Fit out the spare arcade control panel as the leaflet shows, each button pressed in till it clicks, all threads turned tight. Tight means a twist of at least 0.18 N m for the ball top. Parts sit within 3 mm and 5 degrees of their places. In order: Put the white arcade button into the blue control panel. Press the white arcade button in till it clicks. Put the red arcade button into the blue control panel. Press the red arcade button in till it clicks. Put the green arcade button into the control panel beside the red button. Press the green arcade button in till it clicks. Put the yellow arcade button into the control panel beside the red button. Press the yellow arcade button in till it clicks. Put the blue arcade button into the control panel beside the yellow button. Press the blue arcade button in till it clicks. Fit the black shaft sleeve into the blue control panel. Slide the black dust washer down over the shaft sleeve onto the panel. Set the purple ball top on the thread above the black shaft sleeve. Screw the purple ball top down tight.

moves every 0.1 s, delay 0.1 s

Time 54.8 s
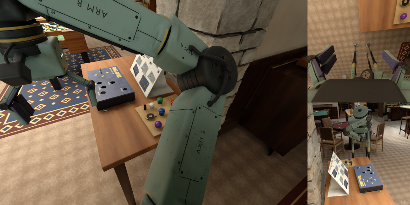C539 R449551306500600500593500536120e527534315 E479539

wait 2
B501502498
B502505496
B502507494
B503509492
B504512490
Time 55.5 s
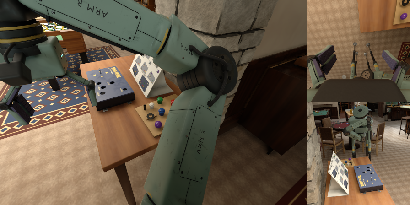C539 R449551306500600500593500536120e527534315 E479539

B505514489
B505516487
B506518485
B507520483
B508522481
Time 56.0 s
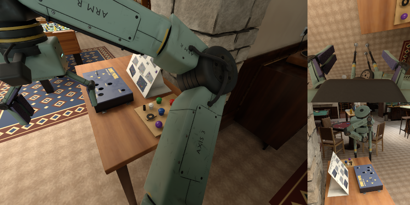C539 R449551306500600500593500536120e527534315 E479539

B508524479
B509526478
B510529477
B511530475
B511531474
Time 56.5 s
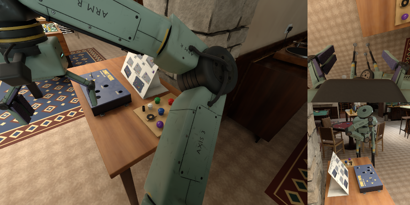C539 R449551306500600500593500536120e528534315 E479539

B512533472
B512535470
B513537469
B514538468
B514539467
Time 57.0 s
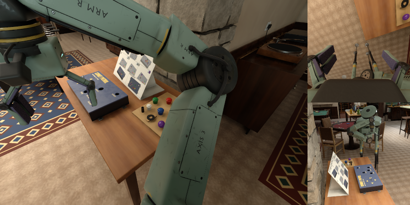C539 R449551306500600500593500536120e527534315 E479539

B514539467
B515541466
B516542465
B516544463
B516545462
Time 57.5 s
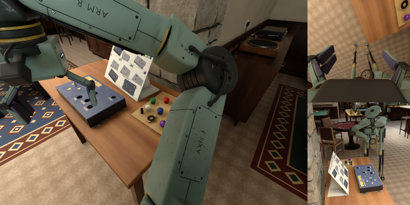C539 R449551306500600500593500536120e527534315 E479539

B516544462
B517545461
B517547460
B517546461
B517547461
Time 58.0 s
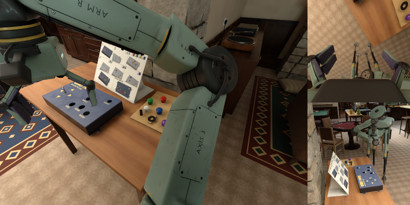C539 R449551306500600500593500536120e527534315 E479539

B517547461
B517547461
B518547460
B517546461
B517545461
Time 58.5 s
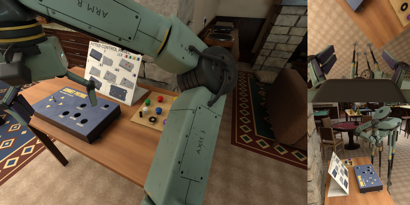C539 R449551306500600500593500536120e527534315 E479539

B517546461
B516545462
B516545462
B516545462
B516543464
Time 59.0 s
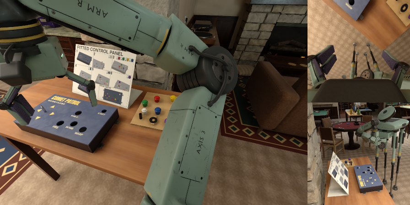C539 R449551306500600500593500536120e527534315 E479539

B516543464
B516542464
B515541465
B514538468
B513537469
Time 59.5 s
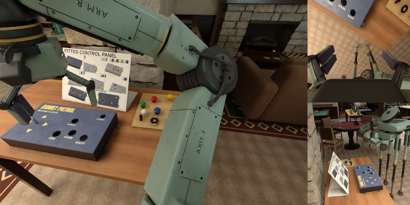C539 R449551306500600500593500536120e527534315 E479539

B513536469
B513536469
B512534472
B511532473
B510530475
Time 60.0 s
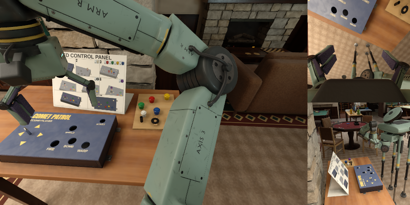C539 R449551306500600500593500536120e527534315 E479539

B510528477
B509526478
B509524479
B508522481
B507521483
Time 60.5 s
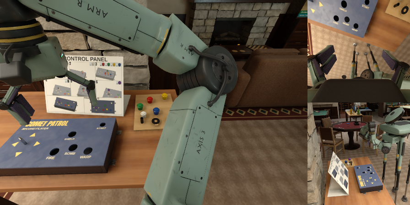C539 R449551306500600500593500536120e527534315 E479539

B506518485
B505516487
B504514489
B504512490
B504509492
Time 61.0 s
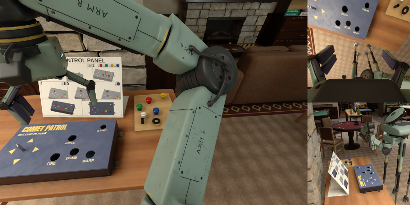C539 R449551306500600500593500536120e527534315 E479539

B503507494
B501505496
B500503497
hold
hold
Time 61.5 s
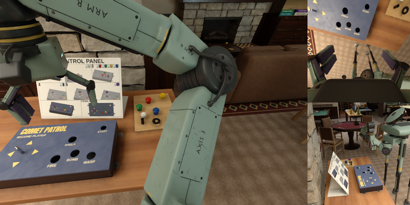C539 R449551306500600500593500536120e527534315 E479539

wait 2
E509501
E533502
E564504
E589505
E596506
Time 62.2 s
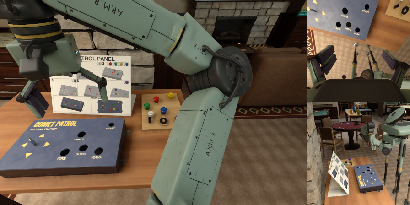C540 R461551313500600500598500521120e540534310 E488540

E578505
hold
hold
hold
hold
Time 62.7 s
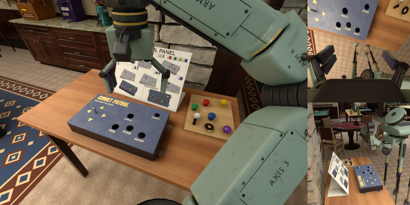C541 R490551321500600500599500489120e564533293 E507541

hold
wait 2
R508505505500500500460
R518511511500500500460e511511495
R528518517500500500460e517516490
R535523521500500500460e520518486
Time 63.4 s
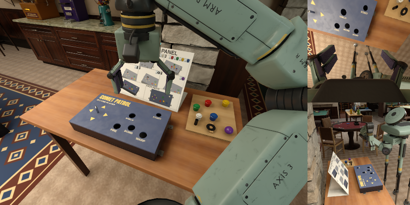C541 R495554324500600500599500489110e569537291 E507541

R539525524500500500460e520512479
R540525524500500500460e518504473
R541526524501500500460e515504475
R540526524501500499463e513510483
R540526525e510506484
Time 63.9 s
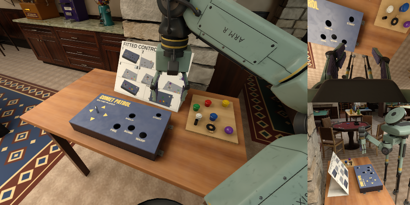C541 R516568337500600500599500489065e578543280 E507541

R540526525e508507487
R541525525e508513493
R540526525e508518498
R539527525e507516499
R539528524e504505496
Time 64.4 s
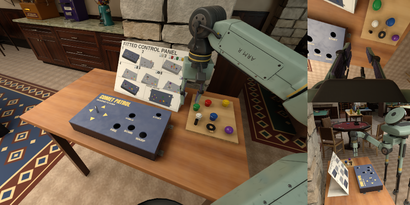C541 R538582350500600499599500489042e582550277 E507541

R537530522e503504497
R534533520e504512500
R523532515501500500500e504516503
R513528510
R504519504
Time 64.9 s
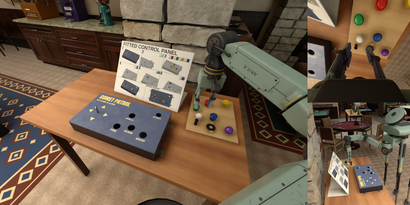C541 R554598360499600499599500489042e584556277 E507541

R501513501
R500507501
R500504500
R499502500
R500501500
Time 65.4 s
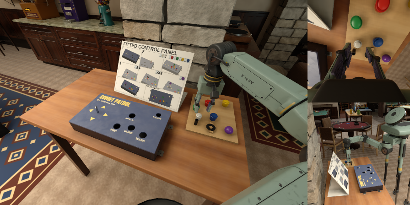C541 R555603361500600500599500489042e585558277 E507541

R500501500
hold
hold
hold
hold
R499507501
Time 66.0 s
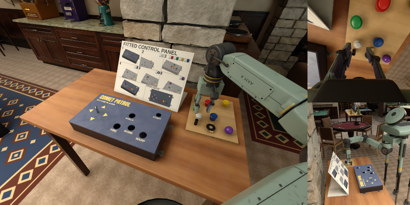C541 R555604361500600500599500489042e585558277 E507541

R498514503
R498517503
R499516501
R500514500
R500511500
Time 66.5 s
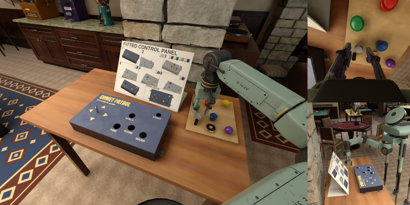C541 R554612361500600500599500489042e585562277 E507541

R500507500
R500503500
hold
R500500500500500500460
R500500500500500500460
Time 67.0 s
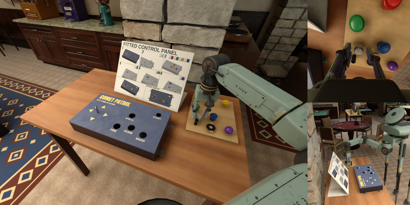C541 R554614361500600500599500489040e586563277 E507541

R500500500500500500460
hold
hold
hold
hold
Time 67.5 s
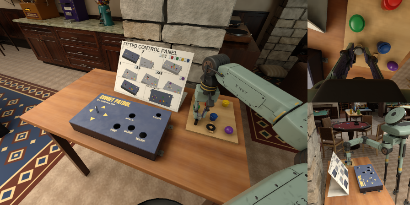C541 R554614361500600500599500489027e586563277 E507541

hold
hold
hold
R500490500
R499478500
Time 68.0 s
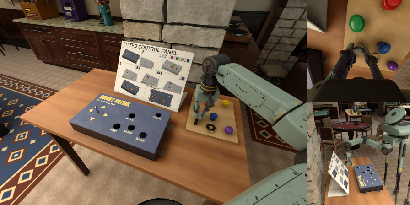C541 R554612361500600500599500489026e585562277 E507541

R496465500
R489460499
R477461498
R465470496
R455481495
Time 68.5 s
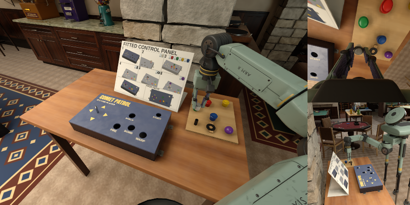C541 R545594360500600501599500489026e582552280 E507541

R451490494
R450496494
R449500494
R449503494
R452504495e485492519
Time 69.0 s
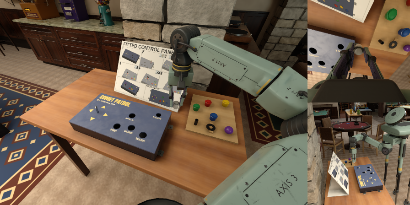C541 R518592357501600500599499489026e575548289 E507541

R461507496
R473509497
R485510498
R494510499
R499508500
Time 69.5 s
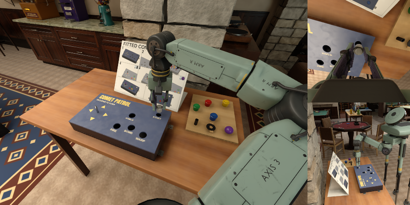C541 R505596356500600500599500489026e571547295 E507541

R500505501
R500503500
hold
hold
hold
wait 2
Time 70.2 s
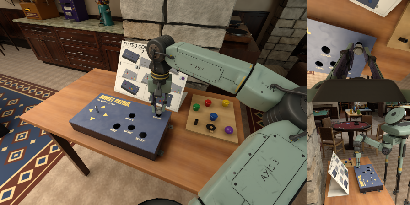C541 R505597356500600500599500489026e571548295 E507541

hold
R500501500
R501504500
R501506500
R500506500
R500505500
R500505500
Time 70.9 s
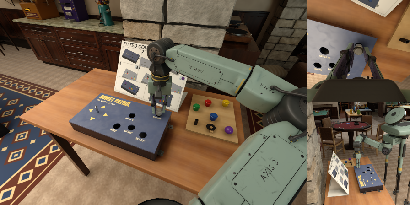C541 R505600356500600500599500489026e572549295 E507541

R500506500
R500506500
R500506500
R500506500
R500506500
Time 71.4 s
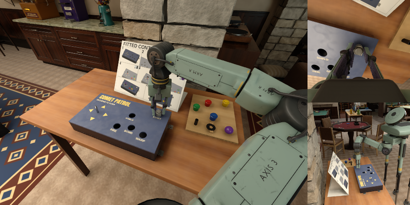C541 R505603356500600500599500489026e572550295 E507541

R500506500
R500504500
R500502500
hold
hold
R500500500500500500510
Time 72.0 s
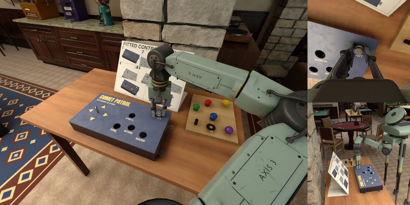C541 R505605356500600500599500489026e573551296 E507541

R500500500500500500509
hold
hold
hold
R500498500
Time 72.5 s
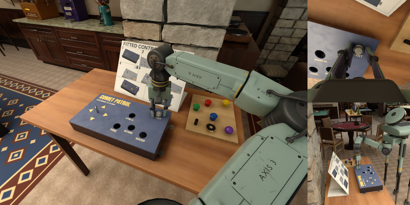C541 R505605356500600500599500489036e573551296 E507541

R500495500
R500492500
R500489500
R500490500
hold
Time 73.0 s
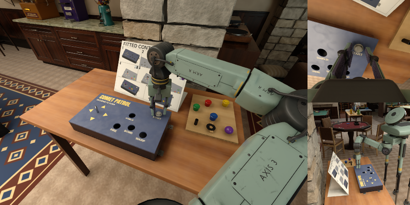C541 R505601356500600500599500489036e572549295 E507541

hold
R500500500500500500478
hold
hold
hold
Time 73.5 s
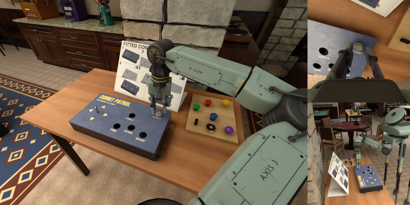C541 R505600356500600500599500489025e572549295 E507541

hold
hold
hold
R500503500
R500508500
R500511500
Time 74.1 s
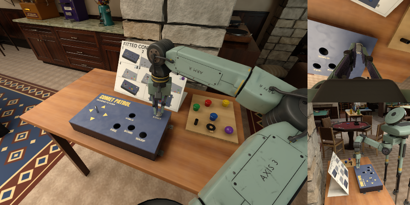C541 R505601356500600500599500489014e572550295 E507541

R500510500
R500508500
R500510500
hold
hold
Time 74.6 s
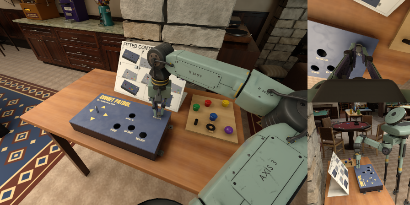C541 R505603356500600501599500489013e573551296 E507541

R502500501499500500534
R507491503
R522484509
R536482514
R546489519500502500500e507498488
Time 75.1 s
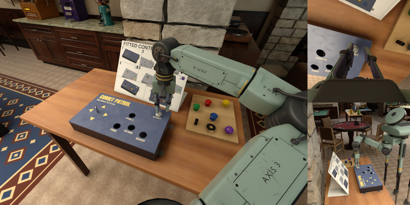C541 R514598359500600500599500489037e574550293 E507541

R548496521500504500500
R548499520500505499500
R548500520500505499500
R549500521500505499500
R548500521500505499500
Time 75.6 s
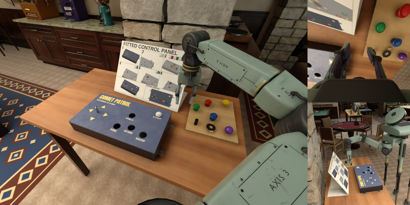C541 R540597370500600499598500480047e577552290 E507541

R547500522501504499500
R549500523501505499500
R548502523500505500500
R545504523500505500500
R538508519501504499500
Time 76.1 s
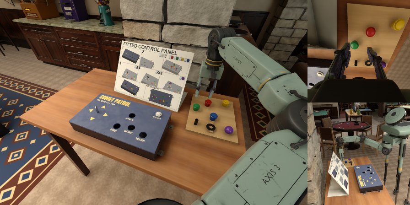C541 R565598382499600499596501472047e575555295 E507541

R527510514501504498500
R516511508501505499500
R505511504501505499500
R501509501
R499504500
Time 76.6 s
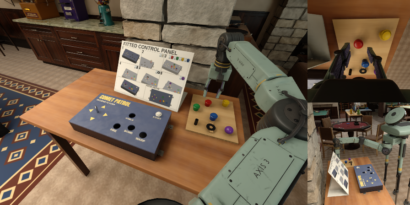C541 R573603386500600500594500465047e574558297 E507541

R499502500500500500500
hold
hold
hold
R500507500
R500514500
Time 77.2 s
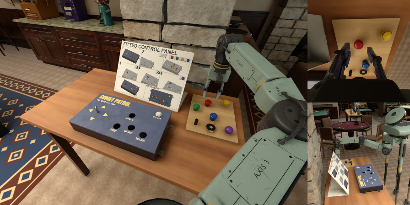C541 R572604386500600500594500465047e574558297 E507541

R500518500
R500516501
R500514501
R500510500
R500506500
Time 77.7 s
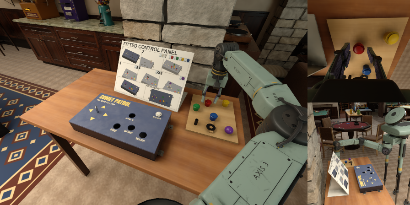C541 R572612386500600500594500465047e575562297 E507541

R500503500
R500502500
hold
hold
R500500500500500500460
R500500500500500500460
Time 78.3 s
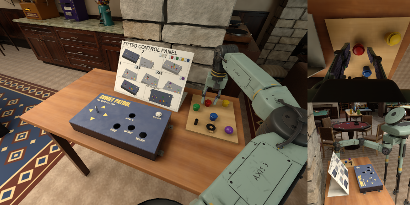C541 R572613386500600500594500465047e576563297 E507541

R500500500500500500460
R500500500500500500460
R500500500500500500463
hold
hold
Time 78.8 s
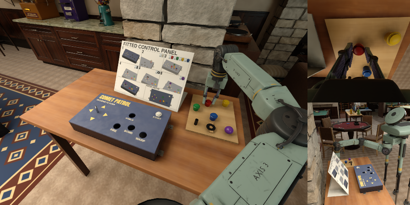C541 R572613386500600500594500465033e576563297 E507541

hold
hold
hold
R500489500
R499477500
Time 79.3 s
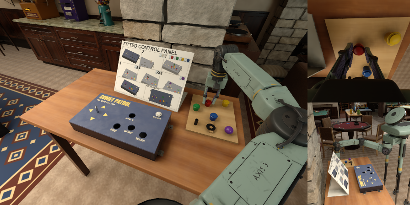C541 R572613386500600500594500465032e575562297 E507541

R495463498
R489457495
R476461490
R464471485
R455482481
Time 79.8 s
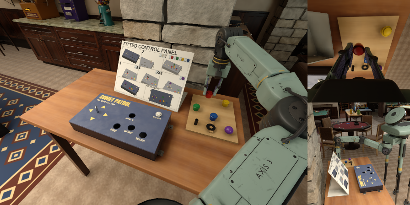C541 R565594383500600500594500465032e574552295 E507541

R453492480
R451498480
R451500479
R450500479
R451500479e497491499
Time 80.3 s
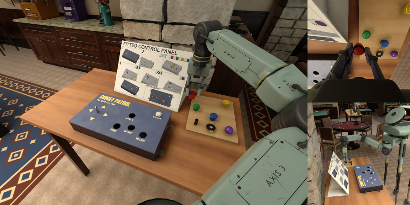C541 R540591372501600500594499465032e575548291 E507541

R449500479
R450500479
R449501479
R450501479
R450500479
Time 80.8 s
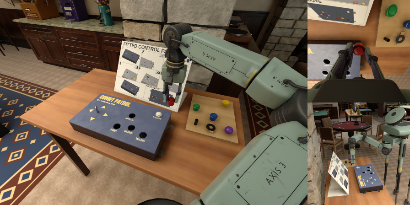C541 R513591361501600500594499465032e571544294 E507541

R450500479e487499517
R451500480e486506522
R451500480
R451500480
R450500479e476500524
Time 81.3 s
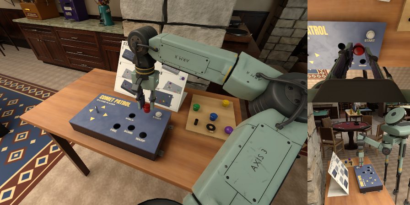C541 R487591350501600500594499465032e561543304 E507541

R450502479e475507528
R454505481e474504525
R462508484
R472510488
R485510494
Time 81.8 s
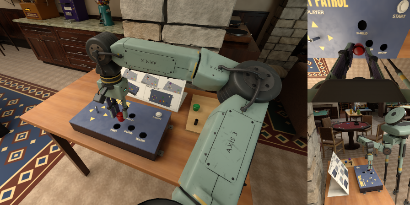C541 R464593340501600500594499465032e549544315 E507541

R494510498
R499508500
R500505500
hold
hold
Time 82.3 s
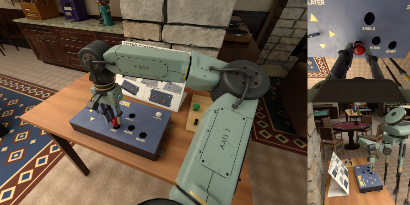C541 R461597339500600500594500465032e548545316 E507541

hold
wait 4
R500502500
R500504501
R500506501
R500506500
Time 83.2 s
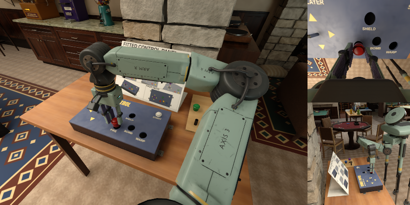C541 R461599339500600500594500465032e548546316 E507541

R500506500
R500505500
R500505500
R500506500
R500506500
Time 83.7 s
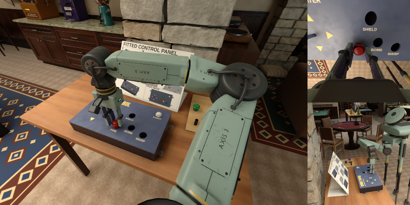C541 R461602339500600500594500465032e549547317 E507541

R500506500
R500506500
R500506500
R500506500
R500504500
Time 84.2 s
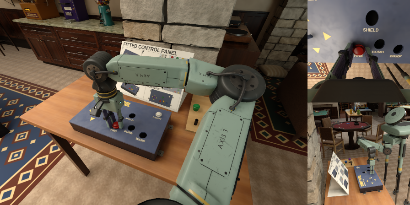C541 R461605339500600500594500465032e549548317 E507541

R500502500
hold
hold
R500500500500500500510
R500500500500500500509
hold
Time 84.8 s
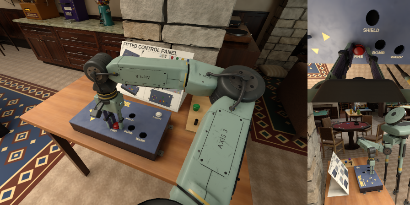C541 R461606339500600500594500465036e549548317 E507541

hold
R500498500
R500495500
R500492500
R500490500
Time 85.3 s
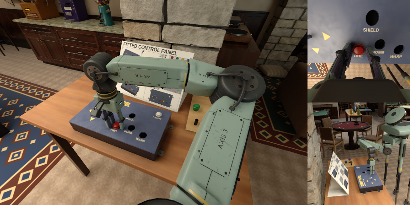C541 R461604339500600500594500465042e549548317 E507541

R500491500
hold
hold
R500500500500500500472
hold
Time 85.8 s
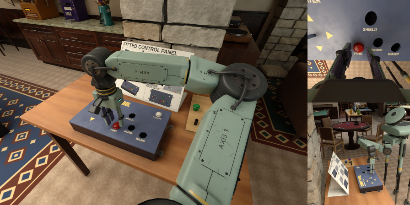C541 R461601339500600500594500465042e549547317 E507541

hold
hold
hold
hold
hold
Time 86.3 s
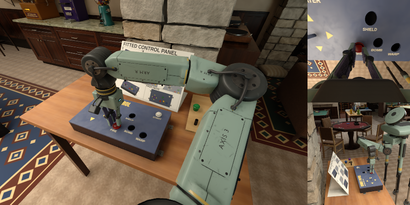C541 R461601339500600500594500465014e549547317 E507541

R500503500
R500506500
R500508500
R500508500
R500509500
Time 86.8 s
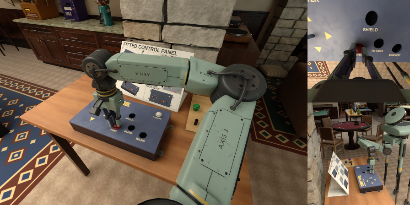C541 R461603339500600500594500465014e549548317 E507541

R500509500
hold
hold
R503499501499500500534
R509490503
R524485509
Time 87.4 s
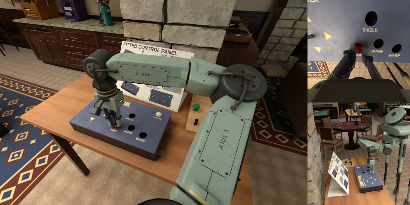C541 R463602340500600500594500465020e550547316 E507541

R539484515
R548491520500501500500
R551496522500502499500
R551499521500503499500
R552500521500503499500
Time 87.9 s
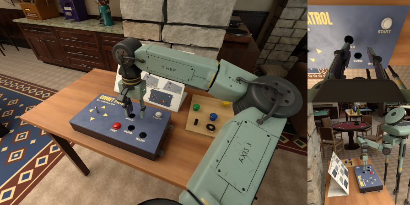C541 R486597350500600500593500463048e564551306 E507541

R552500521500503499500
R551500521500503500500e518505480
R552500521
R551500520501502499500
R550500520501503499500
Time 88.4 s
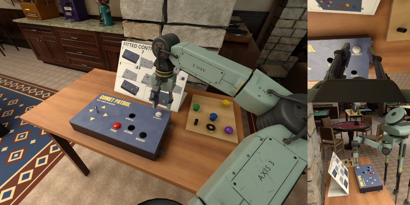C541 R514597361499600500591501459048e574555296 E507541

R551500521500503499500
R551500521500503499500
R550501521
R551502521500503499500
R549504520500503499500
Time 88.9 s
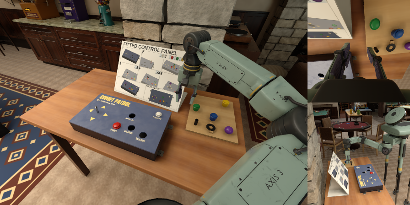C541 R541597372500600499589500454048e577557292 E507541

R540507517501503500500
R529510513
R517511508501502499500
R506511504500503499500
R500508501
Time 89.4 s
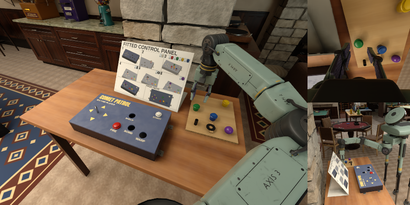C541 R555602378500600499586500449048e578560293 E507541

R500505500
R500502500
hold
hold
R500507500
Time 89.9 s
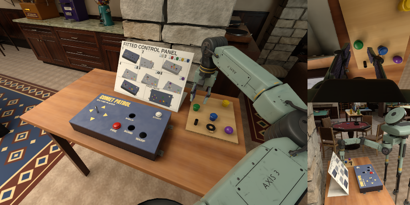C541 R555604378500600500586500449048e578561292 E507541

R500514500
R500518500
R500516500
R500513500
R500511500
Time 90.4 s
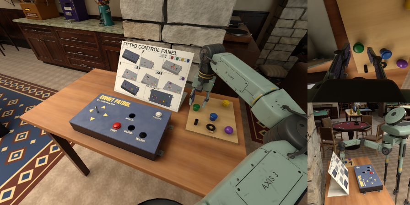C541 R555611378500600500586500449048e579565292 E507541

R500507499
R500503499
R501501500
hold
R500500500500500500460
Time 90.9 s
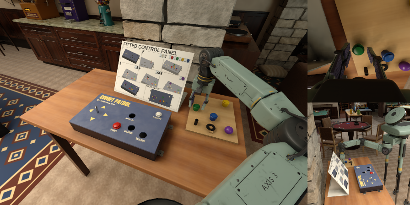C541 R555613378500600500586500449048e579566292 E507541

R499500500500500500460
R500500500500500500460
R500500500500500500460
hold
hold
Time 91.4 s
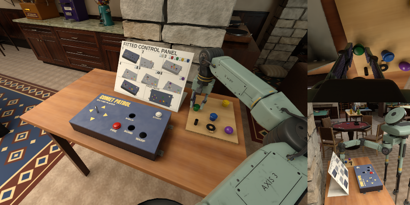C541 R555613378500600500586500449033e579566292 E507541

hold
hold
hold
hold
R500489500
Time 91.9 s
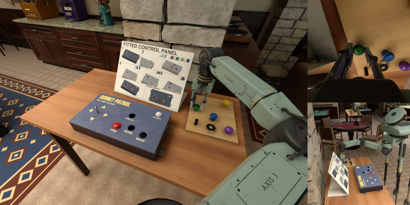C541 R555613378500600500586500449032e579566292 E507541

R500477500
R496465499
R489460497
R476462494
R464469490
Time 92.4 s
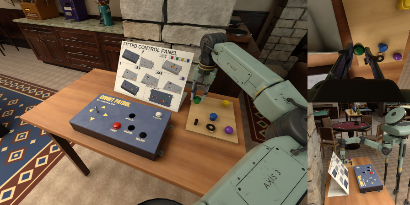C541 R550596376500600500586500449032e577557293 E507541

R456482487
R453491486500500500500
R451497486
R450499486
R450500486
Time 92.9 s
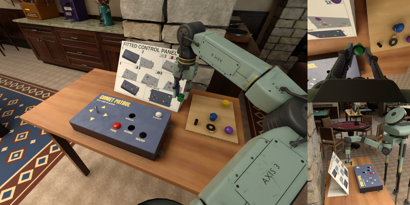C541 R525591369501600500586499449032e573552296 E507541

R450500486
R451500486
R450500486
R450500486
R451501486
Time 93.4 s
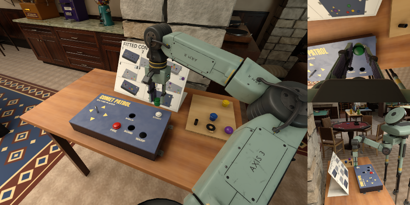C541 R498591361501600500586500449032e565549304 E507541

R452502486
R453504486
R462507489e482495513
R473510492
R484511496
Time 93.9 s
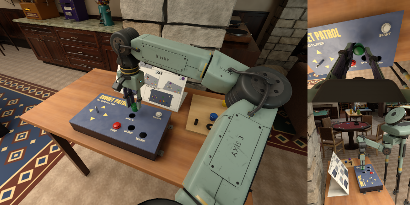C541 R477594355501600500586499449032e555545312 E507541

R494510498
R499507500
R500504500
R500502500
R500501500
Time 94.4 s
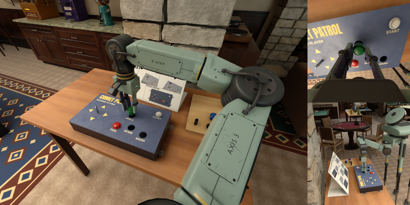C541 R475597354500600500586500449032e554547313 E507541

hold
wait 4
R500502500
R500504500
R500506500
R501506500
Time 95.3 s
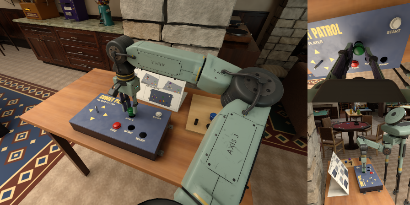C541 R475599354500600500586500449032e555548313 E507541

R501506500
R500505500
R499505500
R499506500
R500506500
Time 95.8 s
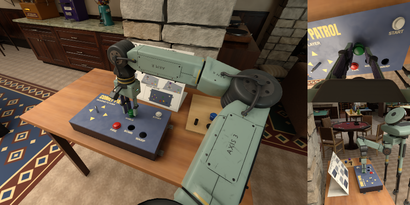C541 R475602354500600500586500449032e555549313 E507541

R500506500
R500506500
R500506500
R500506500
R500505500
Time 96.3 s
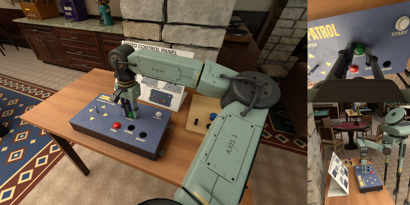C541 R475605354500600500586500449032e555550314 E507541

hold
hold
R500500500500500500510
R500500500500500500509
hold
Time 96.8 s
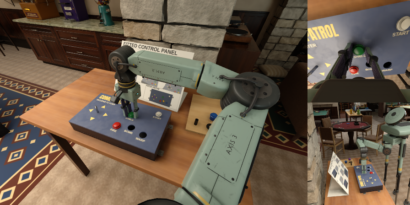C541 R475605354500600500586500449039e556551314 E507541

hold
hold
R500497500
R500493500
R500490500
R500490500
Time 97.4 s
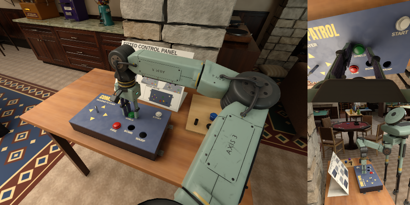C541 R475603354500600500586500449042e555550313 E507541

R500493500
hold
hold
R500500500500500500472
hold
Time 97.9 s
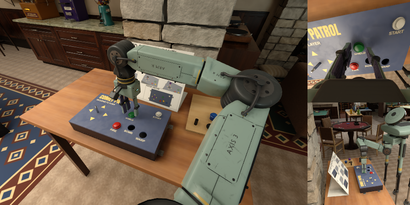C541 R475601354500600500586500449042e555549313 E507541

hold
hold
hold
hold
hold
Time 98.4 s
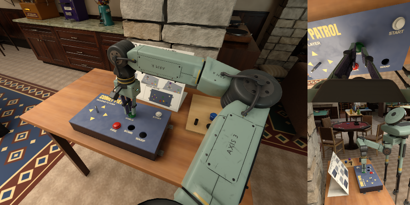C541 R475601354500600500586500449014e555549313 E507541

R500503500
R500506500
R500508500
R500508500
R500509500
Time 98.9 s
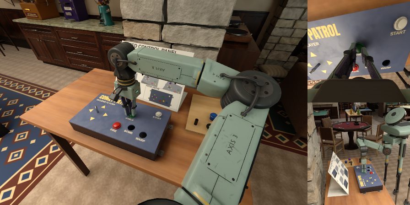C541 R475603354500600501586500449014e555550314 E507541

R500510500
hold
hold
R504499500499500500534
R509490502
R525484506
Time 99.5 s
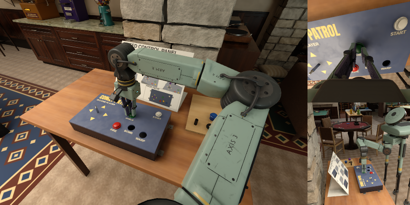C541 R476602354500600500586500449015e556549312 E507541

R540485510
R551491513
R554496514
R553499513
R554500513
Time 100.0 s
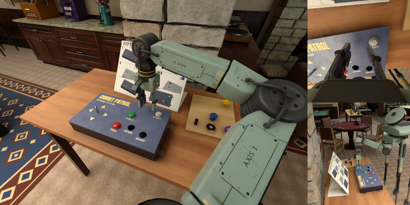C541 R499597360499600500586500449048e568552302 E507541

R553500513
R553500513500501499500
R554500514
R554500514
R554501513
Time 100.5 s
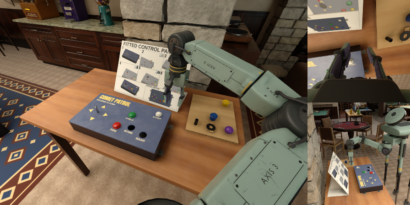C541 R527597368500600500586500448048e576555293 E507541

R554501513
R553500514
R552500514500501499500
R554500514
R554500515
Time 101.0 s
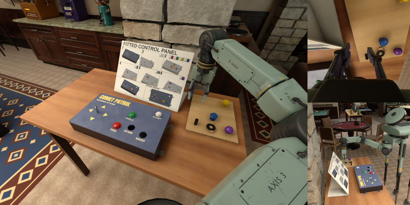C541 R556597375500600499585500448048e578557290 E507541

R552500515
R552500515
R554502515501501499500
R551504514
R541507512
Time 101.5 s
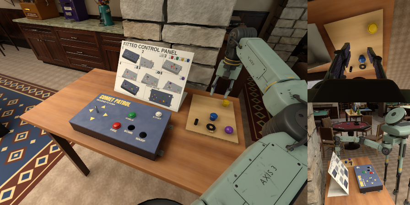C541 R585597383499600499585500447048e574558297 E507541

R530509510
R517511506
R507511503
R501508502
R500504501500501500500
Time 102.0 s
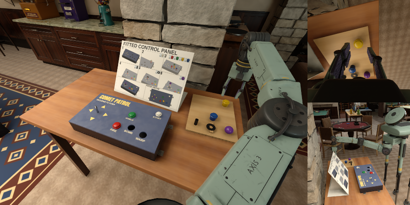C541 R596603386500600500585500447048e572561301 E507541

R499502501500501500500
hold
R500500500
hold
hold
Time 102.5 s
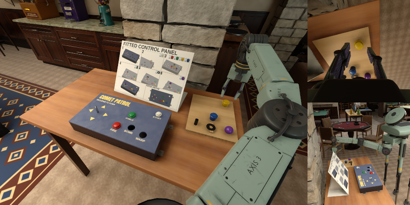C541 R596603386500600500584500446048e572561301 E507541

hold
R500507500
R500514500
R500518500
R500517500
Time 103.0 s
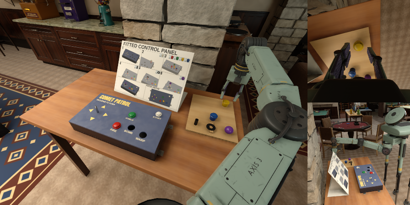C541 R596608386500600500584500446048e573563300 E507541

R500514500
R500510500
R500507500
R500504500
R500501500
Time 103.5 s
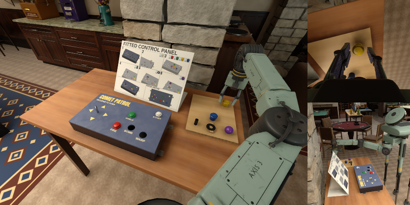C541 R596613386500600500584500446048e574566300 E507541

hold
R500500500500500500460
R500500500500500500460
R500500500500500500460
R500500500500500500460
R500500500500500500464
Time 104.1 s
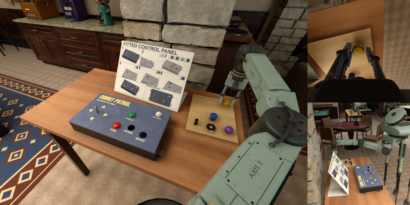C541 R596613386500600500584500446033e574566300 E507541

hold
hold
hold
hold
hold
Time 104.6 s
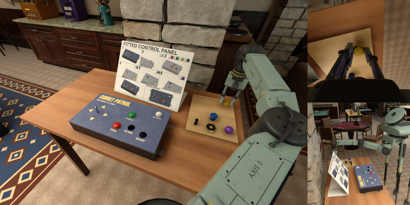C541 R596613386500600500584500446033e574566300 E507541

R500488500
R499475500
R493462498
R486457494
R473461488
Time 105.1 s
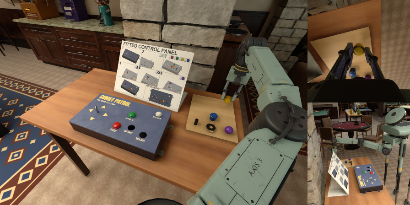C541 R594602385500600500584500446032e573559299 E507541

R459471483
R452484480
R449493479
R447498479
R446500479
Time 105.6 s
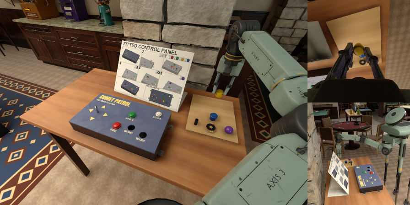C541 R572591376501600500584499446032e578554288 E507541

R447501479
R446501479
R447500479
R446500479
R446501478
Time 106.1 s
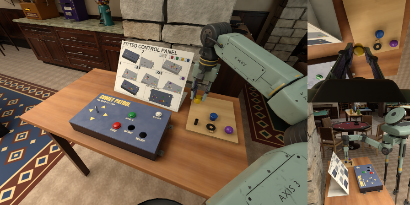C541 R544590365501600500584499446032e579552285 E507541

R446501478e495492504
R447500479
R445500479
R444501479
R447501479
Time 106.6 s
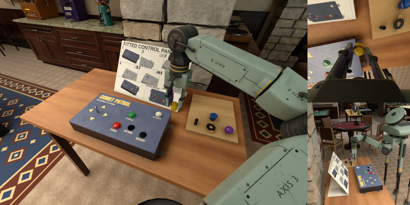C541 R515591353501600500584499446032e575548289 E507541

R447500479
R446500479
R448502480
R450504480e479502528
R459507484e482508527
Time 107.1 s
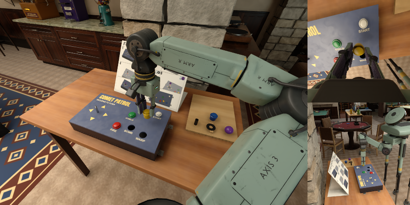C541 R488591342501600500584499446032e565543301 E507541

R470510489
R483511494
R494510498
R499508499
R500505500
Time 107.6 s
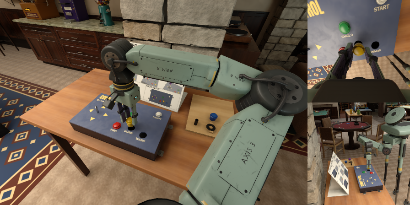C541 R477597337500600500584500446032e561546306 E507541

hold
hold
R500500500
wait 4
R500502500
R499504500
R499505500
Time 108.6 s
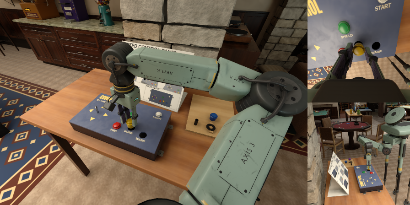C541 R477598337500600500584500446032e561546307 E507541

R500506500
R500506500
R500506500
R500505500
R500505500
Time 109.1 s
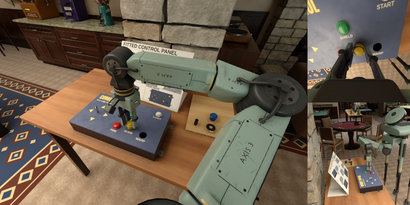C541 R476601337500600500584500446032e561548307 E507541

R500506500
R500507500
R500506500
R500505499
R500505499
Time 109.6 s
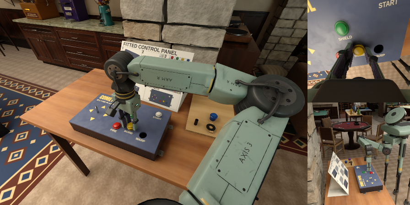C541 R476604337500600500584500446032e562549307 E507541

R500505500
hold
hold
hold
R500500500500500500510
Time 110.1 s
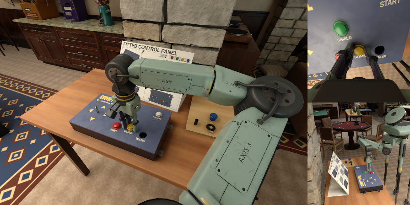C541 R476606337500600500584500446032e562550308 E507541

R500500500500500500509
hold
hold
R500498500
R500495500
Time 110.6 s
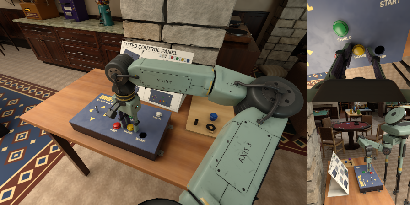C541 R476605337500600500584500446042e562549308 E507541

R500491500
R500489500
R500491500
hold
hold
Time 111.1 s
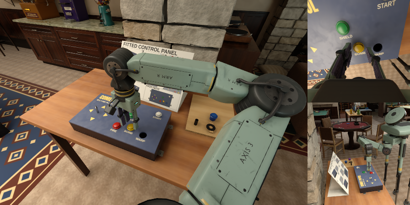C541 R476601337500600500584500446042e561548307 E507541

R500500500500500500472
hold
hold
hold
hold
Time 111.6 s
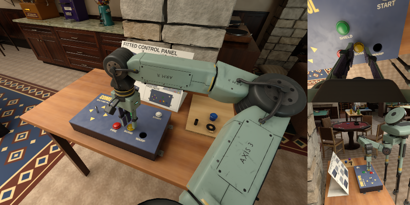C541 R476601337500600500584500446020e561548307 E507541

hold
R500501500
R500504500
R500506500
R500508500
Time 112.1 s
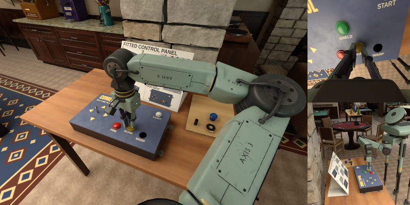C541 R476603337500600500584500446014e562548307 E507541

R500508500
R500509500
R500509500
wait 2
R503499500499500500534
R508490502
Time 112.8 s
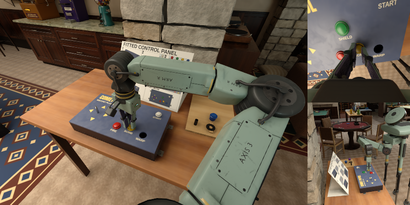C541 R477603338500600500584500446014e562549307 E507541

R523485506
R539485509
R548491511
R552496513
R552499513
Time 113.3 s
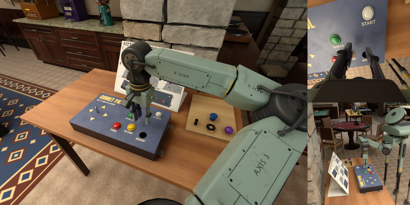C541 R494597341499600500584500446046e573552296 E507541

R552500513
R553500513
R552500513e513496472
R552500512e510488471
R553499512e509494475
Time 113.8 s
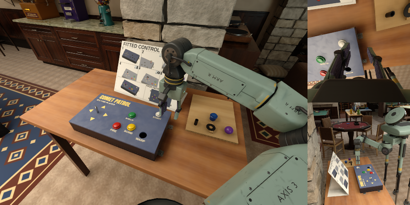C541 R522597348499600499584500446048e582553281 E507541

R553500513
R552501513
R552500513
R552500513
R551502513e501496493
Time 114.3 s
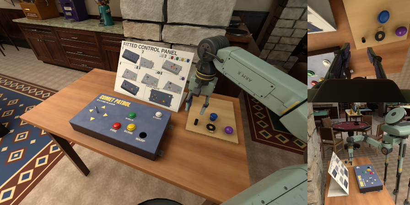C541 R550597355499600499584500446048e585557275 E507541

R550505513e499490493
R542507510e500495496
R530509507
R517511505
R507511503
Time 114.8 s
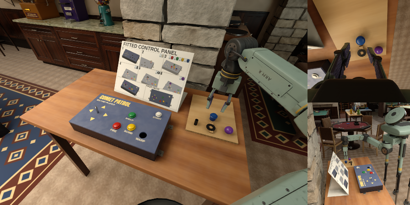C541 R571601361499600499584500446048e585556273 E507541

R501508501
R499504500
R499502500
hold
hold
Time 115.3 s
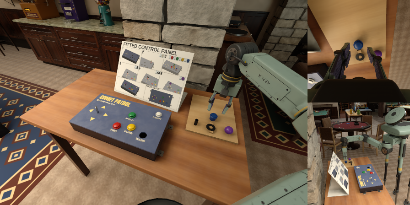C541 R572604361500600500584500446048e586557273 E507541

hold
R500507500
R500514500
R500518500
R500516500
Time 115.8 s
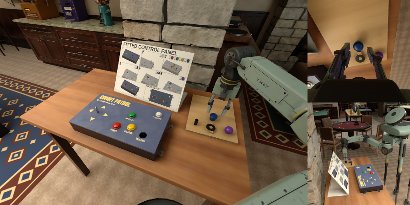C541 R572608361500600500584500446048e586559273 E507541

R499514500
R499510500
R500506500
R500504500
R500502500
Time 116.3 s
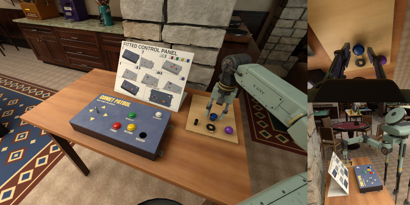C541 R572613361500600500584500446048e587562273 E507541

hold
R500500500500500500460
R500500500500500500460
R500500500500500500460
R500500500500500500460
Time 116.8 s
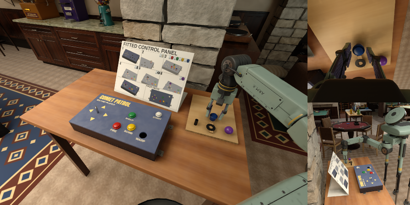C541 R571614361500600500584500446035e587562273 E507541

R500500500500500500465
hold
hold
hold
hold
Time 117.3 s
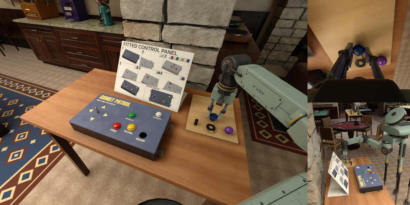C541 R571614361500600500584500446033e587562273 E507541

hold
R500489500
R499476500
R495463498
R488457495
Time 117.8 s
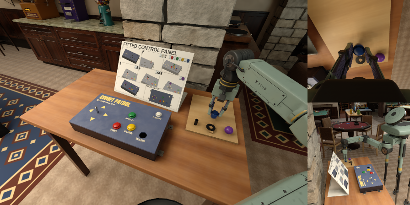C541 R571605361500600500584500446032e586558273 E507541

R474461490
R462471485
R453483482
R450492480
R449498480
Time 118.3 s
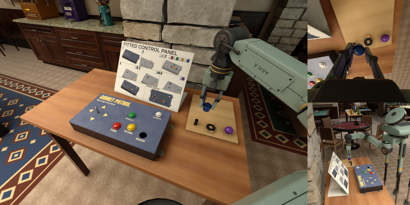C541 R551591353501600500584500446032e584549271 E507541

R449500480
R449501480e495490503
R448500480e493488506
R448500480e492488509
R449500481e491492514
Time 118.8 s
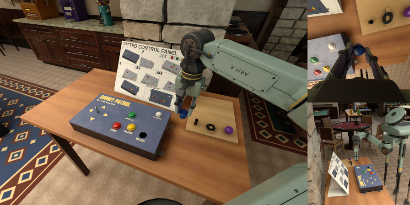C541 R524591342501600500584499446032e581543273 E507541

R449501480e493503522
R448501480e491504526
R450503481e487498527
R451505481e486504532
R460507484e488507529
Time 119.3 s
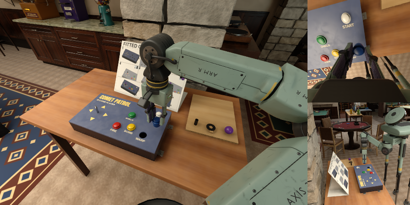C541 R497592332501600500584499446032e575543287 E507541

R471510489
R484511494
R494510498
R499508500
R500505500
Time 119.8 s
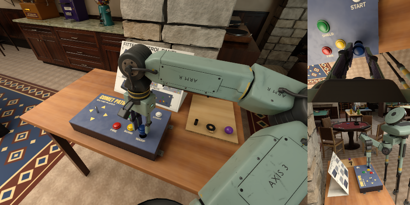C541 R489597328500600500584500446032e572545293 E507541

hold
hold
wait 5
R500502500
R500504500
R500506500
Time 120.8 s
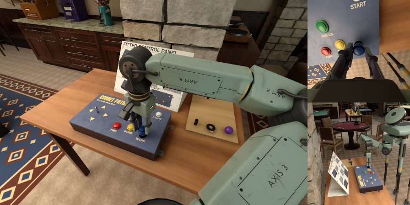C541 R489598328500600500584500446032e572545293 E507541

R500506500
R500506500
R500506500
R500505500
R500505500
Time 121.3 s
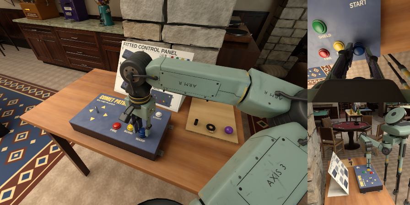C541 R489601328500600500584500446032e572547293 E507541

R500506500
R500506500
R500506500
R500506500
R500506500
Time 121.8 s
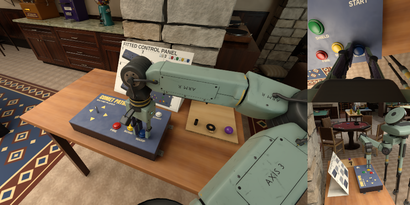C541 R489604328500600500584500446032e573548294 E507541

R500504500
hold
hold
R500500500500500500510
R500500500500500500509
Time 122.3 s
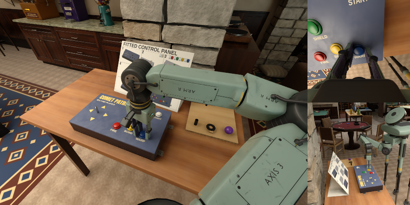C541 R489606328500600500584500446033e573548294 E507541

hold
hold
hold
R500497500
R500493500
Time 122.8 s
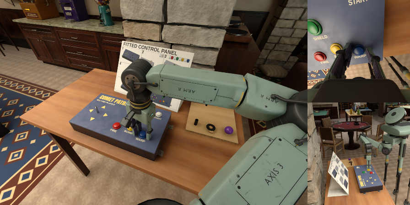C541 R489605328500600500584500446042e573548294 E507541

R500490500
R500490500
R500493500
hold
hold
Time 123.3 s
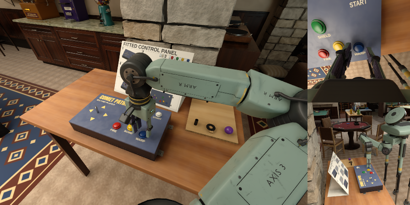C541 R489601328500600500584500446042e572547293 E507541

R500500500500500500472
hold
hold
hold
hold
hold
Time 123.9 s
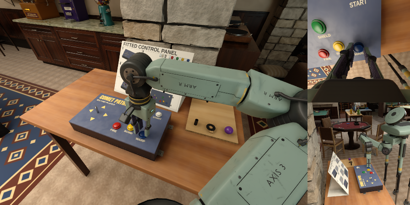C541 R489601328500600500584500446019e572547293 E507541

R500501500
R500503500
R500506500
R500508500
R500508500
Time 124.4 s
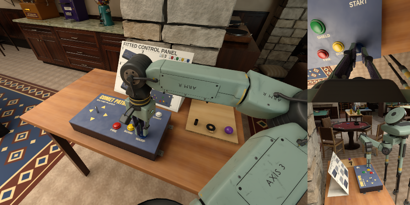C541 R489603328500600500584500446014e573547293 E507541

R500508500
R500509500
hold
R500509500
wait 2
R503499501499500500514
R508490503
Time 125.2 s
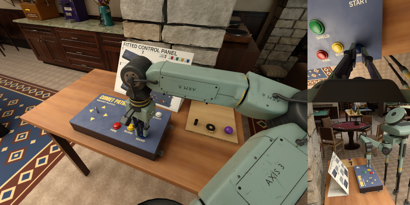C541 R490603328500600500584500446015e573548293 E507541

R523485509500500500500
R538485515
R547491519
R549496520e515509476
R550499520
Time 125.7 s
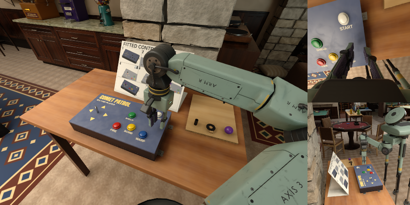C541 R509597336499600500584501446028e580551283 E507541

R551500520
R551500521
R549500520e507506486
R550502520e503493484
R548504519e502491486
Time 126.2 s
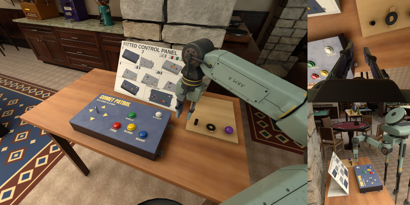C541 R535597347499600499584500446028e585555274 E507541

R541507517
R530510513
R516511507
R506511503
R501508501
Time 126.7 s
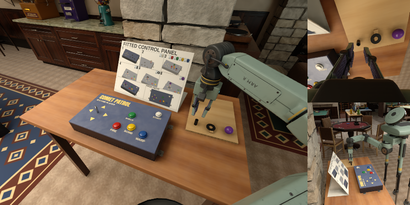C541 R549602353499600500584500446028e586557272 E507541

R500504501
R500502500
hold
hold
hold
R499508500
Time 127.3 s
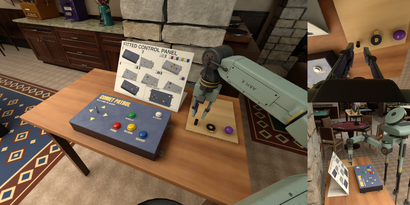C541 R549604353500600500584500446028e586557272 E507541

R499517500
R500521500
R500519500
R500515500
R500511500
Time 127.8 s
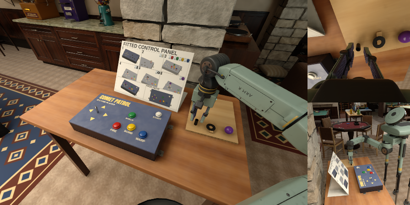C541 R549612353500600500584500446028e587562272 E507541

R500507500
R500504499
hold
R500500500
R500500500500500500472
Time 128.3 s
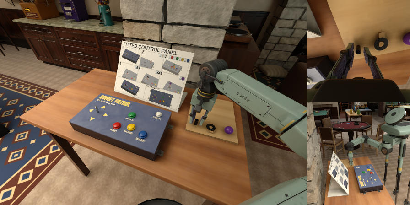C541 R549615353500600500584500446028e588563271 E507541

hold
R500500500
hold
hold
hold
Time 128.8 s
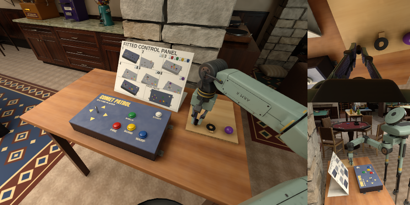C541 R549615353500600500584500446013e588563271 E507541

hold
hold
hold
hold
R500489500
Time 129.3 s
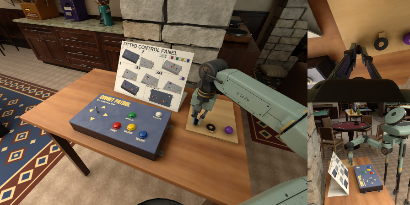C541 R549615353500600500584500446012e588563271 E507541

R500476500
R498463500
R496455501
R488452501
R478454501
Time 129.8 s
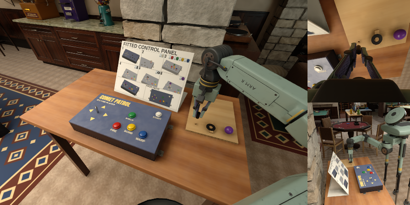C541 R548598353500600500584500446012e585553273 E507541

R466465502
R455474503
R450487503
R447494503e482486524
R446499503e481487525
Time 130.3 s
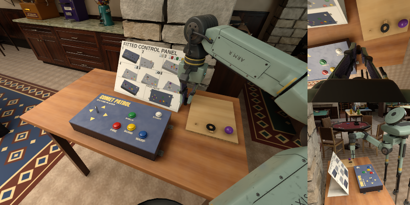C541 R526583354500600500584500446012e576543284 E507541

R446500503
R447500503
R446501503e477500533
R446500503e475506536
R446500503
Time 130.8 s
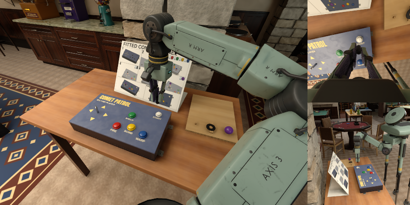C541 R498583355500600500584499446012e564541300 E507541

R446500503
R446500503
R447500503e465502529
R446500503e462509532
R447501503e460506527
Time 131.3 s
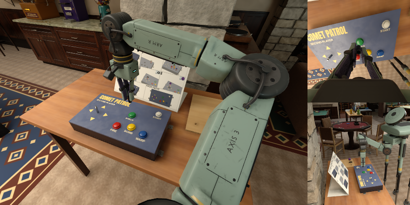C541 R469583357500600499584499446012e544541317 E507541

R447501503
R448502503
R448504503
R459507502
R471509501
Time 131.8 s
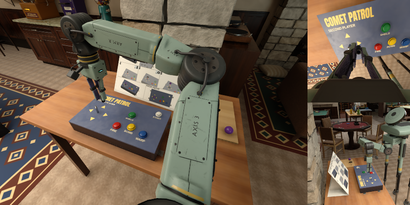C541 R441584358501600499584499446012e522541326 E507541

R484510501
R494510501
R499508501
R500505500
hold
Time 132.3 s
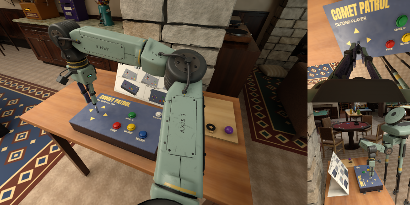C541 R435589358500600500584500446012e519543327 E507541

R500501500
hold
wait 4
R500502500
R501504500
R501506500
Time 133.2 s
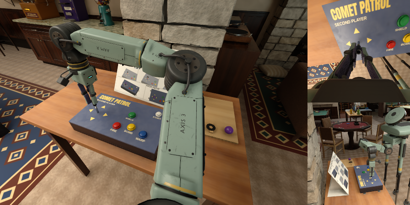C541 R435590358500600500584500446012e519543328 E507541

R500506500
R500506500
R500505500
R500506501
R500506501
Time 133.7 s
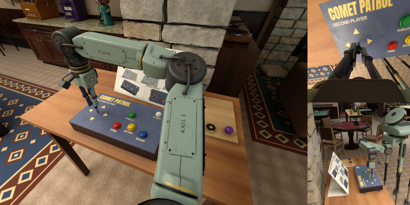C541 R435593358500600500584500446012e519545328 E507541

R500506500
R500506500
R500506500
R500506500
R500506500
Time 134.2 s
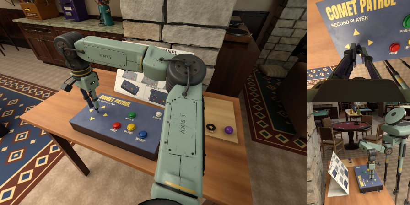C541 R435597358500600500584500446012e520546329 E507541

R500505500
R500505500
R500506500
R500506500
R500506500
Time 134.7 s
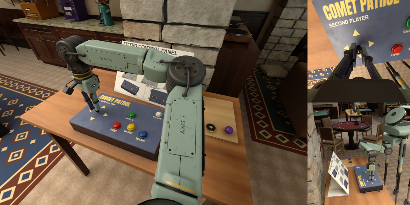C541 R435600358500600500584500446012e520548329 E507541

R501506500
R501505500
hold
hold
hold
R500500500500500500514
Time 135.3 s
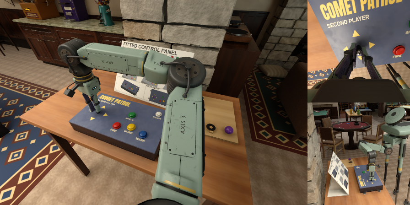C541 R435602358500600500584500446012e521548329 E507541

hold
hold
hold
hold
hold
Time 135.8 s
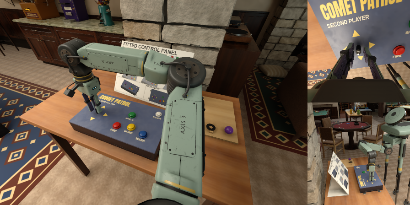C541 R435602358500600500584500446027e521548329 E507541

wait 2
R500489500500500500526
R503478500
R515471498
R530472497
R543479496500499500500
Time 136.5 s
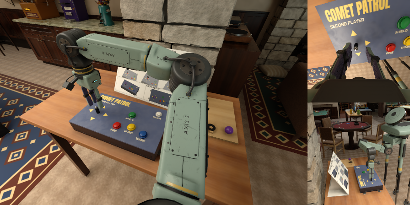C541 R442591358500600500584500446048e526544326 E507541

R549489495
R553495495499499499500
R553498495499499499500
R553500495
R554501495500498500500
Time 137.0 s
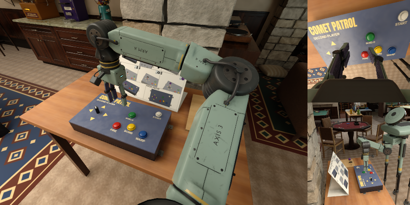C541 R469588355500600500585500447053e548544316 E507541

R554501495e540505472
R553500495
R554500495499499499500
R554500495
R553501495499498499500
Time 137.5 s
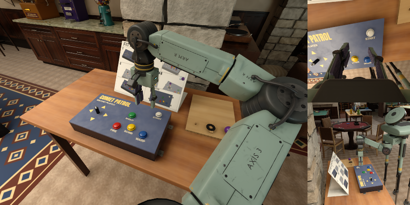C541 R497588353500600500587500450053e568549300 E507541

R552500495
R554500495500499499500e523501464
R553500495500499500500e519493461
R553500495e517497464
R553500495500499499500e515503469
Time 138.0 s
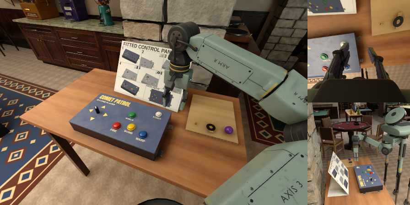C541 R526588350499600500588501452053e580550282 E507541

R553500496500498499500e511495467
R553501495e509495468
R552503495e509503473
R552509495500499499500e509510478
R546519496e509513479
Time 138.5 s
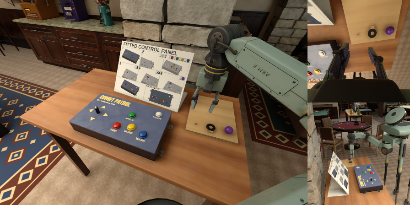C541 R553589348500600500589500454053e586552267 E507541

R538528496500499500500e506505480
R523531498500499500500e503502486
R510528499500498499500
R502522500
R500514500
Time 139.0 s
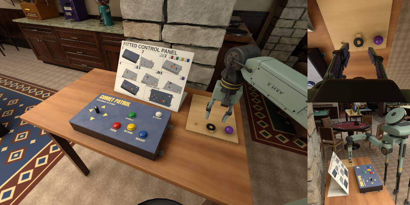C541 R565603347500600500590500456053e588556261 E507541

R500508500500499500500
R499504500
R499502500500499500500
R500501500500499500500
R500501500500499500500
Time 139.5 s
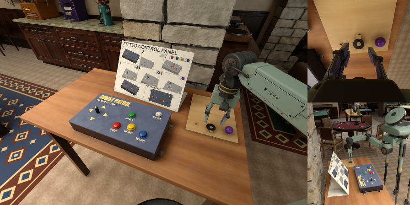C541 R565606347500600500591500458053e589557261 E507541

R500500500
hold
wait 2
R500508500
R500516500
R501520501
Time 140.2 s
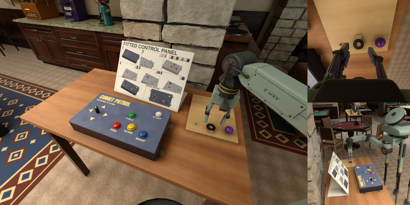C541 R564608347500600500591500458053e589559261 E507541

R500519501
R500516500
R500511500
R500506500
R500503500
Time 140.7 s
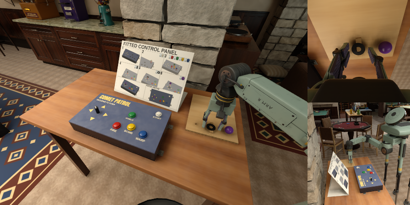C541 R565616347500600500591500458053e590562261 E507541

hold
R500501500
R500500500500500500460
R500500500500500500460
R500500500500500500460
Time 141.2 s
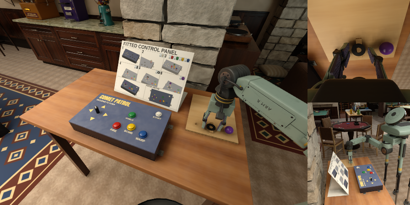C541 R565617347500600500591500458046e590562261 E507541

R500500500500500500460
R500500500500500500461
hold
hold
hold
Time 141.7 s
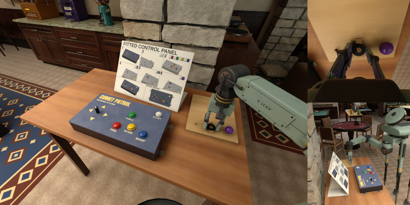C541 R565617347500600500591500458038e590562261 E507541

hold
hold
R500489500
R500476500
R497462500
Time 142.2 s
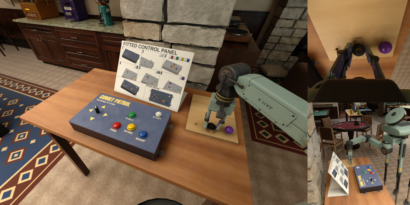C541 R565612347500600500591500458037e589560261 E507541

R492455501
R480456502
R467462503
R456475504
R449485505
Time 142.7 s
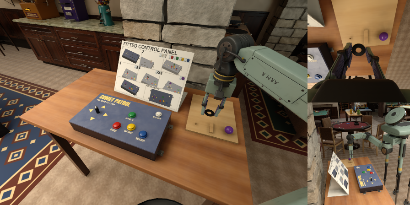C541 R552592348500600500591500458037e585549266 E507541

R447494506e489486522
R445498506
R446500505
R445500505
R445500506
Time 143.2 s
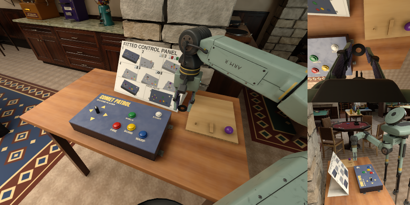C541 R523590351501600500591499458037e578543280 E507541

R445500505e482503537
R445500505e480506539
R446501505
R447500505
R447500505e471505537
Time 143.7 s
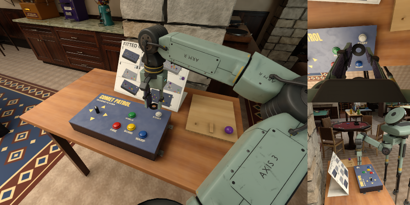C541 R494590353501600499591499458037e565542299 E507541

R446500506e468508538
R445501506e465502534
R446500505
R446499505
R446500505
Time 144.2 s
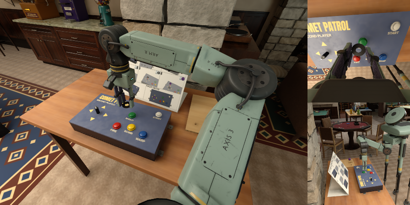C541 R465591356501600499591499458037e545543317 E507541

R445500505
R446500505e455506522
R450502505e456514522
R461507504
R473511503
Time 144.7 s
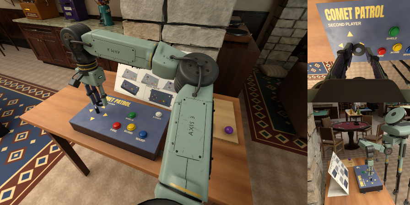C541 R439592358501600499591499458037e522545328 E507541

R487513502
R496512501
R500508500
R501504500
hold
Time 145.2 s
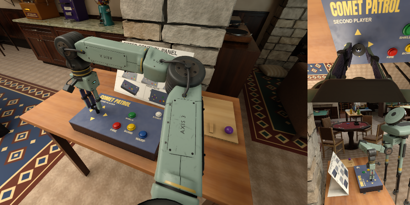C541 R435597359500600500591500458037e520548329 E507541

R500501500
R500501500
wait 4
R500501500
R500502500
R500504500
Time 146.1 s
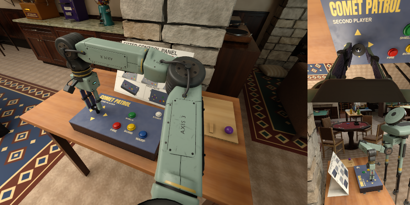C541 R435597359500600500591500458037e520548329 E507541

R500504500
R500505500
R500505500
R501506500
R501506500
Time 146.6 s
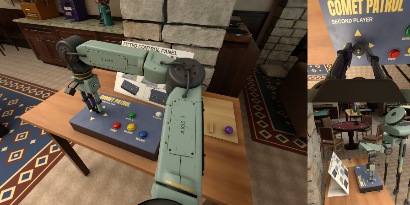C541 R435600359500600500591500458037e520549330 E507541

R500506500
R500505500
R500505500
R500506501
R500506500
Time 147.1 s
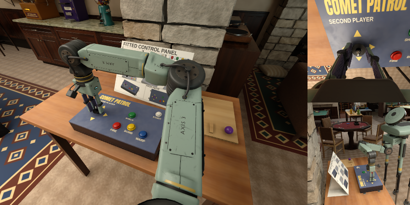C541 R436603359500600500591500458037e521551330 E507541

R500506500
R500506500
R500504500
hold
hold
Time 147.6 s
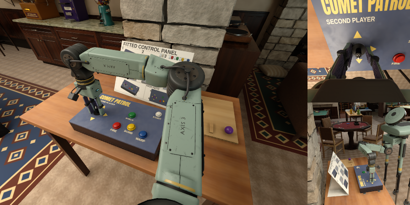C541 R435605359500600500591500458037e521552330 E507541

R500500500500500500510
hold
hold
hold
hold
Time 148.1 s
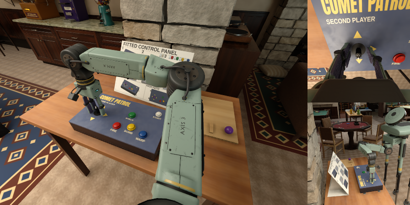C541 R435605359500600500591500458047e521552330 E507541

hold
R500489500
R502477500
R511466498
R523463497
R538470496
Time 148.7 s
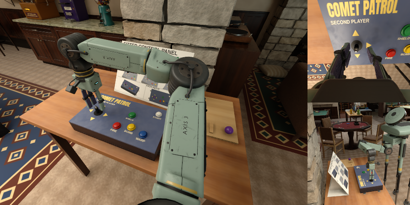C541 R440593358500600500591500458048e524546328 E507541

R549482494
R554492494
R556497493
R555500493
R555501493
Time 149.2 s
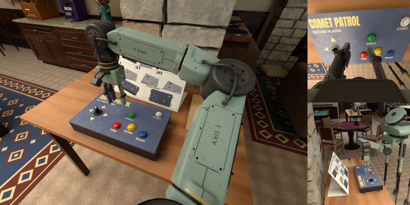C541 R468588355499600500591501458048e548546317 E507541

R555501493
R556500493
R555500494
R556501494
R556501493e530499461
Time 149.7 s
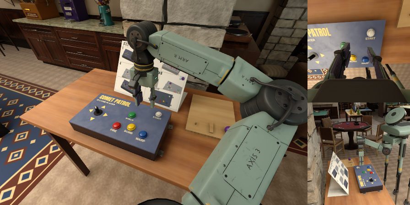C541 R497588352499600500591501458048e568551301 E507541

R557500493e527492456
R556499493e524497459
R555500493
R555501493e518501463
R555500494e514494461
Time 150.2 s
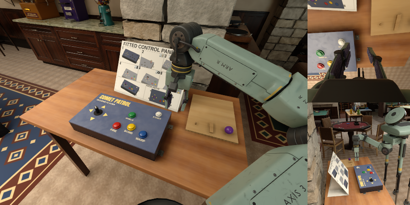C541 R527588348499600500591501458048e581551280 E507541

R555499493e512498465
R556500493e511506470
R555501494e507500471
R556501494e504493470
R554501493e504497475
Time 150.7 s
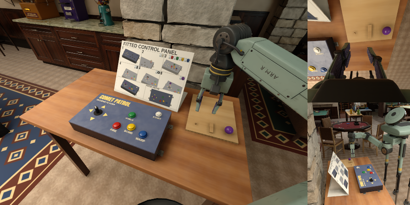C541 R556588345499600500591501458048e586550263 E507541

R554504493e505505480
R552512494
R546520495
R531527496
R516529498
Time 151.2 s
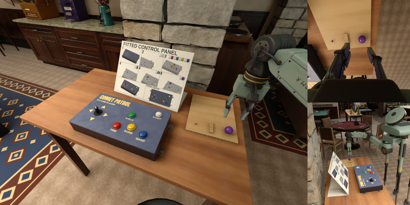C541 R581596342499600500591501458048e589556254 E507541

R504523500
R500515500
R499508501
R500504500
R500502500
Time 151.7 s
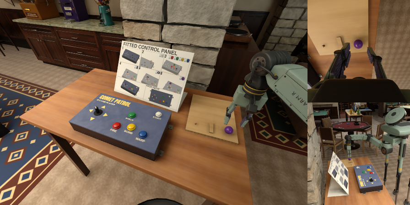C541 R582603342500600500591500458048e590560254 E507541

R500501500
hold
hold
R500505500
R499511500
R499519500
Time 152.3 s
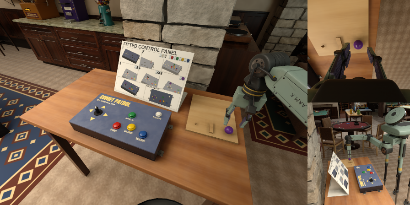C541 R582606342500600500591500458048e591561253 E507541

R499523500
R500520500
R500516500
R500512500
R500510500
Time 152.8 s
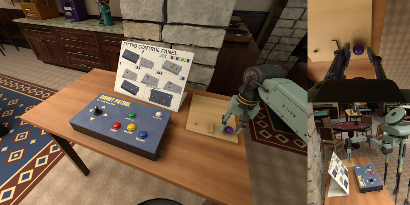C541 R582615342500600500591500458048e592566253 E507541

R500506500
R500503500
hold
R500501500500500500460
R500500500500500500460
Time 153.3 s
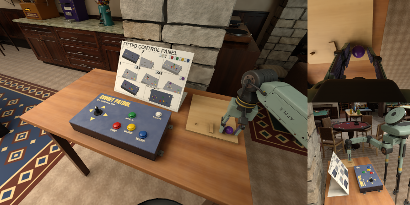C541 R582617342500600500591500458047e592567253 E507541

R500500500500500500460
R500500500500500500460
hold
hold
hold
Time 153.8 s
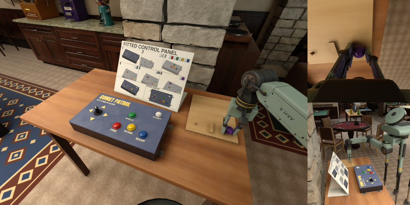C541 R582617342500600500591500458032e592567253 E507541

hold
hold
hold
R500489500
R499477500500499500500
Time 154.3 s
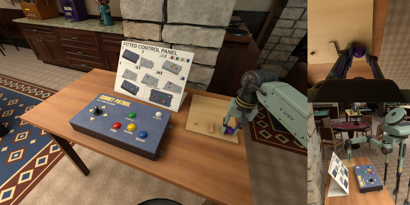C541 R582616342500600500591500458032e592566253 E507541

R498463500500495500500
R496454501500491500500
R488451502500489500500
R479454503500488500500
R467465504500488500500
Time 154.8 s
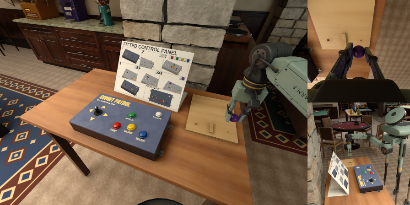C541 R577593342500600500596500473032e589556256 E507541

R457475505499488500500
R451487506499489500500
R448494507500489500500
R447499507500488501500e493493521
R447499506500488501500
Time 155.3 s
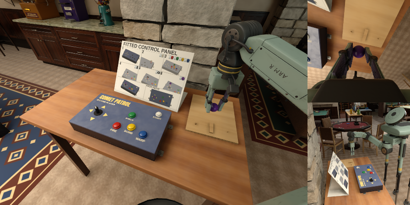C541 R552586345501600500600499494032e586550266 E507541

R446500506500488501500
R447500507500489501500
R447501507500489501500
R447500507500488500500
R448500506500488500500e482492532
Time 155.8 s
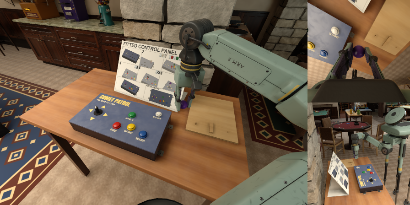C541 R523586349501600500599499516032e579547282 E507541

R446500506500488501500e479491533
R448500507500489501500
R448500507500489501500
R447500507500488500500
R447500506501488500500
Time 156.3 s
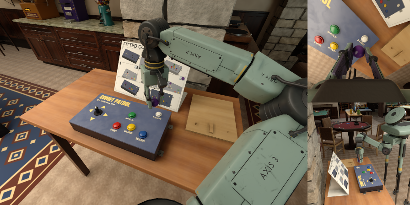C541 R494586352501600499593500537032e565544300 E507541

R447500506501488501500
R448500507500489501500e465496529
R448500507500489501500e462494527
R446500507501488501500e460497527
R446500506501488500500
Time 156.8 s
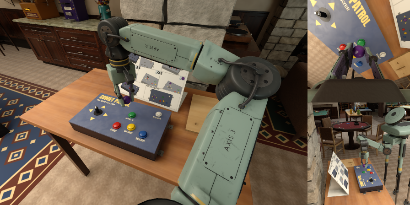C541 R466586355500600499583500556032e546541316 E507541

R446501506501488500500
R448502507501488501500
R451504507500489501500
R459507505500489501500
R470510504501488500500
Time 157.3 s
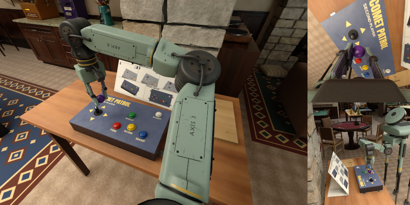C541 R440588358501600499569500572032e522544327 E507541

R484511502501488501500
R494510501500489501500
R499507501500493501500
R500504500
R500502500
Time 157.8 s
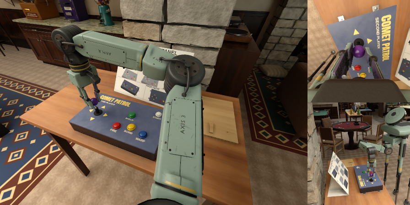C541 R435592359500600500557500582032e519547329 E507541

hold
R500501500
hold
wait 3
R500501500
R501503500
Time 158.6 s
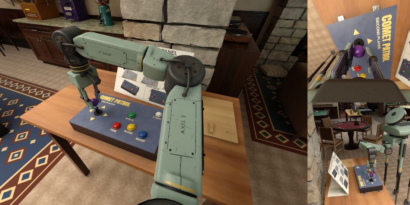C541 R435593359500600500557500582032e519547329 E507541

R501505500
R500505500
R500506500
R500506500
hold
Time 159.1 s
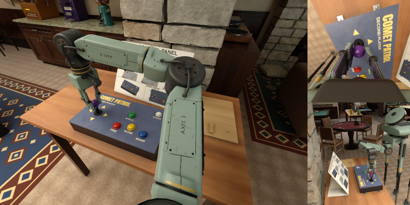C541 R435595359500600500557500582032e520548329 E507541

hold
R500501500500522500500
R500501500500545500500e499487495
R500501500500554500500e499492497
R500501500500554500500e500498499
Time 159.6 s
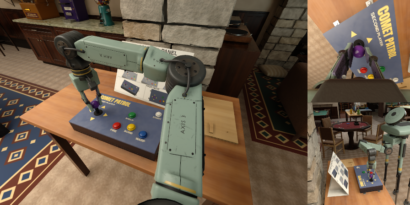C541 R435596359500600500585500552032e520545328 E507541

R500501500499555500500
R500501499500554500500e500502501
R500501499500554500500
R500501499500554500500e500498499
R500501499500555500500e500503501
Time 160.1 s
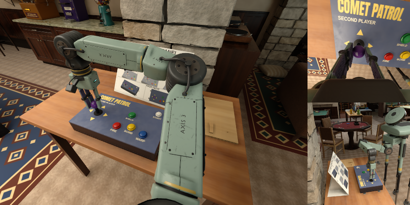C541 R435596359500600500590500457032e520544328 E507541

R500501499500555500500
R500501499500555500500e500504502
R500501499500556500500
R500501499500555500500e500499500
R499501499500554500500e500504501
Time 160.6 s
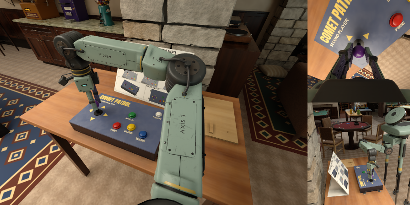C541 R435596359500600500510500401032e519545328 E507541

R499501499500554500500
R499501499500554500500e500501500
R499501500500554500500e501503501
R499501500500554500500
R499501500500554500500e500502501
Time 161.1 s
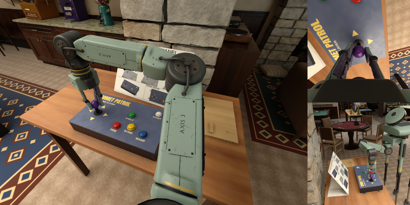C541 R435595359500600500422500437032e519544328 E507541

R499501500500554500500
R499501500500554500500e500498499
R499501500500554500500e501504501
R500501500500554500500
R500501500500555500500e500501501
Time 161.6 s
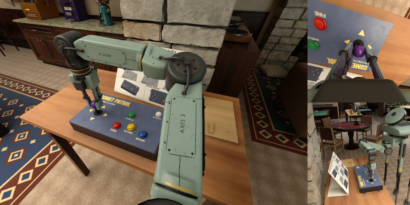C541 R435596359500600500405500532032e519544328 E507541

R500501500500555500500e500503502
R500501500500555500500
R500501500500555500500
R500501500500550500500
R500501500500532500500
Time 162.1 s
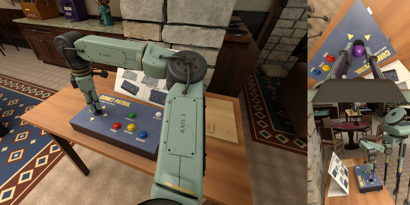C541 R435596359500600500475500597032e520541327 E507541

R500501500500512500500
hold
hold
R500501500500500500510
R500500500500496500500
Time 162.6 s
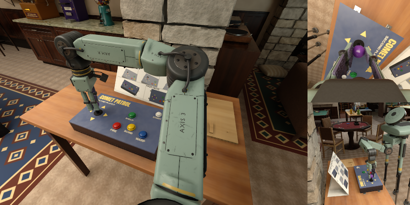C541 R435596359500600500495500600032e519540326 E507541

R500500500500477500500
R500499500500457500500e500515507
R499500500500448500500
R499500500500446500500
R500500500500446500500
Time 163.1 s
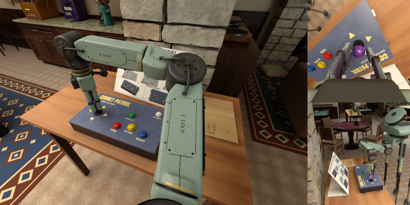C541 R435596359500600500430500572042e520546329 E507541

R500500500500446500500
R500500500500446500500
R500500499500445500500
R500500500501445500500
R500500500500445500500
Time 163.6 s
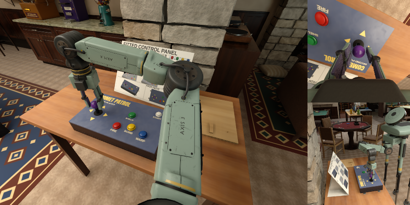C541 R435596359500600500402500481042e519552331 E507541

R500500500500445500500
R500501499500446500500e501501500
R500501499500447500500
R500500500500446500500
R500500500500445500500e500500500
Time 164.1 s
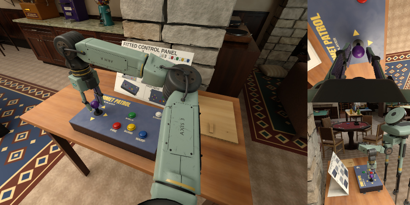C541 R435596358500600500463500407042e519555332 E507541

R501500500500445500500e501494498
R501499500500446500500
R500500501500446500500e500504501
R500501501500445500500e501497499
R500500500500445500500
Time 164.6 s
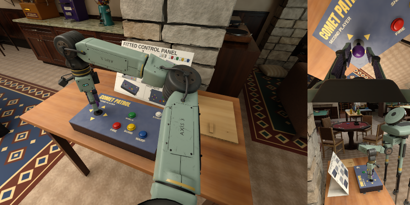C541 R435596359500600500558500419042e519554331 E507541

R501499500500445500500
R500500500500446500500e500500500
R500501500500446500500e501495498
R500500500500445500500
R500500501500446500500e499503501
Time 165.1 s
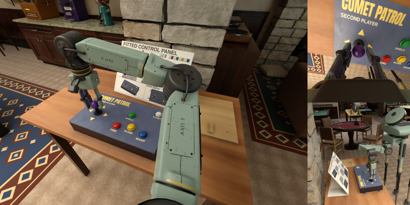C541 R435596359500600500600500506042e519555332 E507541

R500500501500446500500e500495499
R500500500500447500500
R500500500500450500500
R500500500500468500500
R500500500
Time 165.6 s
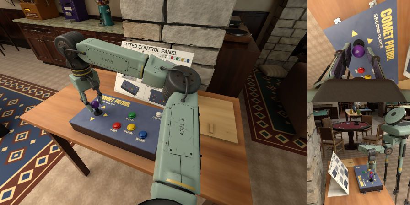C541 R435596359500600500560500580042e519556332 E507541

hold
R500500500500500500460
R500500500500500500460
R500500500500500500460
hold
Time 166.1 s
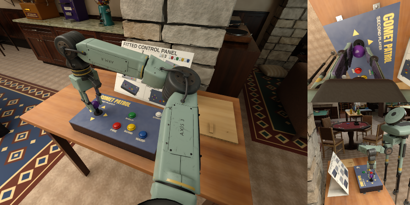C541 R435596359500600500559500581033e519556332 E507541

hold
hold
hold
hold
R500500500500504500500
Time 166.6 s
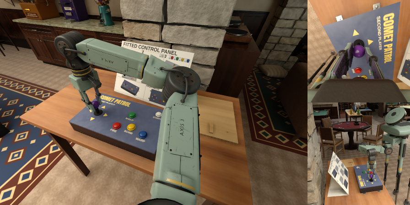C541 R435596359500600500559500581032e519556332 E507541

R500500500500523500500
R500501500500543500500
R500501500500553500500
R500501500500554500500
R500501500500554500500
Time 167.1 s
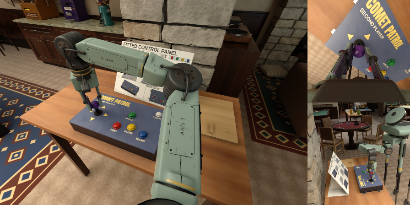C541 R435596359500600500597500522032e519552331 E507541

R500501500500555500500e501485494
R500501500500556500500
R500501500500556500500
R500501500500555500500
R500501499500554500500e500499500
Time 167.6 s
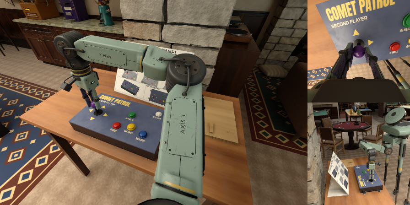C541 R435596359500600500571500429032e520544328 E507541

R500501499500554500500
R500501499500554500500e500502501
R500501499500555500500e500503501
R500501499500555500500e500500500
R500501499500554500500e500504502
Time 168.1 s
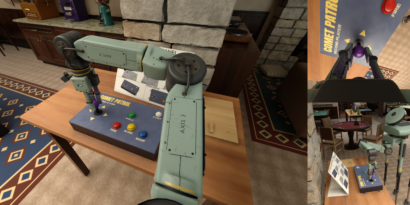C541 R435596359500600500478500402032e520545328 E507541

R500501499500555500500
R500501499500554500500e500500500
R500501499500554500500e500502501
R500501499500554500500
R500501499500555500500e499502501
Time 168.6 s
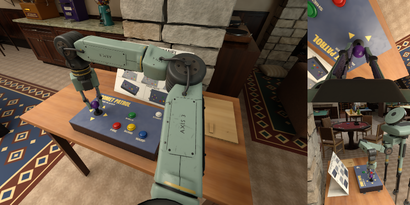C541 R435596359500600500406500466032e520545328 E507541

R500501499500555500500
R499501500500555500500e499499500
R499501500500554500500e500504502
R500501500500554500500
R500501500500555500500e500501500
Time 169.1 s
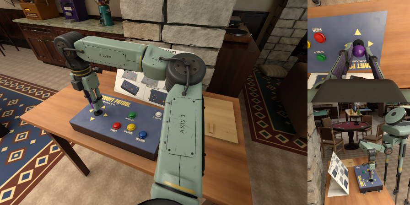C541 R435596359500600500421500562032e519545328 E507541

R500501500500554500500e500503501
R500501500500554500500
R500501500500551500500
R500501500500533500500
R500501500500512500500
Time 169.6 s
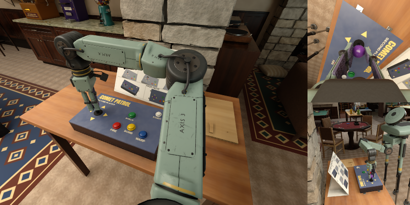C541 R435596359500600500497500600032e519542327 E507541

hold
hold
R500500500500500500510
hold
hold
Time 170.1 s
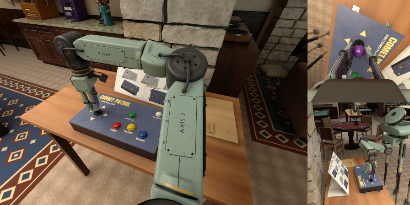C541 R435596359500600500499500600035e519542327 E507541

hold
R499500500500496500500
R499500500500477500500
R500500500500457500500e502515506
R501500500500447500500
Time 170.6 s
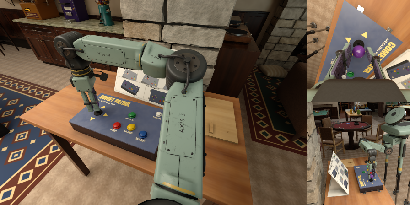C541 R435596359500600500468500595042e519545328 E507541

R500500500500445500500
R499500500500445500500
R499500500500445500500
R500500500500445500500
R500500499500445500500
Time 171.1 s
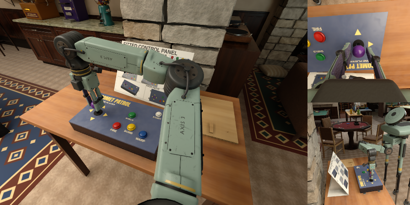C541 R435596359500600500403500522042e519551331 E507541

R500500499500446500500
R500501500500445500500
R500501500500446500500e500500500
R500500500500446500500
R501499500500446500500
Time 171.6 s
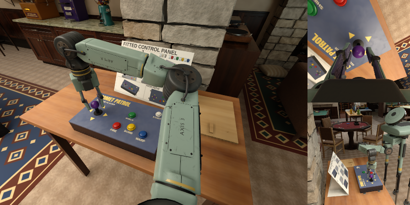C541 R435596359500600500429500430042e519554332 E507541

R500500500500445500500e501501500
R500501500500445500500e500496499
R501500499500446500500
R501500500500445500500e500503501
R500500500500444500500e500496499
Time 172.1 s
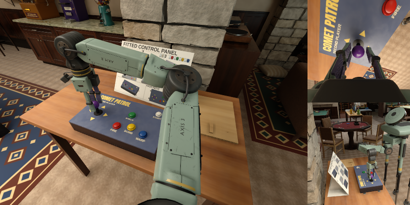C541 R435596358500600500521500402042e519555332 E507541

R500500500500445500500
R500500500500445500500
R500500501500445500500e500497499
R500500501500444500500
R501499500500446500500
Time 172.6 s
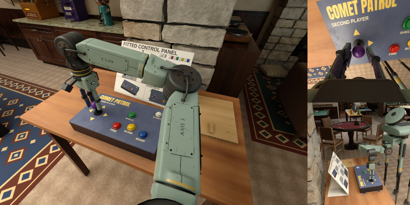C541 R435596359500600500594500466042e519555332 E507541

R500500500500446500500e499503501
R500501500500445500500e501494498
R500500500500446500500
R500500501500445500500
R499500501500448500500
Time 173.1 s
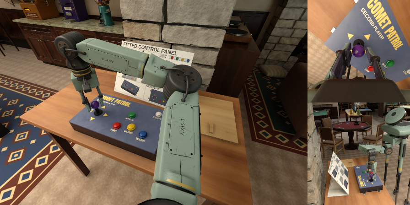C541 R435596359500600500579500561042e519556332 E507541

R500500500500467500500
R500500500500487500500
hold
R500500500500500500460
R500500500500501500460
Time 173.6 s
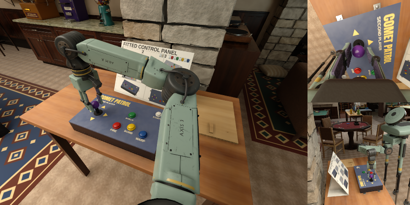C541 R435596359500600500558500582042e519558333 E507541

R500500500500501500460
R500500500500500500462
hold
hold
hold
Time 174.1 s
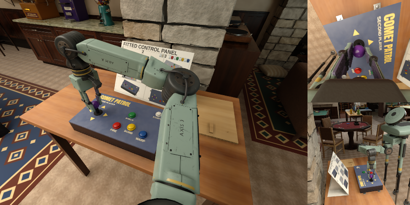C541 R435596359500600500558500582032e519558333 E507541

hold
R500500500500504500500
R500500500500523500500
R500501500500543500500
R500501500500553500500
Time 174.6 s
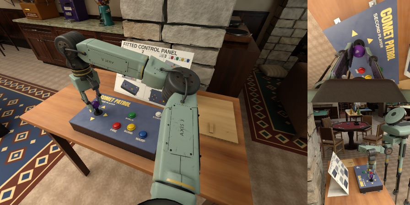C541 R435596359500600500581500559032e519556332 E507541

R501501500500554500500
R501501500500554500500
R501501500500554499500
R501501500500556499500
R501501500500555499500e500483494
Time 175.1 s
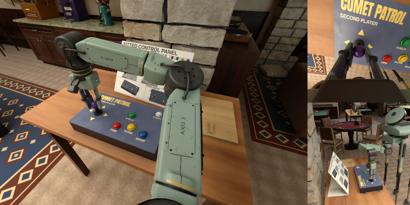C541 R435596359500600500593500464032e520550330 E507541

R501501500500555499500
R501501499500555499500
R501501499500556500500e500500500
R501501499500554500500
R501501499500555500500e499502501
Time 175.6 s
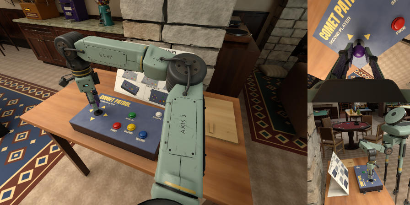C541 R435596359500600500519500402032e520545328 E507541

R501501499499555500500e499502501
R500501499499556500500
R500501499499554500500e499501501
R500501499499554500500e500502501
R500501499499555500500e500500500
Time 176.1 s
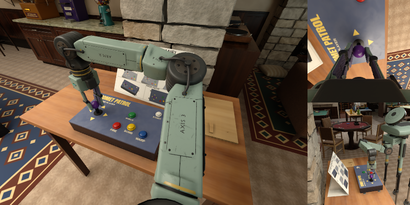C541 R435596359500600500427500431032e520545328 E507541

R500501499499555500500e500503501
R500501499499554500500
R500501499500554500500e500502501
R500501499500555500500e501504502
R500501499500555500500
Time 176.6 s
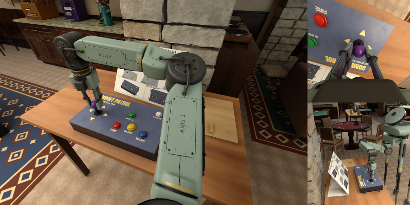C541 R435596359500600500403500524032e520546328 E507541

R500501499500555500500e501502500
R500501500500554501500
R500501500500556501500e501496498
R500501500500556500500
R500501500500550500500e502499499
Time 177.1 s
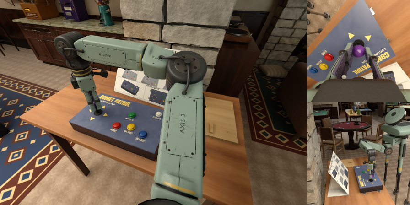C541 R435596359500600500470500595032e519543327 E507541

R500501500500532500500e501507503
hold
R500501500500502500500
hold
hold
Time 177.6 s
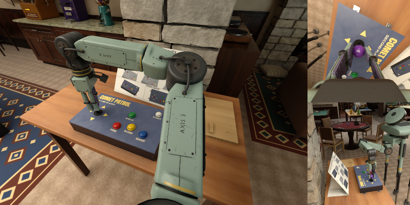C541 R435596359500600500498500600032e520544328 E507541

R500500500500499500510
hold
hold
hold
R500500500500496500500
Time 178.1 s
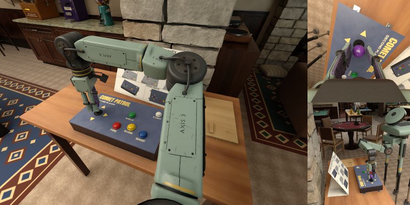C541 R435596359500600500497500600042e520544328 E507541

R500500500500478500500
R500500500500458500500
R499500500500448500500
R499500500500445500500
R500500500500446500500
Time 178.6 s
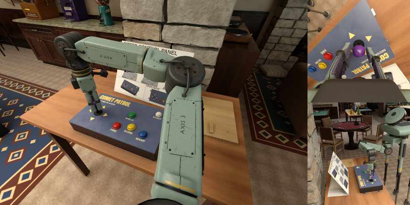C541 R435596359500600500433500574042e520549330 E507541

R500500499500445500500
R500500500500445500500e499515505
R499500499500444500500
R500501500500445500500
R500500500500445500500e501497499
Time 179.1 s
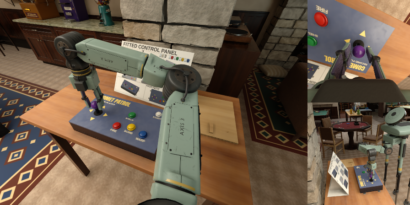C541 R435596359500600500402500482042e519556332 E507541

R500500500500446500500
R500500500500445500500
R500501500500445500500e501498499
R501500500500445500500
R501499499500445500500
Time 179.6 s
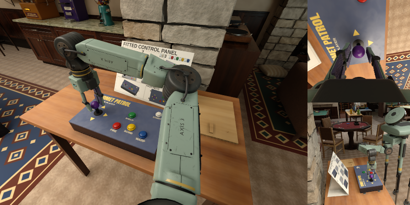C541 R435596359500600500463500407042e519555332 E507541

R500500500500445500500e500504501
R500501500500446500500e501494498
R501500500500445500500
R501500500500444500500
R500500500500446500500e500497499
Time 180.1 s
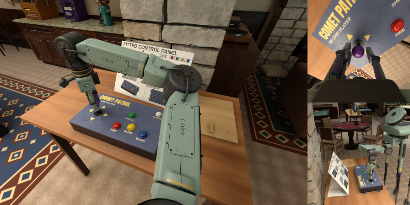C541 R436596359500600500559500419042e520556332 E507541

R500500500500445500500
R500499500500445500500
R500500501500445500500e499499500
R500501501500445500500e500492498
R500499500500444500500
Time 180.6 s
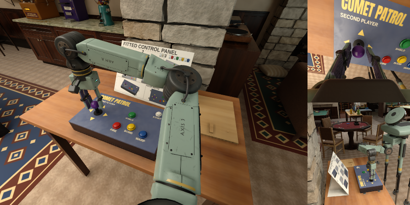C541 R436596359500600500600500507042e520554331 E507541

R500500500500445500500
R500501501500446500500
R500500500500449500500
R500499500500467500500
hold
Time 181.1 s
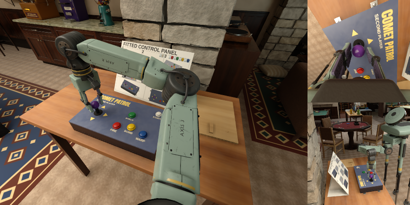C541 R436596359500600500558500581042e519558333 E507541

hold
R500500500500500500460
R500500500500500500460
R500500500500500500460
hold
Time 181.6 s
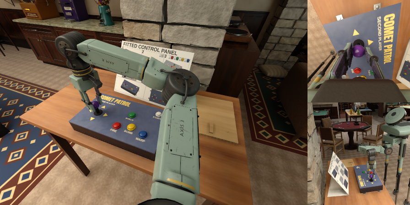C541 R435596359500600500557501582033e519558333 E507541

hold
hold
hold
hold
R500500500500504500500
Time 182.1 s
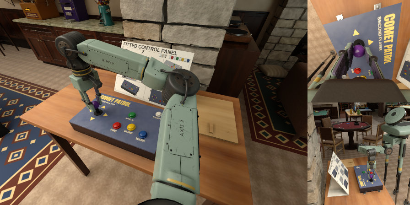C541 R435596359500600500557501582032e519558333 E507541

R500501500500523500500
R500501500500543499500
R500501500500552499500
R500501500500554499500
R501501500500555499500
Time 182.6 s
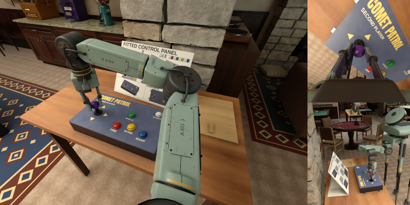C541 R435596359500600500597500525032e520555332 E507541

R501501500500555499500
R501501500500556499500
R501501500500554499500
R501501500500555499500
R501501500500555499500
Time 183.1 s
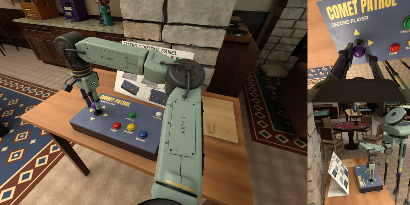C541 R435596359500600500573500432032e520548329 E507541

R501501500500555499500
R501501500499554500500e500495498
R501501499499556500500e500499500
R501501499499555500500e499499500
R501501499499555499500e500503501
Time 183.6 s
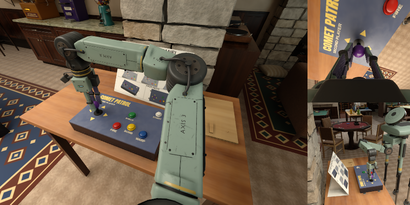C541 R435596359500600501481500402032e520545328 E507541

R501501499499555500500
R501501499499554500500e500500500
R501501499499555500500e500503501
R501501499499555500500e500502501
R501501499499555500500e500504502
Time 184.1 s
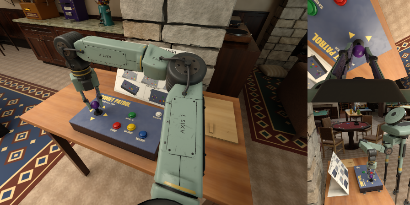C541 R435596359500600501407500464032e520545328 E507541

R500501499499554500500
R500501499499555500500e500503501
R500501499500555501500e501504501
R500501499500555501500
R500501499500555501500e501502501
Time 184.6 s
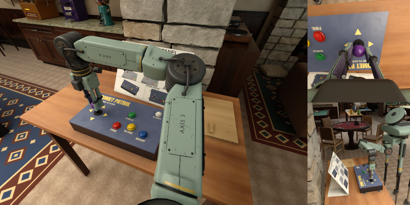C541 R435596359500600500420500559032e519544328 E507541

R500501499500555500500e502503501
R500501499500554500500
R500501499500552500500
R500501500500532500500
R500501500500512500500
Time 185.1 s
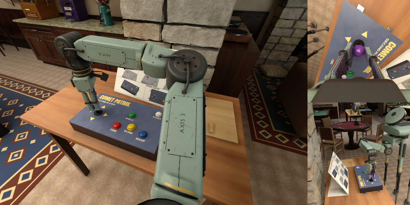C541 R435596359500600500495500600032e519542327 E507541

hold
hold
R500501500500500500510
hold
R499500500
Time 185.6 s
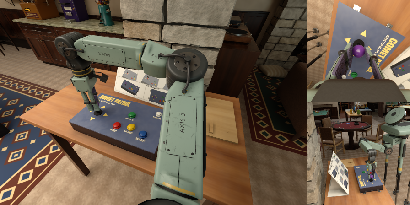C541 R436597359500600499497501600039e519542327 E507541

hold
R500499500500496500500
R500500500500478500500
R500500500500458501500
R500500500500448500500
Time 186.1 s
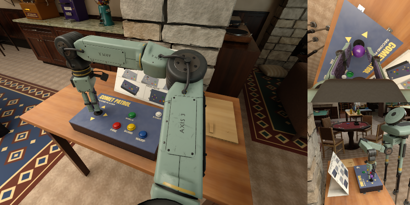C541 R435596359500600500466500594042e520544328 E507541

R500500500500446500500
R499500500500447500500e500516506
R500500499500446500500
R500501499500446500500
R500500500500447500500
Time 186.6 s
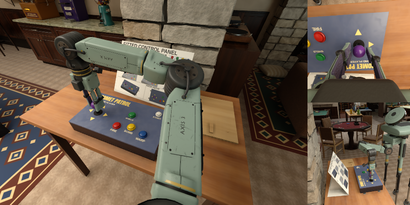C541 R435596359500600500403500523042e520551331 E507541

R500500500500448500500
R500500500500447500500
R500500499500447500500e500504501
R500500500500447500500e501498499
R500500500500445500500
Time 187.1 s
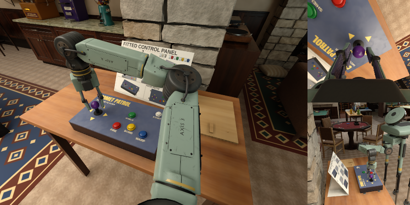C541 R435596359500600500427500432042e519554332 E507541

R500500500500447500500
R500501500500447500500e502498499
R501501500500446500500
R501499500500445500500
R500500500500446500500e500499500
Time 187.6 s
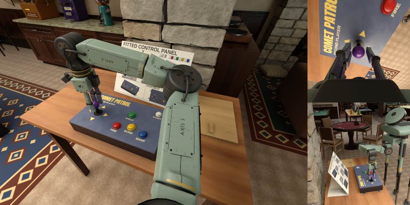C541 R436596359500600500516500401042e519556332 E507541

R500500500500446500500e501493498
R500500500500447500500
R500500500500447500500
R500500500500450500500e500497499
R500500500500469500500
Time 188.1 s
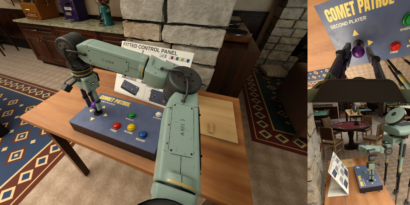C541 R435597358500600500590500457042e520555332 E507541

Re500493498
R500500500500498500500
R500500500500500500460
R500500500500500500460
R500500500500500500460
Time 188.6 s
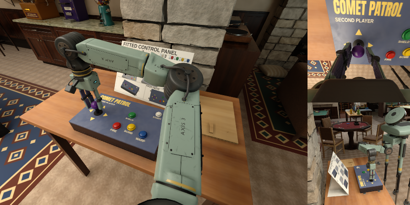C541 R435596359500600500594500467035e520553331 E507541

hold
hold
hold
hold
hold
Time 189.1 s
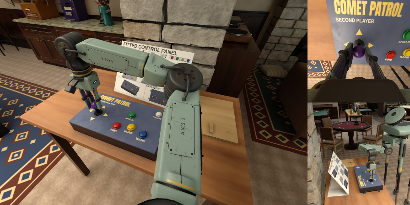C541 R435596359500600500594500467032e520553331 E507541

R501500499499504500500
R501500499499522500500
R501501499500542500500
R501501499500553499500
R501501499500554500500
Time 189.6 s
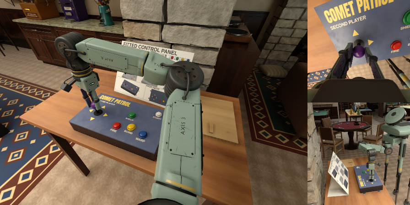C541 R435597359500600500567500426032e520550330 E507541

R501501499500555500500
R501501499499555500500
R501501499499555500500
R501501499499554500500e500500500
R501501499499556500500
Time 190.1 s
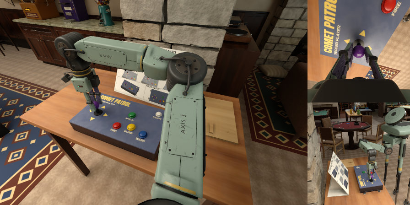C541 R435597359500600500475500403032e520545328 E507541

R501501499499555500500e500505502
R500501499499555500500e500503501
R500501499499554500500
R500501499499555500500e500502501
R500501500499554500500
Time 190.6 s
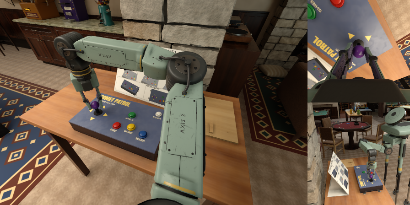C541 R435596359500600500405500468032e520545328 E507541

R501501500499555500500e499499500
R501501500500553500500e501504501
R500500500500500500500e500500500
hold
hold
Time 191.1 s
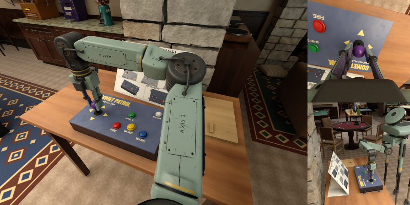C541 R435597359500600500400500508032e520545328 E507541

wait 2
R500500500500500500500
R500500500500503500500
R500500500500506500500
R500500500500509500500e500502501
R500500500500509500500
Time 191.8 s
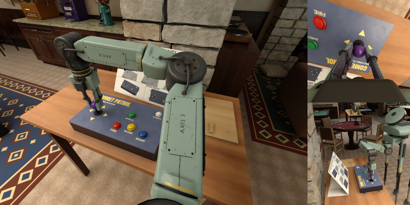C541 R435597359500600500401500513032e520545328 E507541

R500500500500506500500
hold
hold
R500500500500502500514
hold
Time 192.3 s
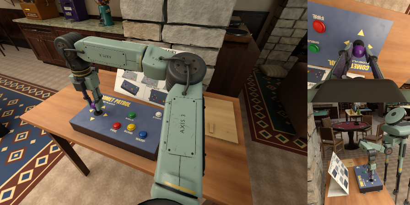C541 R435597359500600500402500518032e520545328 E507541

hold
hold
hold
hold
R500495500500500500529
R500486500
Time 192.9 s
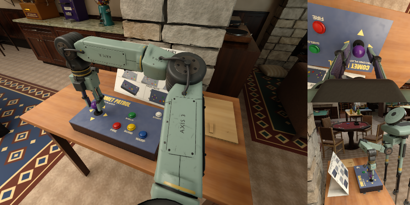C541 R435596359500600500402500520046e519544328 E507541

R500474500
R500462500e494489496
R500458500e492486495
R500461500
R500469499
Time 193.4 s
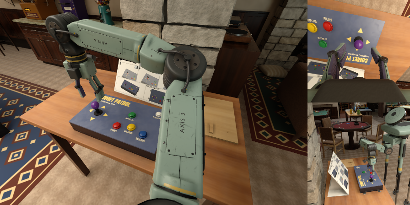C541 R435580359500600500402500520075e516538325 E507541

R500479499
R500488500
hold
hold
hold
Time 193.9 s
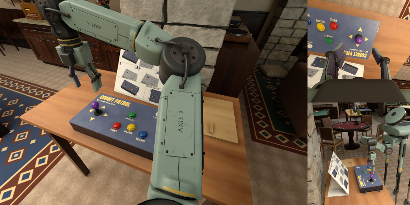C541 R435572359500600500402500520075e515535324 E507541

R500500500
hold
hold
hold
hold
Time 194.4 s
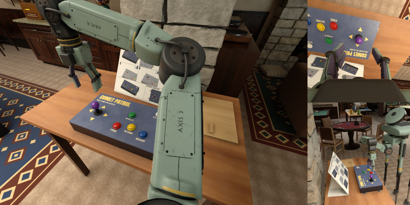C541 R435572359500600500402500520075e515535324 E507541

hold
hold
hold
hold
hold
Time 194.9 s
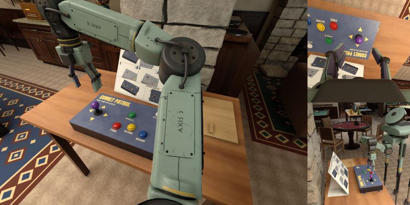C541 R435572359500600500402500520075e515535324 E507541

done
